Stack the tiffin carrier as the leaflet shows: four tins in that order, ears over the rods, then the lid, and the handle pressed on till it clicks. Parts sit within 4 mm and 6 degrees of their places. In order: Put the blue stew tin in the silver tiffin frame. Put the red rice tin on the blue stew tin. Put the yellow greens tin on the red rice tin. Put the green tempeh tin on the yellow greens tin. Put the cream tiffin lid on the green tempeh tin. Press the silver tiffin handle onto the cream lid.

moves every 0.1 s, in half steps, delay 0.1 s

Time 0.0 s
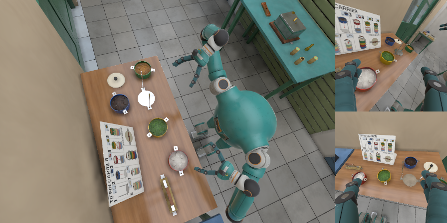C570 R534682369439566456447507584126t500425646i512574647m488574647e577695449 L565712267431544557545464582126t500575645i512426647m488426647e614751196

hold
R500496500e506494501 L500496500e507492497
R502484500e516480503 L502484500e520476491
R504468501500500502500e523464506 L502468500500500502500e528456488
R506454501e522454503 L502454500e530442489
R504444501e506450499 L502444500e526434490
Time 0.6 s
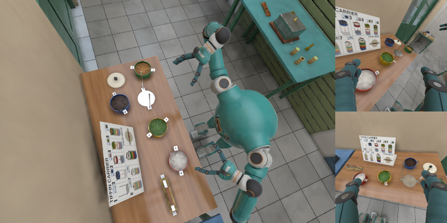C570 R534677369438565456447507584126t500425646i512574647m488574647e579691449 L565707268430543557545465582126t500575645i512426647m488426647e617745195

R502448500e506450501 L502448500e523440494
R502456500e514452504 L502456500500500502500e522450500
R504458501500500502500e515454506 L502458502e522454501
R504456501e515454506 L502456502e522452501
R502456500e517452507 L502456500e524452502
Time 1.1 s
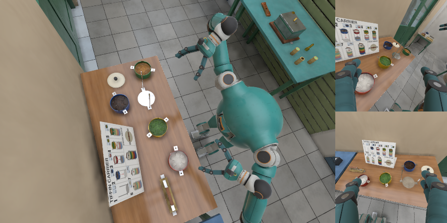C570 R535663369438564456446506584126t500425646i512574647m488574647e582677450 L565694268430543557546466582126t500575645i512426647m488426647e623730193

R500458500e515452506 L502460500e524456504
R502458500e513452506 L502460500e525454506
R502460500e513452508 L500460500e529454507
R500462500e511452508 L500462500e533454507
R496466497e507454507 L498466500e537456508
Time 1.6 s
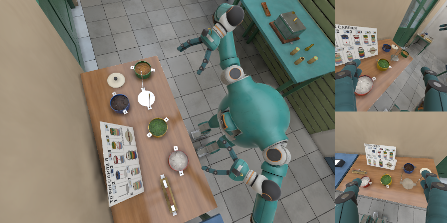C570 R536652370438564455447507584126t500425646i512574647m488574647e585664451 L566682268430543557546466582126t500575645i512426647m488426647e630717194

R490478496500500498500e507458507 L494480497500500498500e541464511
R489494494e499474504 L492498497501500496500e533478507
R490506496500500498500e494492499 L494508497e518494501
R494506497500500498500e492502497
hold
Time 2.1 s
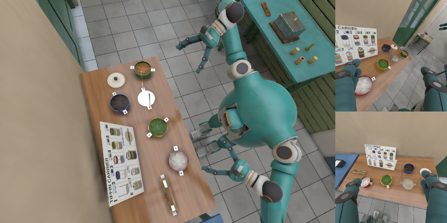C570 R533650369439566456447507584126t500425646i512574647m488574647e586656452 L564680267431544557545464582126t500575645i512426647m488426647e638710197

hold
hold
Rt500498499i500503499m500503499
Rt500490494i500510495m500510495
Rt500481487i500520488m500520488
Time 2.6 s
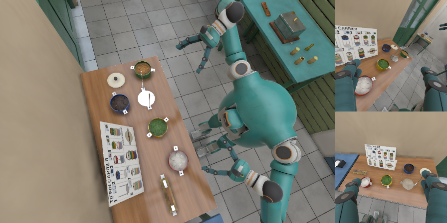C570 R534649369439565456447507584126t500424645i512575646m488575646e586656452 L565680267431544557545465582126t500575645i512426647m488426647e638710196

Rt500477483i500524484m500524484
Rt500482485i500520486m500520486
hold
hold
hold
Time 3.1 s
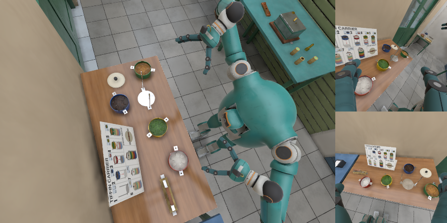C570 R534649369439565456447507584126t500399626i512601629m488601629e586656452 L565680267431544557545465582126t500575645i512426647m488426647e638710196

hold
B501498500
B503494499
B505487498
B507481498
B509475497
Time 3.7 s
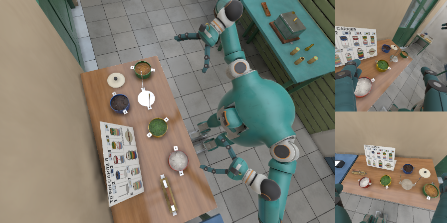C570 R532649371438565456447507585126t500399626i512602629m488602629e584656454 L562680270431544558546465582126t500575645i512426647m488426647e636710198

B511471496
B513468496
B514466496
B514465496
B514465496
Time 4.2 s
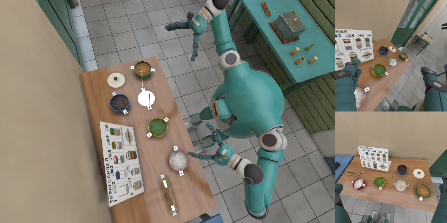C570 R520649386438565457448507585126t500399626i512602629m488602629e574656467 L549680285432544558547465581126t500575645i512426647m488426647e622710211

B513466496
B512469496
B510473496
B509479497
B507484498
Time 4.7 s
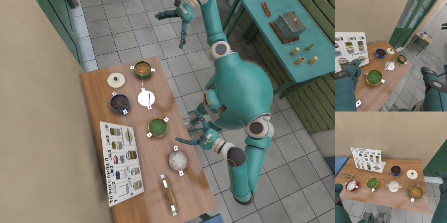C570 R508649402437565458449507586126t500399626i512602629m488602629e564656482 L536679300433544559548465580126t500575645i512426647m488426647e608710225

B504490499
hold
hold
hold
hold
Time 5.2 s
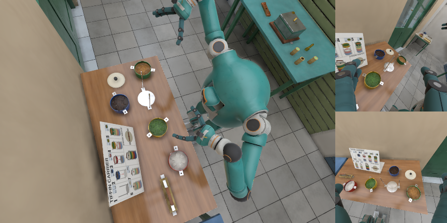C570 R506649404437565458450507586126t500399626i512602629m488602629e561656486 L534679302433544560548465580126t500575645i512426647m488426647e604710228

R498502502
hold
hold
hold
hold
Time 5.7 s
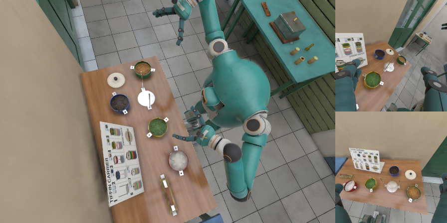C570 R506649404437565458450507586126t500399626i512602629m488602629e561656486 L533679302433544560548465580126t500575645i512426647m488426647e604710228

hold
R489516493t500505505i500494504m500494504
R478534483500502498500t500512510i500487508m500487508
R467554476502506498500t500512510i500487508m500487508
R456568468502506498500t500505504i500499500m500499500
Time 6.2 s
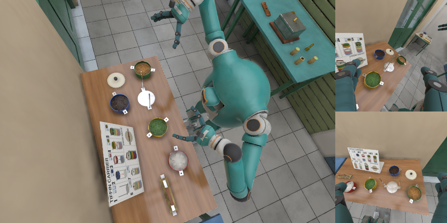C570 R503654402437566459451507587126t500406632i512594634m488594634e560656486 L533679302433544560548465580126t500575645i512426647m488426647e604710228

R450578464502508496500t500508505i500494503m500494503
R446582461502510496500t500501501i500496503m500496503
R444586461502512496500t500503502
R444586461504512497500t500505503i500495503m500495503
R447584459505514495500t500519509i500485507m500485507
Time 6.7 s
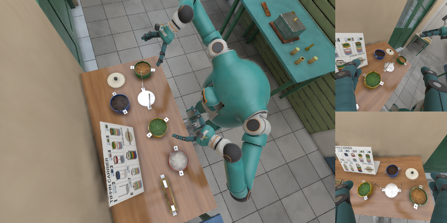C570 R489676392436569467459506591126t500412637i512587638m488587638e542665480 L533679302433544560548465580126t500575645i512426647m488426647e604709228

R445584459505516493500t500501501i500497502m500497502e424544446
R445582459505518493500t500507503i500492504m500492504e432542443
R445584459505520493500t500490496i500507497m500507497e437544438
R445584459503522492500t500493497
R443588459503522490500
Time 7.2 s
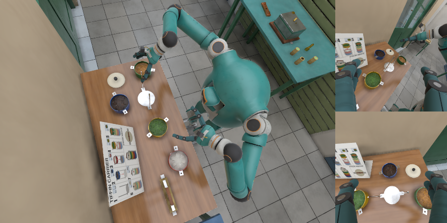C570 R474699382437575481475504597126t500418641i512581642m488581642e523677465 L533679302433544560548465580126t500575645i512426647m488426647e604709228

R442586461503520490500t500497498
R444584461503520490500
R446586463503518490500
R448588463503516492500
R450594468501516494500
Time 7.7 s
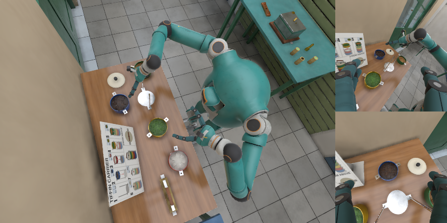C570 R460723371443582495493502600126t500413638i512586640m488586640e511690448 L533679302433544560548465580126t500575645i512426647m488426647e604709229

R451594470501514494500
R453596474501512494500
R457596476500510496500
R466592484500508496500
R473582489
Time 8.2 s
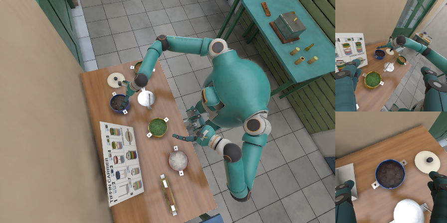C570 R448749364447585503505500600126t500413638i512586640m488586640e508702433 L533679302433544560548465580126t500575645i512426647m488426647e604709229

R480562496498504498500
R488546499
R494524499
hold
hold
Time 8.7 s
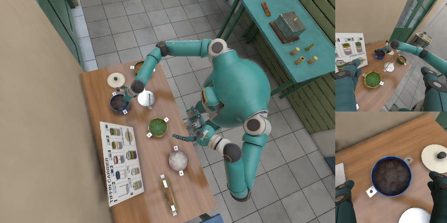C570 R444762363449586504508500600126t500413638i512586640m488586640e508709428 L533679302433544560548465580126t500575645i512426647m488426647e604709229

hold
R500518502
R498536502500502500500
R494550501
R488550502
R484548502
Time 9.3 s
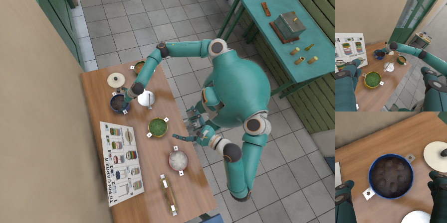C570 R444768364449586504508500600126t500413638i512586640m488586640e509711427 L533679302433544560548465580126t500575645i512426647m488426647e604710229

R482542502
R486536500
R490528501
R494514501
hold
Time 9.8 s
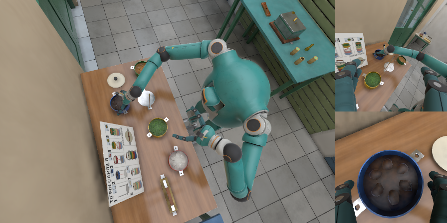C570 R440779364449586504508500600126t500413638i512586640m488586640e510716424 L533679302433544560548465580126t500575645i512426647m488426647e604709229

hold
Rt500505503i500495503m500495503
Rt500506504i500494504m500494504
hold
Rt500504503i500495503m500495503
Rt500504502i500494503m500494503
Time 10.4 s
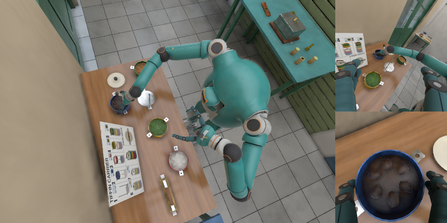C570 R440780364448586504508500600126t500418642i512581643m488581643e510716424 L533679302433544560548465580126t500575645i512426647m488426647e604709229

Rt500504502i500494503m500494503
Rt500504502i500495502m500495502
Rt500498499i500496501m500496501
Ri500496501m500496501
Ri500494500m500494500
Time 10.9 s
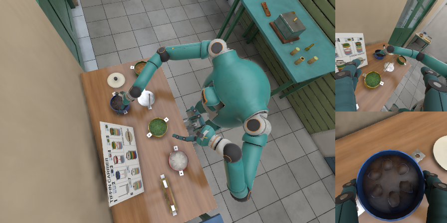C570 R440779364448586504508500600126t500420643i512572646m488572646e510716424 L533679302433544560548465580126t500575645i512426647m488426647e604709229

Ri500495500m500495500
Ri500495500m500495500
Ri500495500m500500501
Ri500495500m500501500
Rt500520507i500490502m500489502
Rt500535510i500479504m500476504
R500498498t500546508i500468504m500467503
R500488500t500541507i500466503m500466503
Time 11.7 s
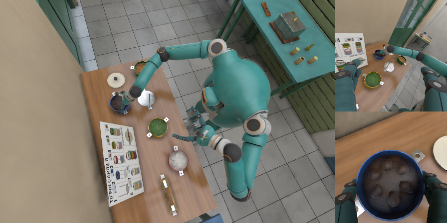C570 R440779364448586504508501600124t500426645i512567646m488568647e510716424 L533679302433544560548465580126t500575645i512426647m488426647e604709229

R500474502i500464503m500465503
R500452500t500537506i500463503m500464503
R502438500
R510420503500504500500
R515406506
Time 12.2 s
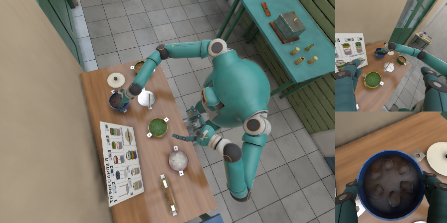C570 R440769364449586504509500600122t500428646i512567646m488568647e509712425 L533679302433544560548465580126t500575645i512426647m488426647e604709228

R525400509500506500500
R537402513500508500500
R544402516500508500500t500536506m500463503
R550404518500510500500
R556408519500512500500
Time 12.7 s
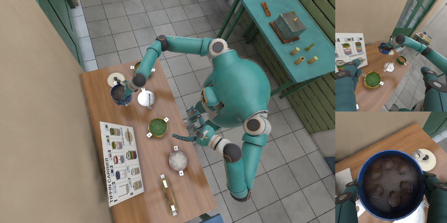C570 R448743367449585507515501599122t500428646i512567647m488568647e507701432 L533679302433544560548465580126t500575645i512426647m488426647e604709229

R560412522500512498500
R564416524500512498500
R568420524500512500500e503434525
R571422525500510500500e508408529
R571426527500508498500e514404530
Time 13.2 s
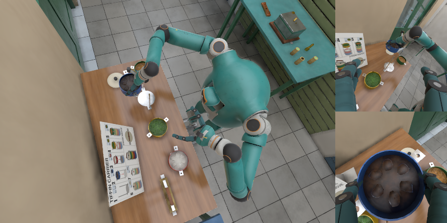C570 R465721373449585512525501597122t500428646i512567647m488568647e508688438 L533680302433544560548465580126t500575645i512426647m488426647e604710228

R568438524500508498500t500535506i500462503e521414527
R562458522e521430523
R552480519500504500500e520448521
R540506515e514470516
R523518509500502498500e507490509
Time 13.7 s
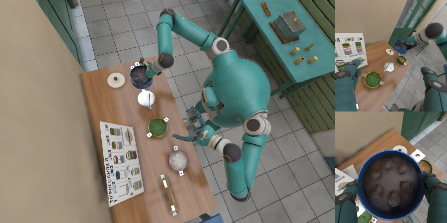C570 R481710379450585514530501596122t500428645i512567647m488568647e512668445 L533680302433544560548465580126t500575645i512426647m488426647e604710228

R512524503e501502504
R506522501500502498500
Rt500534506m500462503
hold
hold
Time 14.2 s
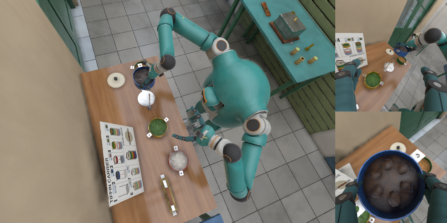C570 R483715380451586515531501595122t500427645i512566647m488567647e513668446 L533679302433544560548465580126t500575645i512426647m488426647e604710228

R502514498
R505530495500500502500
R507540493
R509540493
R507536495
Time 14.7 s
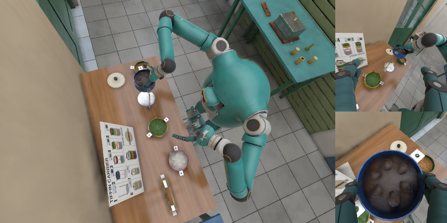C570 R484721379450585515531501595122t500427645i512566647m488567647e512670445 L533679302433544560548465580126t500575645i512426647m488426647e604710228

R502530498t500533506
R500520500
R502518500
R502518500
R500516500
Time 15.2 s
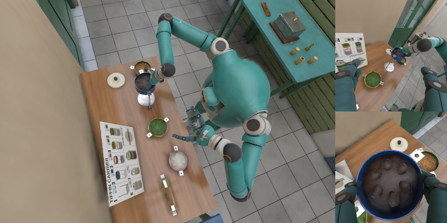C570 R485729379450585515531501595122t500426645i512565647m488566647e511675445 L533679302433544560548465580126t500575645i512426647m488426647e604709228

R500510500
hold
hold
hold
R502516498
R502540498
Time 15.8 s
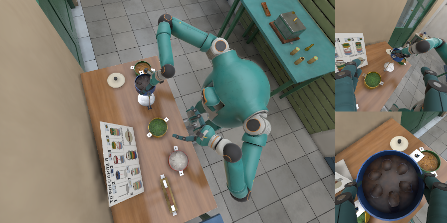C570 R484731379450585515531501595122t500426645i512565647m488566647e511676445 L533679302433544560548465580126t500575645i512426647m488426647e604710228

R500564500
R500576500500502500500
R502584500e493542489
R502588498e495544489
R500588500e497548490
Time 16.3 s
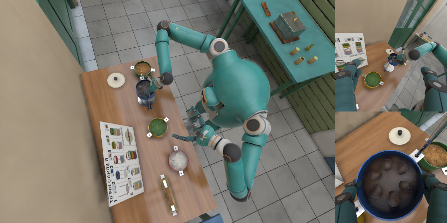C570 R484751379450585516532501595122t500426645i512565647m488566647e509685443 L533680302433544560548465580126t500575645i512426647m488426647e604710228

R500588500e499548490
R500580500
R500566498t500532507i500463502m500462502
R502548498
R502534500
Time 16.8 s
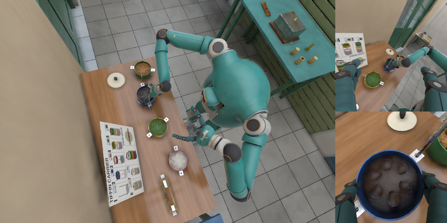C570 R484773379450585516532501595123t500426645i512565647m488566647e509698441 L533679302433544560548465580126t500575645i512426647m488426647e604709228

R500520500
R500516500
hold
hold
hold
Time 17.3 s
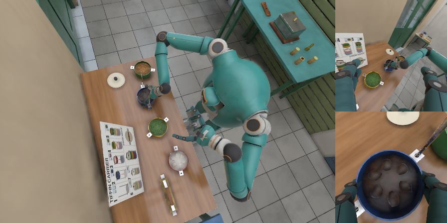C570 R484778379450585516532501595124t500425644i512566647m488566647e509702440 L533679302433544560548465580126t500575645i512426647m488426647e604709228

R500500500t500524506i500472503m500471503
Rt500508503i500491502m500491502
Rt500499500i500501500m500501500
Rt500499500i500502500m500502500
Rt500498500i500503500m500503500
Rt500497500i500503501m500503501
Rt500494497i500511497m500510497
Rt500495497i500509497
Rm500506497
Rt500501500
Rt500503501
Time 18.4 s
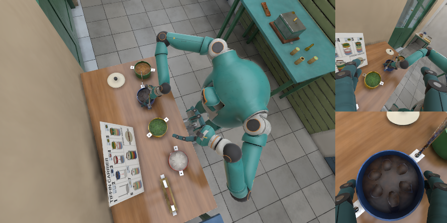C570 R484778379450585516532501595126t500417641i512578644m488578644e509702440 L533679302433544560548465580126t500575645i512426647m488426647e604710228

hold
Rt500501501
hold
R500498500 L500502498
R500482500 L496512485498496500500
R500464500 L494524471494494499500
R500450500 L489534456488488499500
R502442500 L486542448482482496500
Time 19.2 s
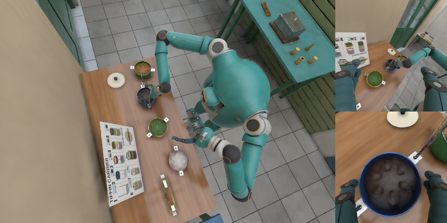C570 R484774379450585516532501595126t500419642i512579644m488579644e509699441 L533682299432545557546466582126t500575645i512426647m488426647e607711228

R500424500 L486544448479478493500
R500408500e499442506 L488542450477474493500
R500396500 L490538454475474491500
R502392500 L489534458475474491500
R500392502 L487536456477474489500
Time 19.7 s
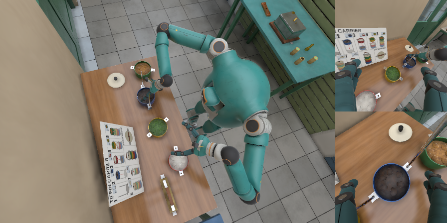C570 R484752379450585515532501595126t500419642i512579644m488579644e509687443 L529693285426558533527481594126t500575645i512426647m488426647e614707226

R500398500 L486540452479474487500
R502414496500502498500 L486542450481476490500
R505434491500506498500 L486542448485480490500
R513458473499510496500e492470465 L489536456489486493500
R526478453499514492500e487462442 L492526469493492495500
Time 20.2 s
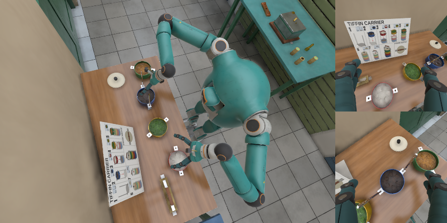C570 R485728378451586516533501594126t500419642i512579644m488579644e511675444 L526704272428569505504497600126t500575645i512426647m488426647e615702224

R539498432497520490500e486460418 L496514483
R547512417494526487500e486474404 L499504494
R549522415492530485500e490480404
R546526421490534483500e493494412
R539522428488534484500
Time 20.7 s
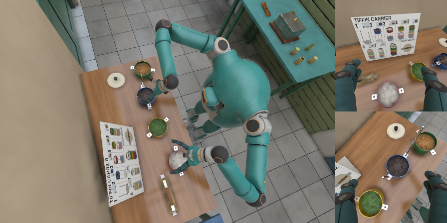C570 R496728360464591521552501586126t500419642i512579644m488579644e507667422 L525708267429571500501500600126t500575645i512426647m488426647e616702224

R536520436486534484500
R533518442486534484500
R531516445486534486500
R528518449485532488500
R526516453483532488500
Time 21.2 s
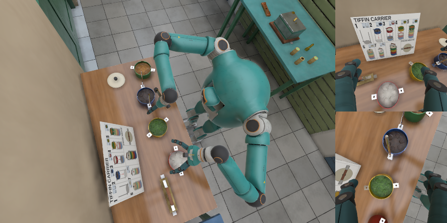C570 R506733343483597519576501565126t500419642i512579644m488579644e506671406 L525708267429571500501500600126t500575645i512426647m488426647e616702224

R526514455483534490500
R526516455483534490500
R525516457481532492500
R525514457481532494500
R525512459481534494500
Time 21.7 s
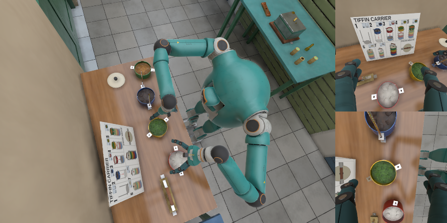C570 R514738330497600507592501538126t500419642i512579644m488579644e506676401 L525708267429571500501500600126t500575645i512426647m488426647e616702224

R527514459481534494500e499528494
R527516457480534496500
R527516457480534498500
R527514457480532500500
R530514455480534500500
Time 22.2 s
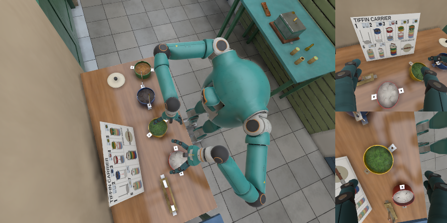C570 R521741318500599490600501507126t500419642i512579644m488579644e506682398 L524708267429571500501500600126t500575645i512426647m488426647e616702224

R530516453480534500500
R532518450480534502500
R535520448479534503500
R537520444481532504500
R540522438481532506500
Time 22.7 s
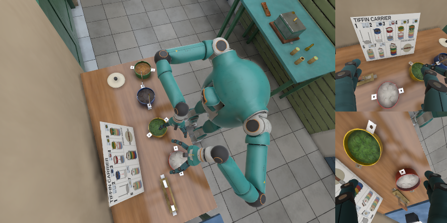C570 R529746305492596472597501475126t500419642i512579644m488579644e508687392 L525708267429571500501500600126t500575645i512426647m488426647e616702224

R543524433481534508500
R546528423483534508500
R549532415483532508500
R544540419485528508500e556544418
R533544431489522507500e556570438
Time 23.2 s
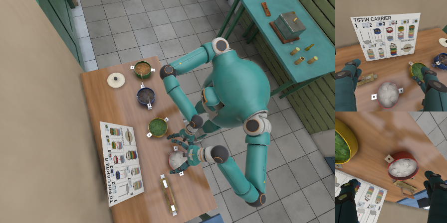C570 R541753285476590462585500447126t500419642i512579644m488579644e517694372 L525708267429571500501500600126t500575645i512426647m488426647e616702224

R516542452491516505500e547574461
R504536470494512503500e531550480
R498520488e513522492
hold
hold
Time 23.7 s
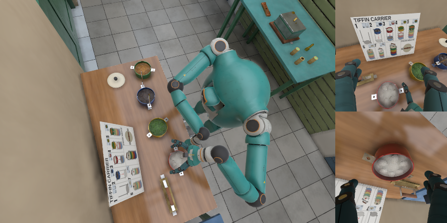C570 R545762274467586461577500436126t500419642i512579644m488579644e527707362 L525708267429571500501500600126t500575645i512426647m488426647e616702224

R500500500
R500504498t500497498i500504497m500504497
R499516492t500494496i500507495m500507495
R498530486
R494542481
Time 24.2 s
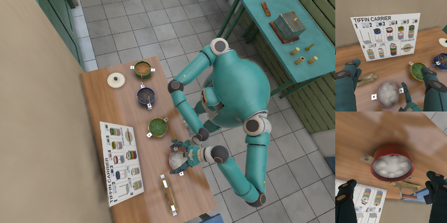C570 R545764273467586460577500436126t500415640i512583641m488583641e528708362 L525708267429571500501500600126t500575645i512426647m488426647e616702224

R490548481
R490548483
R488542486500500502500
R491534489
R493526491
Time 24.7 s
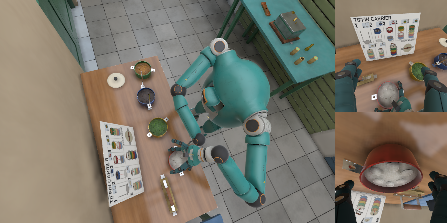C570 R542776268467586461577501436126t500413638i512586639m488586639e532713360 L525708267429571500501500600126t500575645i512426647m488426647e616702224

R497514496
hold
hold
hold
Rt500506504i500496503m500496503
hold
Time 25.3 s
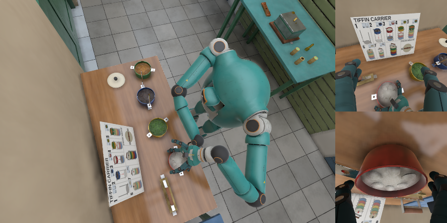C570 R542779267467586460577501436126t500413638i512586639m488586639e534715359 L525708267429571500501500600126t500575645i512426647m488426647e616702224

Rt500506504i500496503m500496503
Rt500505503i500495503m500495503
Rt500504502i500495503m500495503
Rt500504502i500495503m500495503
Ri500495503m500495503
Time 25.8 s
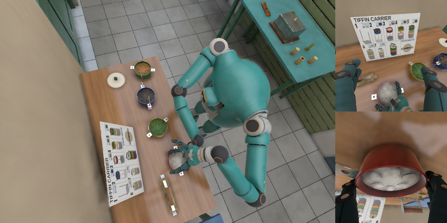C570 R542779267467586460577501436126t500422644i512579644m488579644e534715359 L525708267429571500501500600126t500575645i512426647m488426647e616702224

Ri500495502m500495502
Rt500502501i500495502m500495502
Rt500503501i500495501m500495501
Rt500499500i500494501m500494501
Rt500501500i500499500m500499500
Rt500515505i500490504m500490504
Rt500531508i500479506m500479506
Rt500541507i500469506m500469506
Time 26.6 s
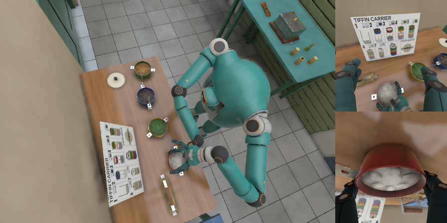C570 R542779267467586460577501436126t500425645i512572646m488572647e534715359 L525708267429571500501500600126t500575645i512426647m488426647e616702224

Ri500468505m500469505
R500494498t500538505i500467504m500467504
R500480498i500467504
R500458500
R500440502 L500498500
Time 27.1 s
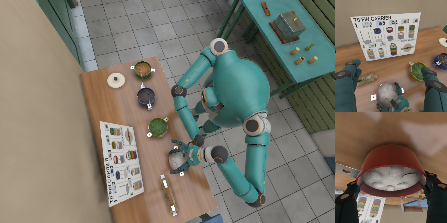C570 R541776267467586461577501436123t500430647i512571647m488570647e533714359 L524708267429571500501500600126t500575645i512426647m488426647e616702224

R499424512e477458507
R497410526e466450516
R495404544500498500500e456450531
R492410562e450458544
R490418577500498500500t500536505i500465505m500467505e449462556
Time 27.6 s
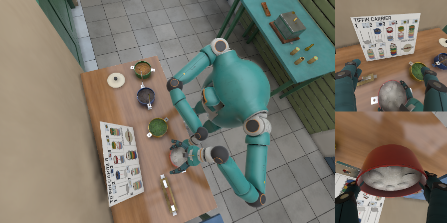C570 R541755274467586460578500437123t500431647i512571647m488570647e526704363 L524708267429571500501500600126t500575645i512426647m488426647e616702224

R489430589500498500500e452486565
R488440597500498500500e457504571
R485450601500498500500
R483452603500496500500
R483458607502496500500
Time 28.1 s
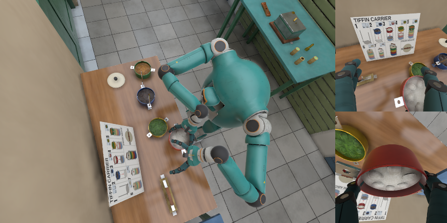C570 R537738298468585458579500439123t500431647i512571647m488570647e513700381 L524708267429571500501500600126t500575645i512426647m488426647e616702224

R479460606502496500500
R473460603
R465458601502498500500e479476606
R462458598502496500500e486472615
R456458595500496500500e495474622
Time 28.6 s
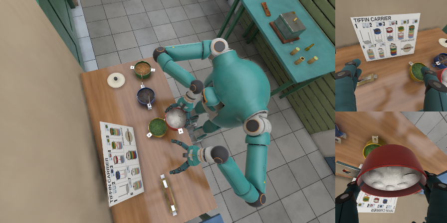C570 R530727326470585458581500442123t500431647i512571647m488570647e505696406 L524708267429570500501500600126t500575645i512426647m488426647e616702224

R450458593500496500500e505476626
R443458590502496500500e517476627
R439456585502496500500e527474622
R434458580e536476615
R430460576500498500500e542478604
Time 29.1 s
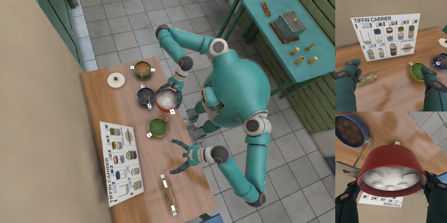C570 R515716349472585456584500445123t500431647i512571647m488570647e508690439 L524708267429571500501500600126t500575645i512426647m488426647e616702224

R426458574t500535505m500466505
R424462573500498500500
R422470573
R423482571502498502500
R432496564
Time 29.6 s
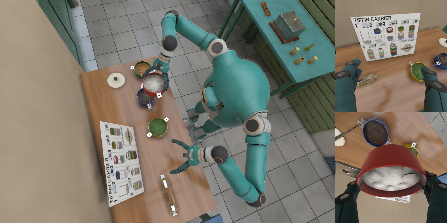C570 R495708369473585455585499447123t500430647i512571647m488570647e520685463 L524708267429571500501500600126t500575645i512426647m488426647e616702224

R445514550500498500500
R466528534
R482536518
R493528507
hold
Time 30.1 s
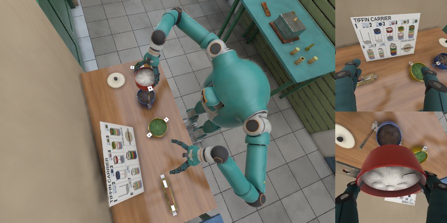C570 R484714380474585455586499448123t500430647i512571647m488570647e527686472 L524708267429571500501500600126t500575645i512426647m488426647e616702224

R500500500
hold
hold
R500514500
R498532500
R496542500502502498500
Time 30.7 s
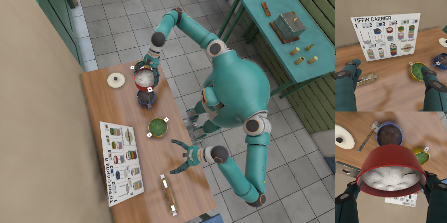C570 R484717380473586455585499448123t500430647i512571647m488570647e527687472 L524708267429571500501500600126t500575645i512426647m488426647e616702224

R494538499
R496534500t500534505i500464505m500465505
R500528500
R502522500
R500518500
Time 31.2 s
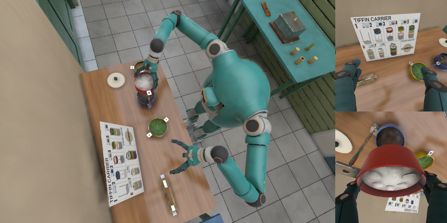C570 R483727379474586457585499447123t500430646i512570647m488570647e527692472 L524708267429571500501500600126t500575645i512426647m488426647e616702224

R500518502
R502518502
R502510500
hold
hold
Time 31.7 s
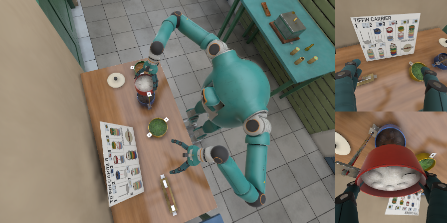C570 R483732380474586457585500447123t500430646i512570647m488570647e528694473 L524708267429571500501500600126t500575645i512426647m488426647e616702224

hold
R500516500
R500536500
R500558502
R500568500
R500580500
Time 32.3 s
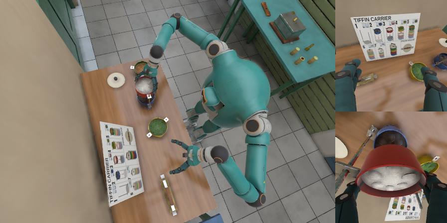C570 R483741380474586457585500447123t500430646i512570647m488570647e529697473 L524708267429571500501500600126t500575645i512426647m488426647e616702224

R500580500e508534501
R500572500e508530501
R500558500498500502500e506528499
R500542500e506522501
R500530500500500500500
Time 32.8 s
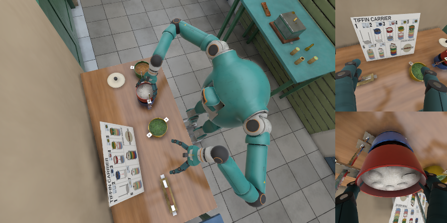C570 R483761380473586456585500447123t500430646i512570647m488570647e531706473 L524708267429571500501500600126t500575645i512426647m488426647e616702224

R500516500
R500514500
R500508500
hold
hold
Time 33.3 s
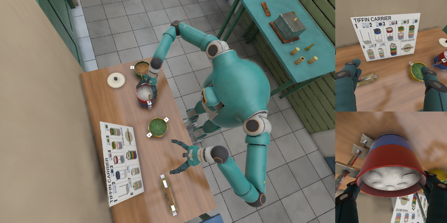C570 R483765380473586456585500447123t500430646i512570647m488570647e531709473 L524708267429571500501500600126t500575645i512426647m488426647e616702224

R498500500t500516504i500482504m500483504
Rt500501500i500500501m500500501
Rt500499500i500502500m500501500
Rt500498500i500502500m500502500
Rt500497500i500502500m500502500
Rt500494497i500505497m500506497
Rt500493497i500506497m500506497
Ri500505497
Rt500498499i500502499m500502499
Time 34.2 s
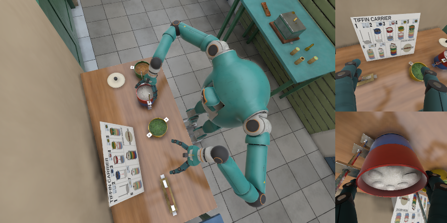C570 R483765380473586456585500447126t500420643i512579644m488579644e531709473 L524708267429571500501500600126t500575645i512426647m488426647e616702224

R502500500
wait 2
R500490500
R500474500
R500458500
R500448500
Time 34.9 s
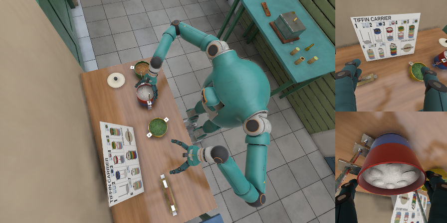C570 R483763380473586456585500447126t500420642i512580643m488580643e531708473 L524708267429571500501500600126t500575645i512426647m488426647e616702224

R500434500
R502416500
R502404500
R500398500
R500410498502498498500
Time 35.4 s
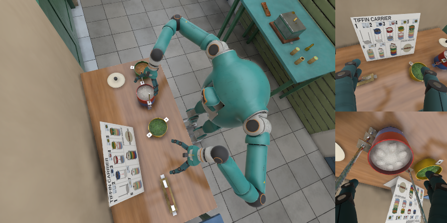C570 R483743380473586456585500447126t500420642i512580643m488580643e529699474 L524708267429571500501500600126t500575645i512426647m488426647e616702224

R502428496502494498500e487464488
R506452487504488499500
R513474473506482497500
R519494458509476495500
R522508450513472496500
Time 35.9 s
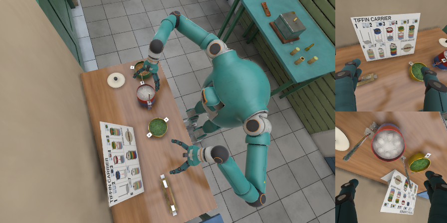C570 R485726377478588457589500455126t500420642i512580643m488580643e525692469 L524708267429571500501500600126t500575645i512426647m488426647e616702224

R522518450515468496500
R520520454515466496500
R517520460515464496500
R515518464516464498500
R514518467516466500500
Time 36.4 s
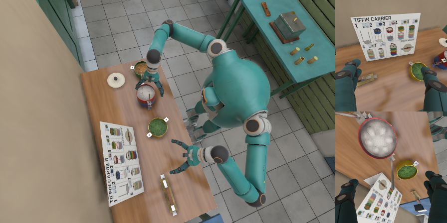C570 R491730364494593464599500483126t500420642i512580643m488580643e515696455 L524708267429571500501500600126t500575645i512426647m488426647e616702224

R514516469516466500500
R514516471516466500500
R512514471514464502500
R512514471514464504500
R511514473516466504500
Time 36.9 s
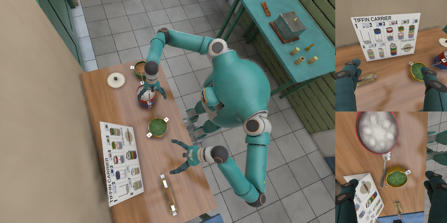C570 R495735356504597478599500516126t500420642i512580643m488580643e509697440 L524708267429571500501500600126t500575645i512426647m488426647e616702224

R513514473516466504500
R513514473515464506500
R513514473513464508500
R511512473513466508500
R513514475513466510500
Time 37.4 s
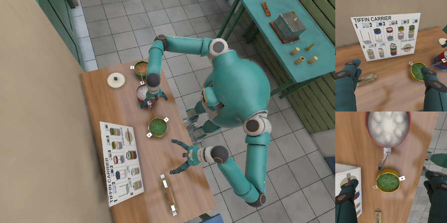C570 R498739349504600493588500548126t500420642i512580643m488580643e506696426 L524708267429571500501500600126t500575645i512426647m488426647e616702224

R513514473513464510500e495478459
R515514476511464509500e495470461
R513512473511466511500
R515516474511466511500
R516514472508466513500
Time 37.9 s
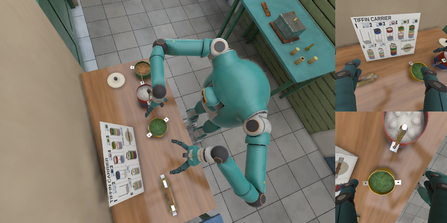C570 R502743343496600504568500573126t500420642i512580643m488580643e504692415 L524708267429571500501500600126t500575645i512426647m488426647e616702224

R516516472508464513500
R516518470508464513500
R518520468506466513500
R518520466504466515500
R521526464504464515500
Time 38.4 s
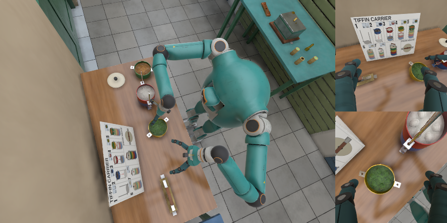C570 R506747335481598508541500591126t500420642i512580643m488580643e505692404 L524708267429571500501500600126t500575645i512426647m488426647e616702224

R521530460504464515500
R519536458502466514500
R515542460500470514500
R510544471501476510500
R502538482501482508500
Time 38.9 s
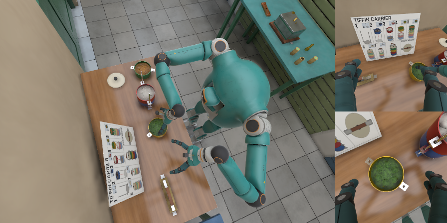C570 R510756324466594503510500599126t500420642i512580643m488580643e507695394 L524708267429571500501500600126t500575645i512426647m488426647e616702224

R499526494499488506500
R500512498
hold
R500500500
hold
R498510500t500493496i500506496m500506496
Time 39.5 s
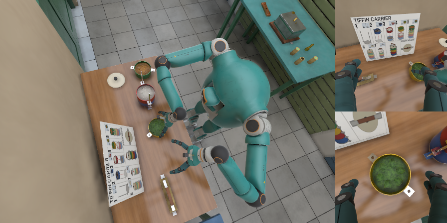C570 R511762322462593500501500600126t500420642i512580643m488580643e508697393 L524708267429571500501500600126t500575645i512426647m488426647e616702224

R498526498
R499540496
R492548497500502498500
R488550499
R490546499500500500500
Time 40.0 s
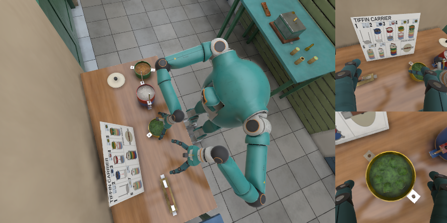C570 R509771322463593501502500600126t500413638i512586639m488585640e509701392 L524708267429571500501500600126t500575645i512426647m488426647e616702224

R490538499
R492530501
R494520501
hold
hold
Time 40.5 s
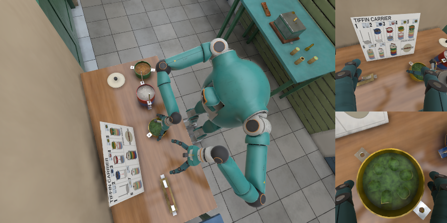C570 R507779322463593500501500600126t500413638i512586639m488585640e510706392 L524708267429571500501500600126t500575645i512426647m488426647e616702224

R500500500
hold
Rt500508505i500495503m500495503
hold
Rt500507504i500495503
Rt500505503i500496503m500496503
Rt500504502i500496502
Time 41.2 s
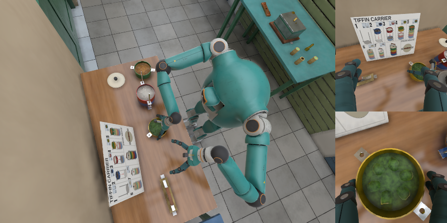C570 R507779322463593500501500600126t500420643i512582642m488581642e510707392 L524708267429571500501500600126t500575645i512426647m488426647e616702224

Ri500496503m500496503
Rt500498499i500495503m500495503
Rt500497498m500494502
Ri500494502m500493502
Ri500494501
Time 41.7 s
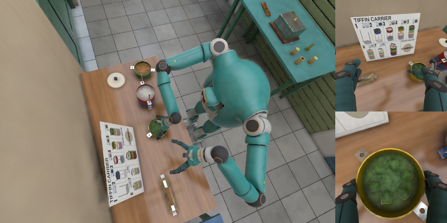C570 R507779321463593500501500600126t500420643i512576646m488575646e510707392 L524708267429571500501500600126t500575645i512426647m488426647e616702224

Rm500495500
Ri500495500m500495500
Ri500495500m500496500
Rt500502501i500501500m500501500
Rt500516506i500495502m500494502
Rt500529509i500484504m500483504
Rt500542507i500470504m500470503
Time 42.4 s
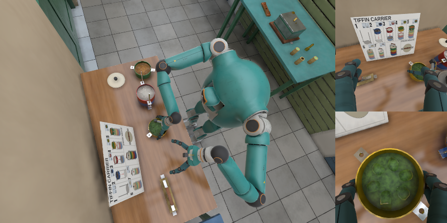C570 R507779322463593500501500600126t500422644i512569647m488568647e510707392 L524708267429571500501500600126t500575645i512426647m488426647e616702224

Rt500542506i500467504m500466503
R500494502t500540505
R500480502i500467504m500466503
R498460500
R498442498500496500500t500538505
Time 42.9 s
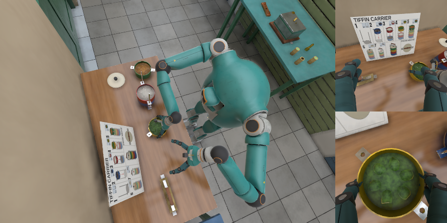C570 R507777322463593500501500600122t500428646i512568647m488567647e510706392 L524708267429571500501500600126t500575645i512426647m488426647e616702224

R502424498500492500500
R502408500500488500500
R500394502500482502500
R500390504500478502500
R499390508500474500500
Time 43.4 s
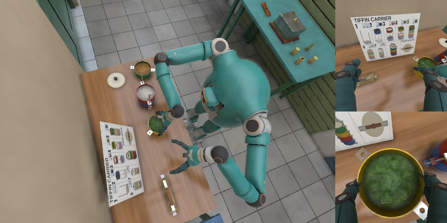C570 R507754322463593496490500599122t500428645i512568647m488567647e507694395 L524708267429571500501500600126t500575645i512426647m488426647e616702224

R496390516502468500500
R491394525500464500500
R488402533500464500500
R483412542500464500500
R480422548500462500500
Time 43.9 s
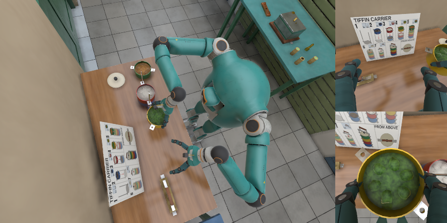C570 R505726327466593485460500592122t500428645i512568647m488567647e505678407 L524708267429571500501500600126t500575645i512426647m488426647e616702224

R477434558500462500500
R474442565500462500500
R471452573500462500500t500537505i500466504m500465503
R468460583500462500500
R464468592502464500500
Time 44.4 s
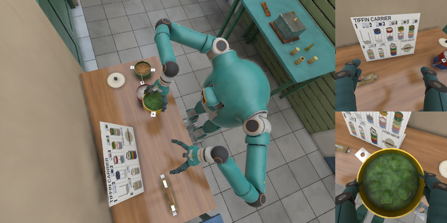C570 R498711344474593473430501572122t500428645i512568647m488567647e507672431 L524708267429571500501500600126t500575645i512426647m488426647e616702224

R460474596500466500500
R457482600500470500500e545498596
R459492600500474500500e548498587
R465504588502478500500e544502572
R471520573502484500500
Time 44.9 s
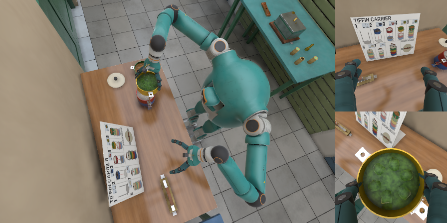C570 R487707370483593466413502550122t500428645i512568647m488567647e518672457 L524708267429571500501500600126t500575645i512426647m488426647e616702224

R480530550500490500500
R489534527500492500500
R497526510
R500512504
hold
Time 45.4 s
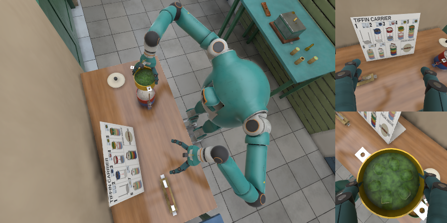C570 R483714380485593466409501542122t500428645i512568647m488567647e524675466 L524708267429571500501500600126t500575645i512426647m488426647e616702224

hold
Rt500536506i500465504m500464503
R500506498
R500522498
R500538498500498498500
R498542500
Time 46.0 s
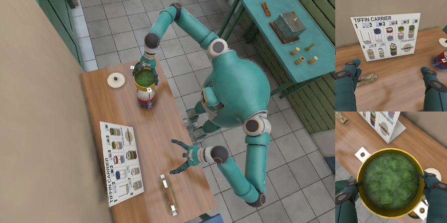C570 R483718380485593466409501542123t500428645i512567647m488567647e524675466 L524708267429571500501500600126t500575645i512426647m488426647e616702224

R498540500
R500532498
R502526498
R502518500
R500518502
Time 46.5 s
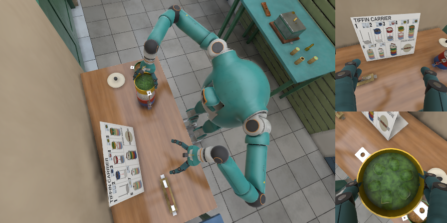C570 R483728379486593466409502542123t500428645i512567647m488567647e523679467 L524708267429571500501500600126t500575645i512426647m488426647e616702224

R500518500t500535506m500463503
R500514500
hold
hold
hold
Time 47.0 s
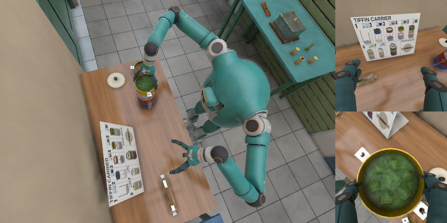C570 R483732379486593466409502542123t500427645i512567647m488567647e523681467 L524708267429571500501500600126t500575645i512426647m488426647e616702224

R502514500
R502532500502500500500
R502550500
R500558500
R500558502
R500548502
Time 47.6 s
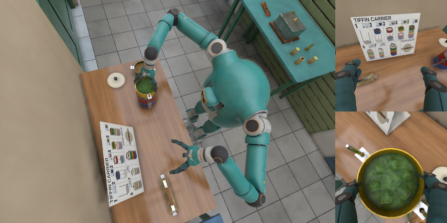C570 R483742379486593467409501542123t500427645i512567647m488567647e523685467 L524708267429571500501500600126t500575645i512426647m488426647e616702224

R500532500e498508498
R502522500e499504496
R502514500e500504498
R500512500t500534506i500465504e500504498
R500508500
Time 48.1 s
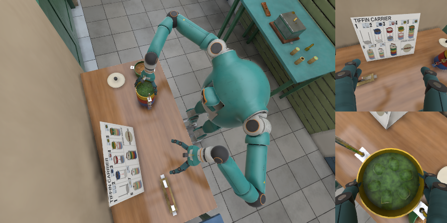C570 R483751380486593467409501542123t500427645i512567647m488567647e523688467 L524708267429570500501500600126t500575645i512426647m488426647e616702224

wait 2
R502500500t500526506i500474504m500472504
Rt500508503i500491502m500491502
Rt500499500i500501500m500501500
Rt500498500i500502500m500502500
Rt500498500i500503501m500503501
Rt500497499i500503500m500503500
Rt500494497i500508497m500509497
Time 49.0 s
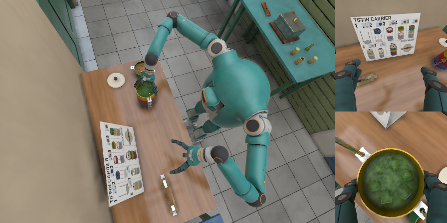C570 R483752379486593467409501542126t500422644i512572647m488571647e523689467 L524708267429571500501500600126t500575645i512426647m488426647e616702224

Ri500509496m500510496
Rt500498499i500507497m500508497
Ri500502498m500503498
Rm500499500
Ri500499500m500499500
R500498500t500501500
R500482500
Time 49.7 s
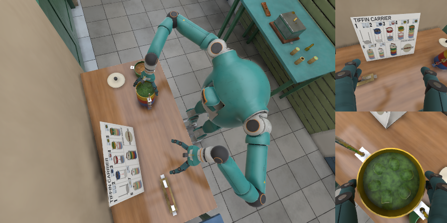C570 R483752380486593467409501542126t500419642i512579643m488580644e523689467 L524708267429571500501500600126t500575645i512426647m488426647e616702224

R500464500
R500452500
R500444500
R500430500
R500420502
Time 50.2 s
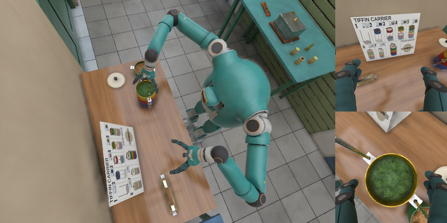C570 R483743380486593467409501542126t500420642i512579643m488580644e523685467 L524708267429571500501500600126t500575645i512426647m488426647e616702224

R499426506500502500500
R500440514
R500462534498504500500
R499484556498506502500
R500504581496508501500
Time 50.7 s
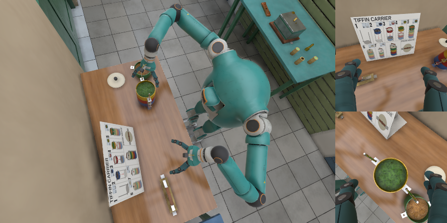C570 R483726383485593466410501543126t500420642i512579643m488580644e526678469 L524708267429571500501500600126t500575645i512426647m488426647e616702224

R502518597494512503500
R501526605491516505500
R501532605491520505500
R501534605491522507500
R501538605489524509500
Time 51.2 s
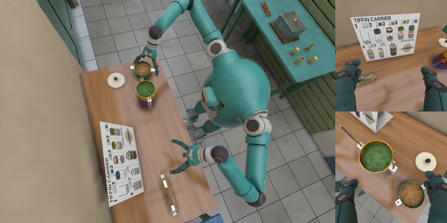C570 R483730408477590463416501554126t500420642i512579643m488580644e547668484 L524708267429571500501500600126t500575645i512426647m488426647e616702224

R498544600489524509500
R496552594491522509500
R493566586493520507500
R491576575493518507500
R489580553495512505500
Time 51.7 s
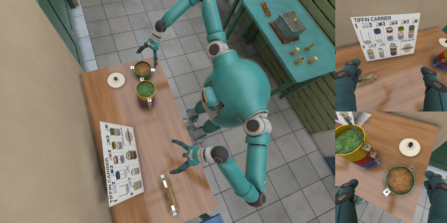C570 R482744435463585462429500570126t500420642i512579643m488580644e562657487 L525708267429571500501500600126t500575645i512426647m488426647e616702224

R488578531498508504500
R490566513498506502500
R494546503500506502500
R496524500
hold
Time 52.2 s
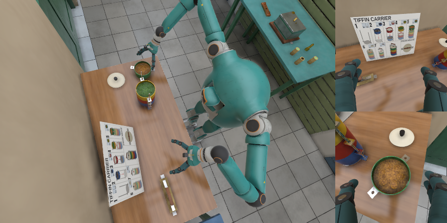C570 R480762443457582463435500576126t500420642i512579643m488580644e557664487 L524708267429571500501500600126t500575645i512426647m488426647e616702224

hold
hold
R498516498t500493496i500507496m500506496
R497534494
R491546489
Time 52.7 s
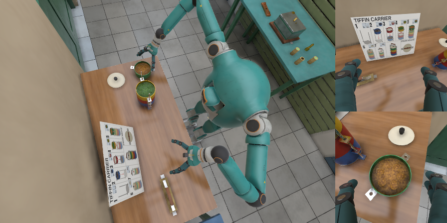C570 R479765442457582463435500576126t500416640i512582642m488582642e556666488 L525708267429571500501500600126t500575645i512426647m488426647e616702224

R486546486498500502500m500503498
R483544488
R485540490500500500500
R489532491e477522493
R491522493
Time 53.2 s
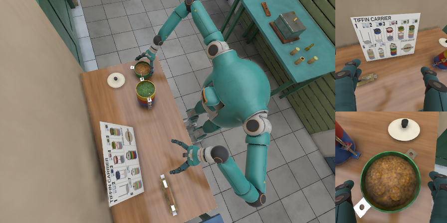C570 R476777439457582462435500576126t500412638i512586640m488586639e549676487 L524708267429571500501500600126t500575645i512426647m488426647e616702224

R495512495
R498504500
hold
hold
Rt500506504i500495503m500495503
Rt500507505i500494504m500494504
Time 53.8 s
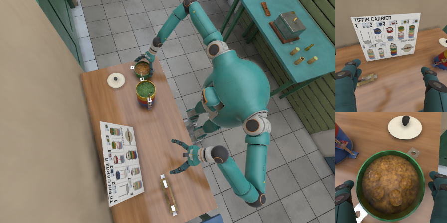C570 R475779438457582462435500576126t500413638i512586640m488586639e547678486 L524708267429571500501500600126t500575645i512426647m488426647e616702224

Rt500507504
Rt500506503i500495503m500495503
Rt500505502i500494503m500495503
Rt500503502i500494503m500495503
Ri500495502m500495502
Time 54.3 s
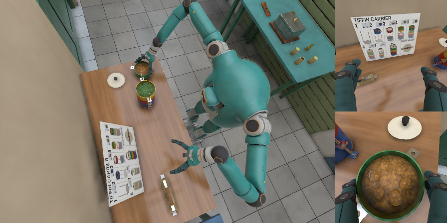C570 R475779438457582462435500576126t500422644i512577645m488578644e547678486 L524708267429571500501500600126t500575645i512426647m488426647e616702224

Rt500497499i500495502m500494502
Rt500497498i500496501m500495501
Ri500494500m500494500
Rm500495500
Ri500496500m500495500
Ri500501500m500495500
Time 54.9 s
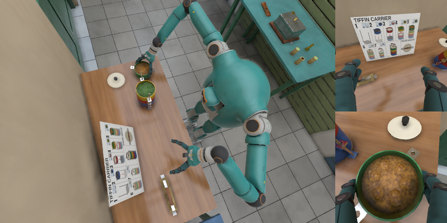C570 R475779438456582463435500576126t500419642i512569646m488568647e547678486 L524708267429571500501500600126t500575645i512426647m488426647e616702224

Ri500502500m500498500
Rt500516506i500492502m500494502
Rt500529509i500481504m500483504
Rt500541508i500470503m500471503
Rt500541506i500466503m500466503
Rm500465503
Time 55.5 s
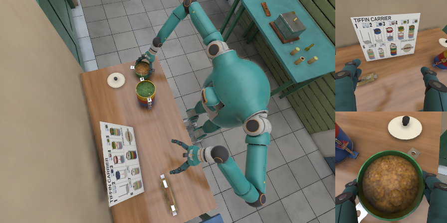C570 R475779438457582462435500576122t500427645i512567647m488566647e547678486 L524708267429571500501500600126t500575645i512426647m488426647e616702224

R498488502
R498472502i500466503
R498452500500502502500
R502436500500506502500
R502416500500510502500
R502402498500514500500
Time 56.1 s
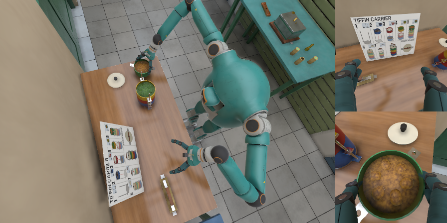C570 R475771438456582463436500577122t500428645i512567647m488566647e550672487 L524708267429571500501500600126t500575645i512426647m488426647e616702224

R503396494500520500500
R505394493500524500500
R505392489500528500500
R506394483498532500500t500537506i500465503
R505400472498536500500
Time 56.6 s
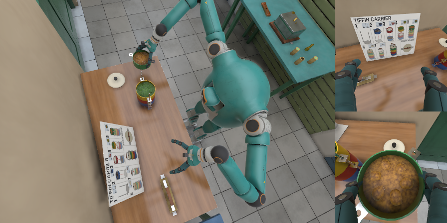C570 R475743437449582473453500588122t500428645i512567647m488566647e561659487 L524708267429571500501500600126t500575645i512426647m488426647e616702224

R506410465500536500500
R507420457500538500500
R508428449500538500500
R509436441498538500500
R508444433498536500500
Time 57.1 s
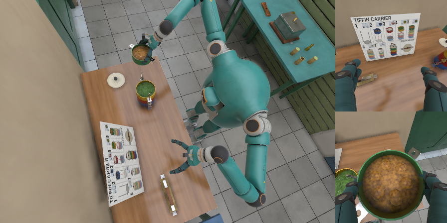C570 R477720427443582492486500599122t500428645i512567647m488566647e561658486 L524708267429571500501500600126t500575645i512426647m488426647e616702224

R510454421500538500500e376564458
R511462409500538502500e360560428
R513468399500534502500e361546400
R515478395500532500500e376524380
R515488391500528500500e401494373
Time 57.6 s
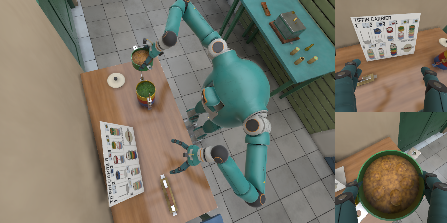C570 R480708406443581511520501598122t500428645i512567647m488566647e530672472 L524708267429571500501500600126t500575645i512426647m488426647e616702224

R515496395500524500500e430470381
R515512413500518500500t500536506i500464503m500464503e456466402
R512528437500512500500e475474428
R507534463498508500500e487482456
R502530480498506500500e495486477
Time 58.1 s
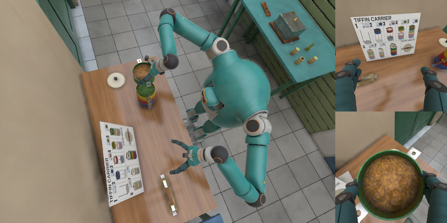C570 R483710382446581523539500592122t500427645i512567647m488566647e512667444 L524708267429571500501500600126t500575645i512426647m488426647e616702224

R503520494e499494492
R502506498e500496498
hold
hold
R502512498e502494498
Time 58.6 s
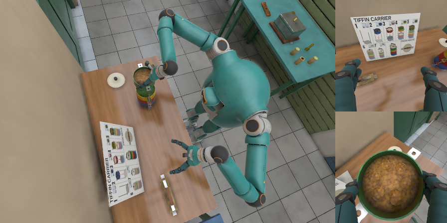C570 R484715379447581524542501591122t500427645i512567647m488566647e511665440 L524708267429571500501500600126t500575645i512426647m488426647e616702224

R504532497500500498500e500494496
R505542495500500496500t500535506i500463503e497504494
R504542497e495514495
R502534498e494516497
R502530498e494514497
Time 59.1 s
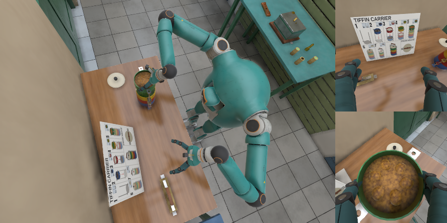C570 R484723378448582524542500591122t500427645i512567647m488566647e511666439 L524708267429571500501500600126t500575645i512426647m488426647e616702224

R502524498
R502516498498498500500
R502518500
R500518500500500500500
R500512500
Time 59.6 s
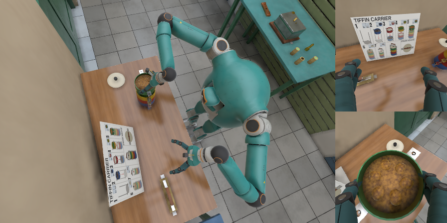C570 R485730378448582523541501591122t500427645i512567647m488566647e510670439 L524708267429571500501500600126t500575645i512426647m488426647e616702224

hold
Rt500534506i500463503
hold
R502498500
R502512498
R502526498500502500500
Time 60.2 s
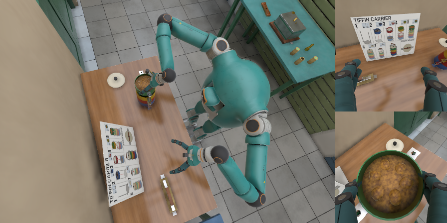C570 R484732378448582523541500591122t500427645i512566647m488565647e510671439 L524708267429571500501500600126t500575645i512426647m488426647e616702224

R502528500
R500520500
R502516500
R502514500
hold
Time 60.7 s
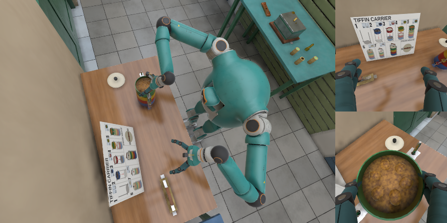C570 R485739378448582524542500591122t500426645i512566647m488565647e509674438 L524708267429571500501500600126t500575645i512426647m488426647e616702224

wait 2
R500500500t500525506i500472504m500473503
R500500500500500500500t500508503i500491502m500491502
Rt500499500i500501500m500501500
Rt500499500i500502500m500502500
Rt500498500i500503500m500503500
R500500500t500497500i500503501m500504501
Rt500494497i500510497m500511497
Rt500494496
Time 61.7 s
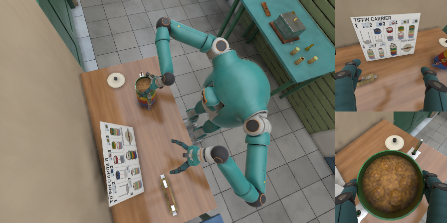C570 R485739378448582524542500591126t500420643i512572647m488571647e508675438 L524708267429571500501500600126t500575645i512426647m488426647e616702224

Rt500496497i500506497
Rt500501501
Rt500503502
hold
hold
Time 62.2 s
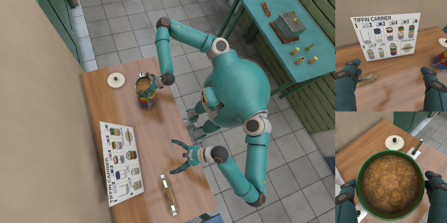C570 R485739378448582524542500591126t500418642i512580643m488579644e508675438 L524708267429571500501500600126t500575645i512426647m488426647e616702224

hold
R500498500
R500484500
R500468500
R500458500
R502452500
R500444500
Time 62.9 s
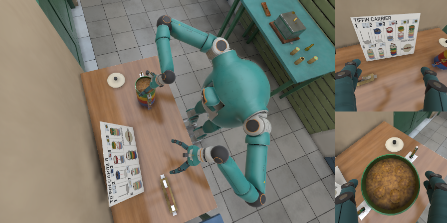C570 R485734378448582524542500591126t500419642i512580643m488579644e509672438 L524708267429571500501500600126t500575645i512426647m488426647e616702224

R500438500
R500446500e510468501
R500460500e508474501
R500478500
hold
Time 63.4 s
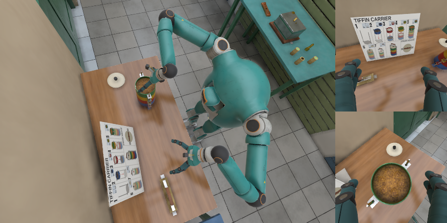C570 R485720378448582523542500591126t500419642i512580643m488579644e511665439 L524708267429570500501500600126t500575645i512426647m488426647e616702224

hold
hold
R484500512500498500500t500505503i500496503m500495503
R467500524500496500500t500513503i500488503m500487503
R447502540500494500500i500487503m500486503
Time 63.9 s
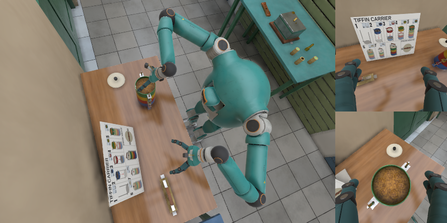C570 R483719380448582523541500591126t500421644i512578645m488577645e512665441 L524708267429571500501500600126t500575645i512426647m488426647e616702224

R434502548500492498500t500509501i500489501m500488501
R424502557500488498500t500502500i500488500m500489500
R418502562498484500500i500489500m500490499
R415506564498482500500t500507500i500489500m500490500
R416512562498480498500t500509500i500488500m500489500
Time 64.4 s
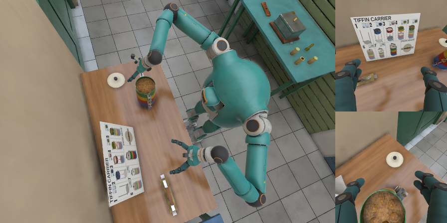C570 R463720394447583517531500595108t500432646i512558647m488557647e517667454 L524708267429571500501500600126t500575645i512426647m488426647e616702224

R418524560498476498500t500511500i500488500m500488500
R420536557498474498500t500509500i500488500m500489500e517512528
R425550553500474498500t500509500i500488500m500489500
R432564546500474498500t500509500i500488500m500489500
R443580537500476498500t500509500i500495500m500495500
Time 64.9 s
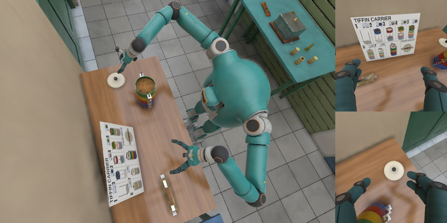C570 R442729410448585505510500600076t500447646i512541647m488541647e522670463 L524708267429571500501500600126t500575645i512426647m488426647e616702224

R454590529498478498500t500510500i500495500m500495500
R463596520498482498500t500510500
R472600511500486498500t500510500
R483594504500488498500t500502499i500496499m500496499
R490582501500490500500t500512498i500489498m500489498
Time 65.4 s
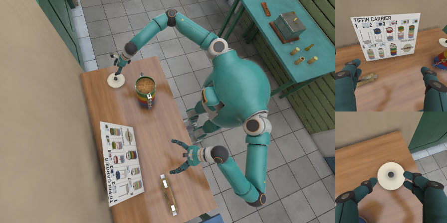C570 R432754416450587497492500600056t500462646i512534647m488535647e519681462 L524708267429571500501500600126t500575645i512426647m488426647e616702224

R494562499500494500500t500503500i500498500m500498500e491524489
R496544500t500502500i500503500m500503500
R498522498500498500500i500506501m500506501
hold
hold
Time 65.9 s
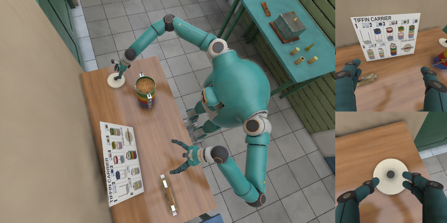C570 R430766416450587494488499599051t500465645i512533646m488533647e517688459 L524708267429571500501500600126t500575645i512426647m488426647e616702224

hold
R500516500
R500530500
R494542499498502500500
R488544501
R486542498
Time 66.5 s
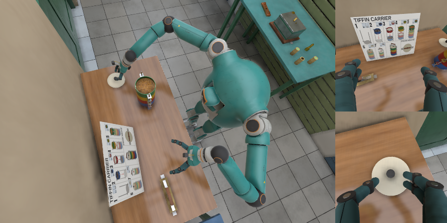C570 R430772416451587494488500599052t500465645i512534647m488534647e516691458 L524708267429571500501500600126t500575645i512426647m488426647e616702224

R486536498
R488528499
R490520499
R496512500
hold
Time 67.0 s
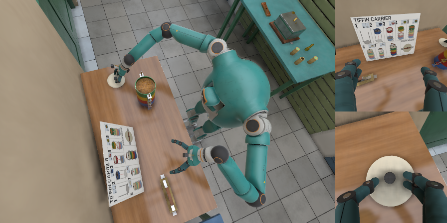C570 R427781415450587494489500599052t500465645i512534647m488534647e514697453 L524708267429571500501500600126t500575645i512426647m488426647e616702224

hold
Rt500505500i500495500m500495500
hold
Rt500505500i500495500m500495500
Rt500505500i500495500m500495500
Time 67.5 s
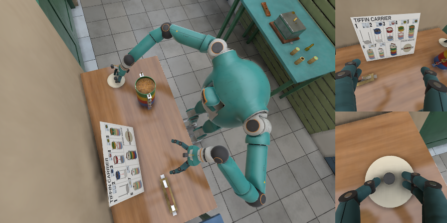C570 R427781416450587494489500599045t500469645i512530647m488532647e514697453 L524708267429571500501500600126t500575645i512426647m488426647e616702224

Rt500505500i500495500m500495500
Rt500505500i500495500m500495500
Rt500505500i500495500m500495500
Rt500505500i500495500m500495500
Rt500505500i500495500m500495500
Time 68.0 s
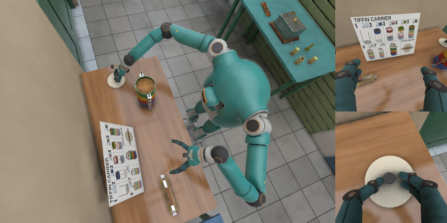C570 R427781416450587495489500599033t500476645i512523647m488528647e514697453 L525708267429571500501500600126t500575645i512426647m488426647e616702224

Rt500499500i500495500m500495500
Ri500495500m500495500
Ri500495500m500495500
Ri500495500m500495500
Ri500495500m500495500
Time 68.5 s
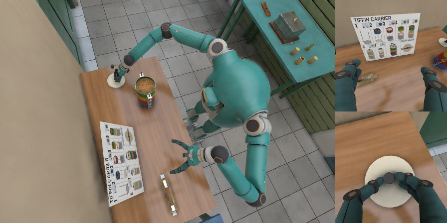C570 R427781416450587495489500599028t500475646i512516647m488524647e514697453 L525708267429571500501500600126t500575645i512426647m488426647e616702224

Ri500495500m500494500
Ri500498500
Ri500500499m500495500
Rm500495500
Rm500495500
Rm500494500
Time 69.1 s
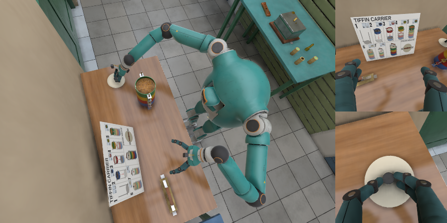C570 R427781416450587494489500599024t500475646i512514646m488518647e514697453 L525708267429571500501500600126t500575645i512426647m488426647e616702224

Rm500494500
Ri500501501m500494500
Rm500494500
Rm500494500
Rm500494500
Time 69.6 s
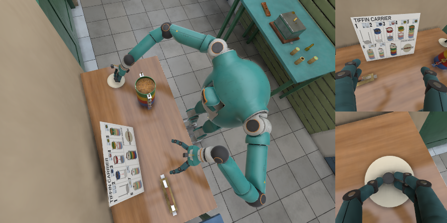C570 R427781416450587494489500599022t500474646i512515647m488513647e514697453 L525708267429571500501500600126t500575645i512426647m488426647e616702224

Rm500494500
Rm500494500
Rt500507498i500494498m500495498
Rt500520493i500485494m500486493
Rt500531486i500477489m500478488
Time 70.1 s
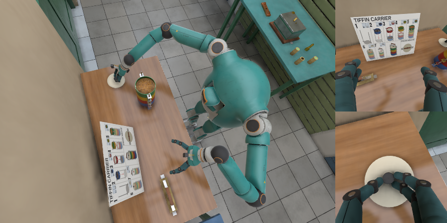C570 R427781416450587494489500599017t500476645i512513647m488507647e514697453 L525708267429571500501500600126t500575645i512426647m488426647e616702224

Rt500532484i500475487m500478487
Rt500531484i500474486
Ri500473486m500485492
Ri500471485m500488495
Rt500524489i500474487m500495498
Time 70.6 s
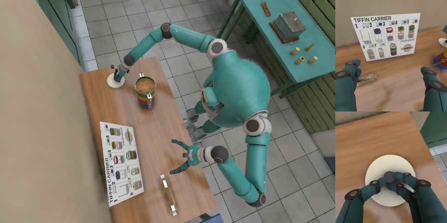C570 R427781415450587494489500599008t500481644i512513646m488498642e514697453 L524708267429571500501500600126t500575645i512426647m488426647e616702224

R498494500t500520492i500477489m500498500
R498482500i500476489m500499500
R500462500
R502448500500498500500
R500432500500496500500t500521490i500474487m500498499
R500416500500494500500t500524488i500471485m500495498
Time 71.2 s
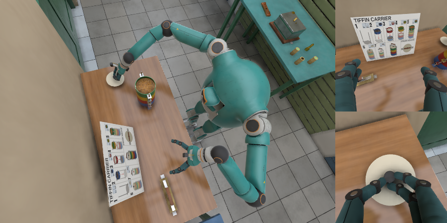C570 R427774415450587494488500599008t500481644i512514647m488498643e515693455 L524708267429571500501500600126t500575645i512426647m488426647e616702224

R500402500500492500500t500527486i500469483m500493497
R502394500500492500500t500528485i500468482m500492496
R506392497500490500500t500529485i500467481e514446516
R511392495500488500500i500466481
R519396490500486500500
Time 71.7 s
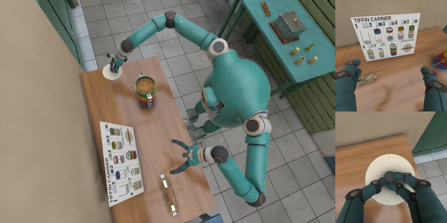C570 R427748415451586490481500598007t500482644i512514647m488498643e518681460 L524708267429571500501500600126t500575645i512426647m488426647e616702224

R530400486502484500500
R541406477502482500500m500493497
R552414468500480500500
R565428462500480500500
R576440457500480500500i500465480m500495498
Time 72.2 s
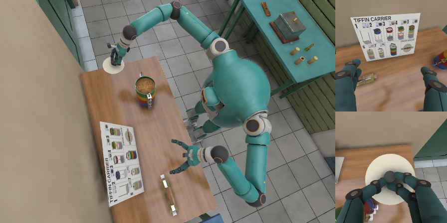C570 R436722410452586483466500594006t500482644i512514647m488497643e524671465 L524708267429571500501500600126t500575645i512426647m488426647e616702224

R582456454500482498500
R587470448500484498500
R589480447500484500500i500464479m500497499
R591484447500486500500
R593490447500488498500e511484505
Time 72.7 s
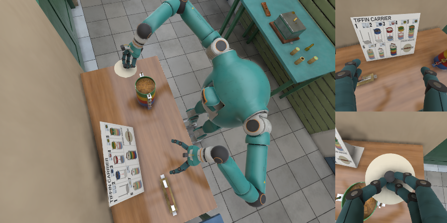C570 R458711397455586476451499587006t500482644i512514647m488496643e530665470 L524708267429571500501500600126t500575645i512426647m488426647e616702224

R591492447498488498500e506484499
R585500450498490498500e502490498
R572512458500494498500e495496493
R552520468500496500500i500464478m500498500
R530530482500496500500
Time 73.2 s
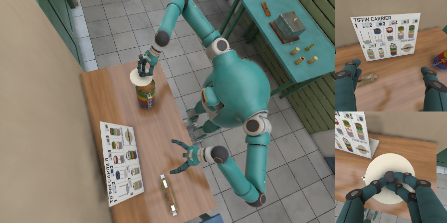C570 R481710383458586472444500583006t500482644i512514647m488496643e531662470 L524708267429571500501500600126t500575645i512426647m488426647e616702224

R513528492
R504512497
Ri500463477m500500499
hold
Rm500501501
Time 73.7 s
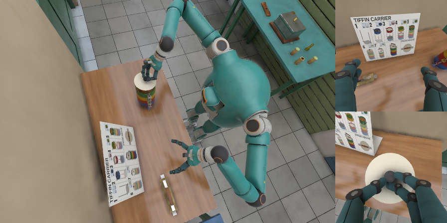C570 R485714380458586471442500582006t500482644i512514647m488496643e530663470 L524708267429571500501500600126t500575645i512426647m488426647e616702224

R498504500502500496500
R496514500507500493500
R496520500509500491500
R496522500509500491500
R496526501507500495500
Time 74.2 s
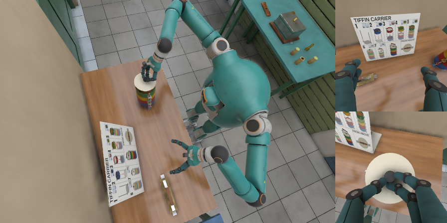C570 R485717380462589475442499582006t500483644i512514647m488496644e528664468 L524708267429571500501500600126t500575645i512426647m488426647e616702224

R500536502i500462476m500502501
R500538500
R500530500
R500520498
R502518498
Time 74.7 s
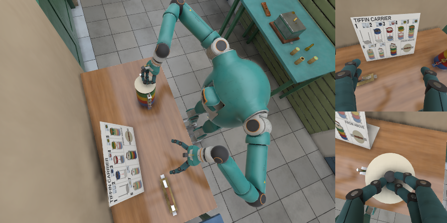C570 R484725381464591477442498582006t500483644i512514647m488496643e526667466 L524708267429571500501500600126t500575645i512426647m488426647e616702224

R502514500i500462475m500503502
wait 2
R500500500
Ri500461474m500504503
Lt500502499i500498499m500498499
Lt500509495i500491496m500491496
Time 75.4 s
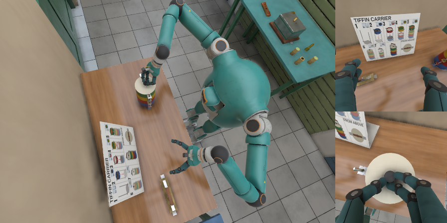C570 R485728381464591477442498582006t500483644i512514647m488496644e525668466 L524708267429571500501500600126t500575645i512426647m488426647e616702224

Lt500518488i500481489m500481489
Lt500524483i500476485m500476485
Lt500520484i500480485m500480485
Lt500511490
Li500494495m500494495
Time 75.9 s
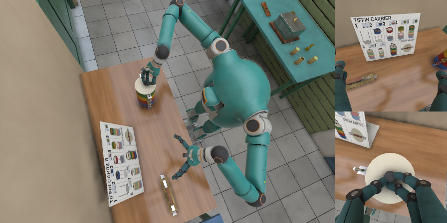C570 R485728381464591477442498582006t500483644i512514647m488496644e525668466 L524708267429571500501500600126t500600628i512401631m488401631e616702224

hold
hold
Rt500515494i500478489m500502501 L504512486498504498500t500492507i500511507m500511507
Rt500499500i500499500m500499500 L508526471495508493500t500488510i500514509m500514509
Rt500499500i500501500m500502500 L509538457489512489500t500488510i500513508m500513508
Rt500497500i500502500m500503500 L510544449485518488500t500488509i500511507m500511507
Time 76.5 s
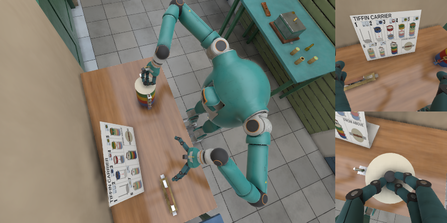C570 R485728381464591477442498582007t500482644i512515647m488496644e525668466 L525711264431572501503502600126t500596631i512406634m488406634e620702224

Rt500497499i500503499m500505500 L511544447482522486500t500488508i500513508m500513508e532502498
Rt500492500i500507499m500515501 L512542451480524485500t500488508i500512508m500512508
Rt500483501i500516499m500530502 L509536457478524485500t500489506i500511506m500511506
Rt500486502i500513500m500527503 L509532463477524487500t500490504i500511504m500511504
Rt500493501m500522502 L508530467477524487500t500492502i500512502m500512502
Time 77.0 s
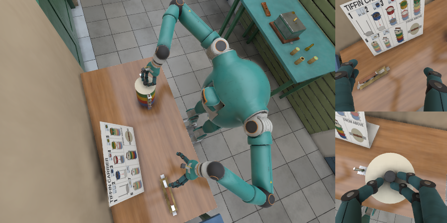C570 R485728380464591477442498582027t500472644i512524647m488510644e525668466 L528722251441581501524517596126t500579643i512422645m488422645e627702224

Rt500501500 L508530467475524489500t500494501i500512501m500512501
L508528469475524491500t500496500i500512500m500512500
R500498500t500502500 L508528469475524493500t500495500i500511500m500511500
R500484500 L508528471474524495500t500490500i500511500m500511500
R500468502 L508528471474524495500t500490500i500512500m500512500
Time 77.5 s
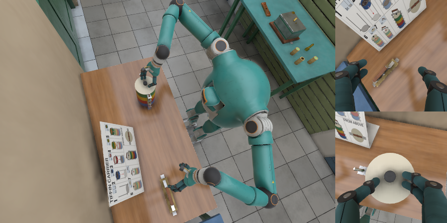C570 R485728381464591477442498582048t500467645i512532647m488531646e525668466 L531730242449586494547534582110t500568646i512441647m488441647e630699223

R499456510500502500500 L508528469474524497500t500490500i500512500m500512500
R499452524500504502500 L508528469474524499500t500492500i500512500m500512500
R500458548498506504500 L510532467474524501500t500492500i500512500m500512500
R501466571495508505500 L510536465473524503500t500491500i500512500m500512500
R503478589495510507500 L509540461473524503500t500490500i500505500m500505500
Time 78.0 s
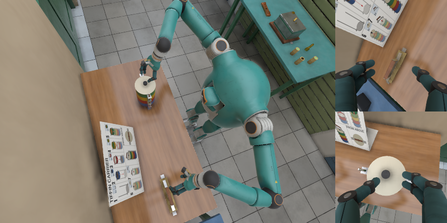C570 R484717386462590477445498583047t500467645i512532647m488531646e531664471 L533738233449585485564549559078t500554646i512459647m488459647e635698223

R502484599493514509500 L507546457473524505500t500490500i500505500m500505500
R502490601493518511500 L503552456477520505500t500490500i500504500m500504500
R502492601492520513500 L499554460481518506500t500490500
R502492601492522515500e610494540 L494546471487514504500t500497499i500504499m500504499
R501492603492524515500e609498532 L492536483492508503500t500486497i500512497m500512497
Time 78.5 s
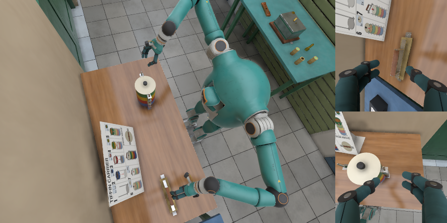C570 R484713412451584478457499590047t500467645i512532647m488531646e557661486 L534751222442578479572562532055t500539646i512467647m488467647e642699224

R502492601492522515500e604500523 L493520493t500497500i500502500m500502500
R499492603494520515500 L496506498498500502500t500487498i500507499m500507499
R500492601494518513500 Lt500502501i500494501m500494501
R500492599497516512500 L502500500500500500500
R499492593499512508500 Li500494501m500494501
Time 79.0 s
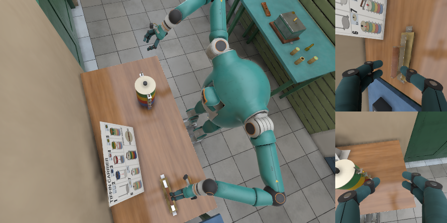C570 R484710440436575484475500597047t500467645i512532647m488531646e584661492 L533756220440577478572564527036t500528644i512474646m488474646e642703225

R500492579499508506500e546510500 L500500500
R499494560500506504500
R499496542500504504500
R499498522500502502500
hold
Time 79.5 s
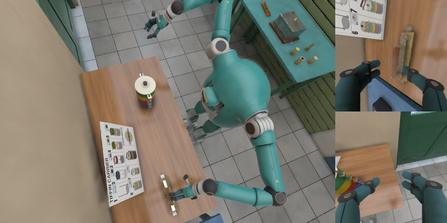C570 R484709459431571488482500598047t500467645i512532647m488531646e596662492 L533755220440577478572564527047t500533645i512468647m488468647e642703225

hold
hold
L495510493
L490522485
L484532482500502500500
L482536486
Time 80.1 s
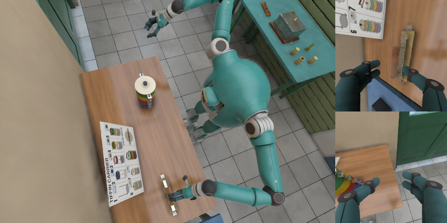C570 R484708460430571488483500599047t500467645i512532647m488531646e596662492 L532758218440577478572564527047t500533645i512468647m488468647e641704225

L481536492
L483530494
L487524494
L490518497
L494510497
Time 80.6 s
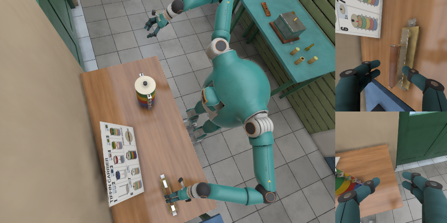C570 R484708460430571488483500599047t500467645i512532647m488531646e596662492 L527766216440577478572564526047t500533645i512468647m488468647e637712226

L498504500
hold
hold
L496502498
L494502497
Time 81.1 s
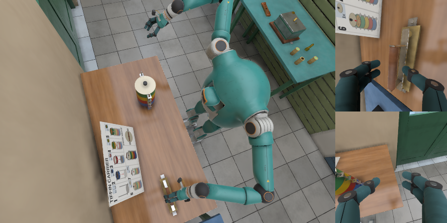C570 R484708460430571488483500599047t500467645i512532647m488531646e596662492 L527768215440577478572564526047t500533645i512468647m488468647e636713226

hold
hold
hold
L502500500t500495500i500505500m500505500
L506500503
Lt500495500i500505500m500505500
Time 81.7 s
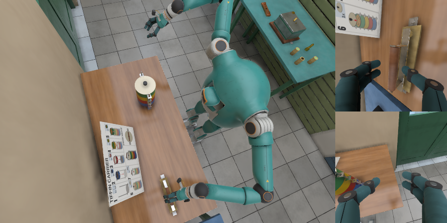C570 R484708460430571488483500599047t500467645i512532647m488531646e596662492 L526768215440577478572564526043t500531645i512470647m488470647e635713226

Lt500495500i500505500m500505500
Lt500495500i500505500m500505500
Lt500495500i500505500m500505500
Lt500495500i500505500m500505500
Lt500495500i500505500m500505500
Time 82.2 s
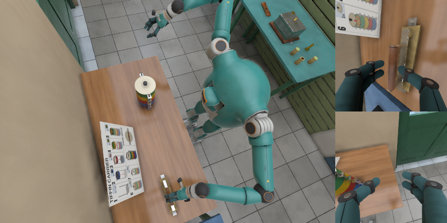C570 R484708460430571488483500599047t500467645i512532647m488531646e596662492 L527768215440577478572564526028t500523645i512478646m488478646e636713226

Lt500495500i500505500m500505500
Lt500495500i500505500m500505500
Lt500495500i500505500m500505500
Lt500495500i500505500m500505500
Lt500499500i500501500m500501500
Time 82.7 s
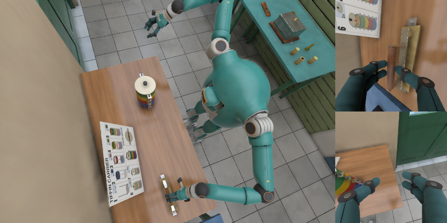C570 R484708460430571488483500599047t500467645i512532647m488531646e596662492 L527768215440577478572564526016t500517646i512484647m488484647e636713226

Lt500487494i500509496m500510496
L500498500t500476487i500519491m500519491
L500486500t500468481i500525488m500525488e502498498
L500470500t500470482e502490496
L500458504t500470482m500525488
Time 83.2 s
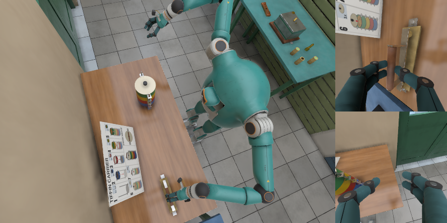C570 R484709460430571488483500599047t500467645i512532647m488531646e596662492 L526766216440577478572564526012t500514645i512485646m488485646e636713226

L495444511
L484442530i500525488
L472444551
L459452570
L451456583
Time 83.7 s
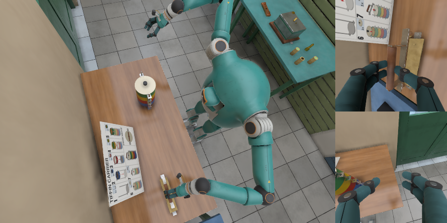C570 R484708460430571488483500599047t500467645i512532647m488531646e596662491 L522752223440577478572564526012t500514644i512485646m488485646e633708225

L451462591
L450464593e417530516
L448466592500500502500
L449466590
L450466593
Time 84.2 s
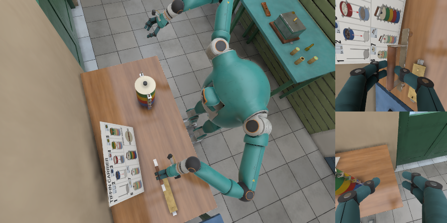C570 R484708460430571488483500599047t500467645i512532647m488531646e596662492 L508742248439576478571565526012t500514644i512485646m488485646e612715228

L450466593
L450466593e404506545
L454466593e407504551
L458464596500500502500e411496553
L462464598
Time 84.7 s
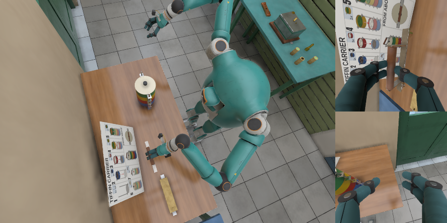C570 R484708460430571488483500599047t500467645i512532647m488531646e596662492 L496733273439576478571565526012t500514644i512485646m488485646e586716239

L465466601e419460550
L469464601e426436545
L474464600e432430548
L478466600e437436557
L481466602e442436561
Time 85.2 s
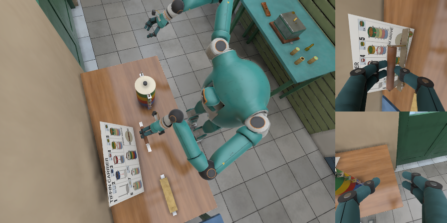C570 R484708460430571488483500599047t500467645i512532647m488531646e596662492 L487723299438575477570566526012t500514644i512485646m488485646e565704252

L487464603500502502500e446430566
L491466604e453436573
L493466604e458450581
L497464604e463444584
L501468605t500471484e469450587
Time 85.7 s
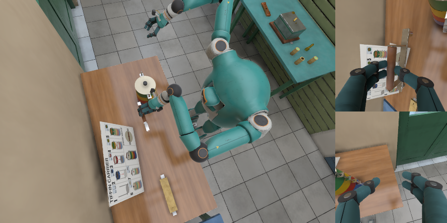C570 R484708460430571488483500599047t500467645i512532647m488531646e596662492 L484714327437574477570567526012t500514644i512485646m488485646e551688271

L501464605500500502500e474456594
L501464607e484448597
L501466605e490450598
L501464605
L501472603
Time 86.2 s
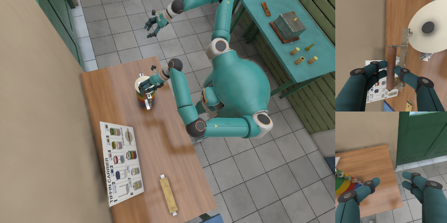C570 R484708460430571488483500599047t500467645i512532647m488531646e596662492 L484705355437574477569567526012t500514644i512485646m488485646e545674297

L502472599
L501486587
L501498573
L500514548
L501524526
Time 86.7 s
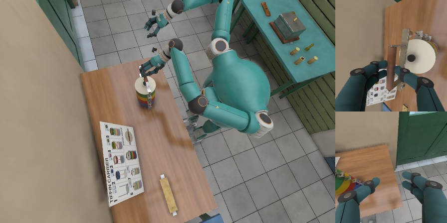C570 R484708460430571488483500599047t500467645i512532647m488531646e596662492 L484701379437574477570567526012t500514644i512485646m488485646e548669322

L499518508
hold
hold
hold
L502508496499500506500
L503514492497500508500
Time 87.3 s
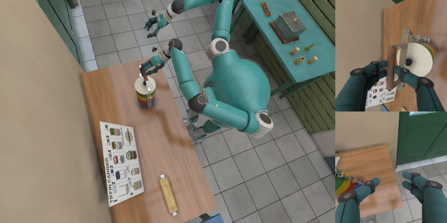C570 R484708460430571488483500599047t500467645i512532647m488531646e596662492 L484704380436574477569567526012t500514644i512485646m488485646e548671325

L503518492497500508500
L503514494497498506500
L502516498
L500516500500500502500
L500516500e496518498
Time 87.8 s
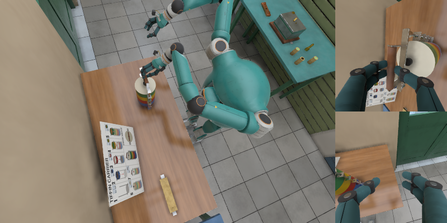C570 R484708460430571488483500599047t500467645i512532647m488531646e596662492 L484708379433570475565572525012t500514644i512485646m488485646e547673323

L500514498
L502510500
hold
hold
hold
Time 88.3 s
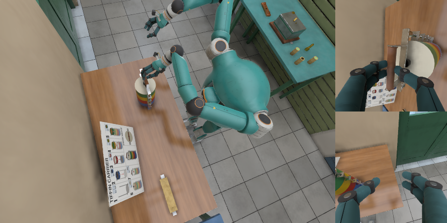C570 R484708460430571488483500599047t500467645i512532647m488531646e596662491 L484711379432569476565572524012t500514644i512485646m488485646e547676322

L498506500500500498500
L498510500m500526487
L500512500500500498500
L500512500500500498500
L500514500
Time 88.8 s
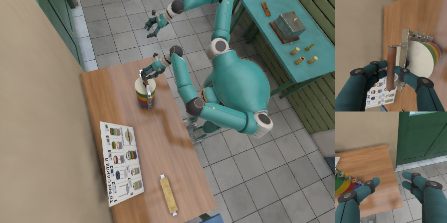C570 R484708460430571488483500599047t500467645i512532647m488531646e596662491 L484714379433570476566571525012t500514644i512485646m488485646e546676322

L500516500
L500520500
L500524500
L500524500t500474485i500528486m500528486
Lt500473483i500527488m500527488
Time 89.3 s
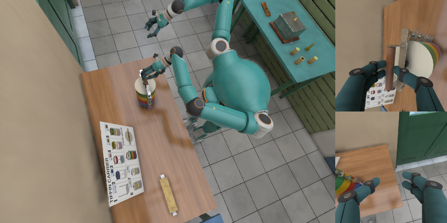C570 R485708460430571488483500599047t500467645i512532647m488531646e596662492 L484714379432569476565572525012t500512644i512483646m488483646e546677322

L498514500
L498508500
L498502500
L498496500
L498494500
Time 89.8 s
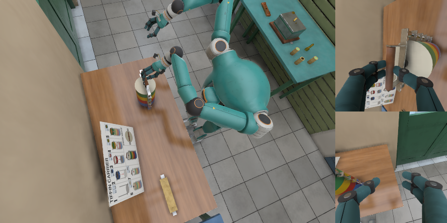C570 R484709460430571488483500599047t500467645i512532647m488531646e596662491 L484714379433570476566571524012t500512643i512483646m488483646e546677322

L498492500
L498490500t500471483i500524489m500525489
L500490500
L500490500
Lt500469482i500522490m500522490
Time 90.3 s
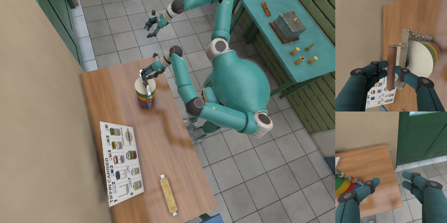C570 R484708460430571488483500599047t500467645i512532647m488531646e596662491 L484714379433571476566571524012t500515645i512486646m488486646e546676322

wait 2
L500498500t500483492i500511495m500511495
L500502500t500499500i500499500m500499500
L502504500t500501500i500498500m500498500
Lt500502500i500497500m500497500
Lt500502499i500496500m500496500
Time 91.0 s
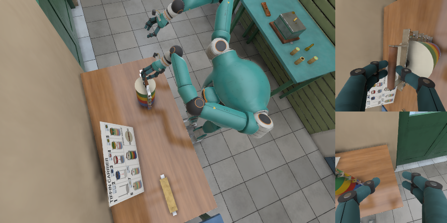C570 R484708460430571488483500599047t500467645i512532647m488531646e596662492 L484713379433570476566571525016t500518646i512485646m488485646e547676322

Lt500507499i500492500m500491500
Lt500518499i500484500m500484500
Lt500516500i500484500m500484500
Li500488500
L502500500t500503501m500494500
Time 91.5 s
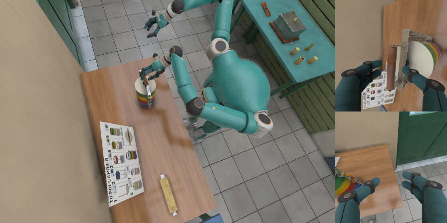C570 R484708460430571488483500599047t500467645i512532647m488531646e596662491 L484714379433570476566571525048t500534645i512469646m488469647e547676322

L508490503i500497500
L514476504
L519468506
L521466507
L527458507
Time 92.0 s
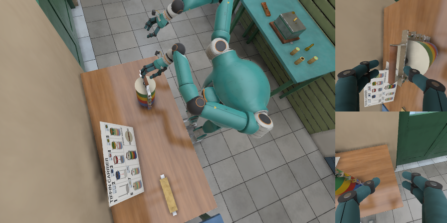C570 R484708460430571488483500599047t500467645i512532647m488531646e596662491 L487709380433570476566571525053t500536646i512465646m488465646e547674322

L534446504
L540432499e515432494
L543426493e524406489
L541428491e530406488
L537440491e530422490
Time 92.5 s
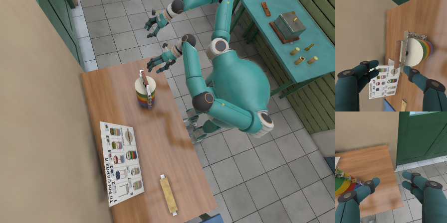C570 R484708460430571488483500599047t500467645i512532647m488531646e596662492 L497692380433570476566571525053t500536646i512465646m488465646e550659321

R500500500 L529452492e523444491
L519466492e517462494
L508482497e510480497
hold
hold
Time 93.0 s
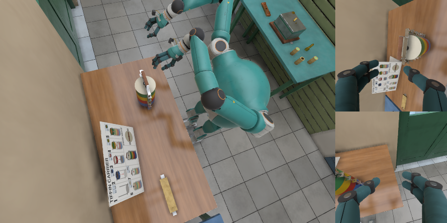C570 R484708460430571488483500599047t500467645i512532647m488531646e596662492 L503683378433570476566571525053t500536646i512465646m488465646e556645319

hold
hold
hold
hold
hold
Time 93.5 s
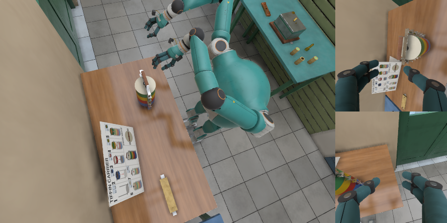C570 R484708460430571488483500599047t500467645i512532647m488531646e596662492 L503683378433571476566571525053t500536646i512465646m488465646e556646319

hold
hold
hold
hold
hold
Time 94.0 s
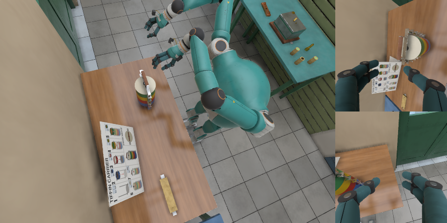C570 R484708460430571488483500599047t500467645i512532647m488531646e596662492 L503683378433571476566571525053t500536646i512465646m488465646e556646319

done
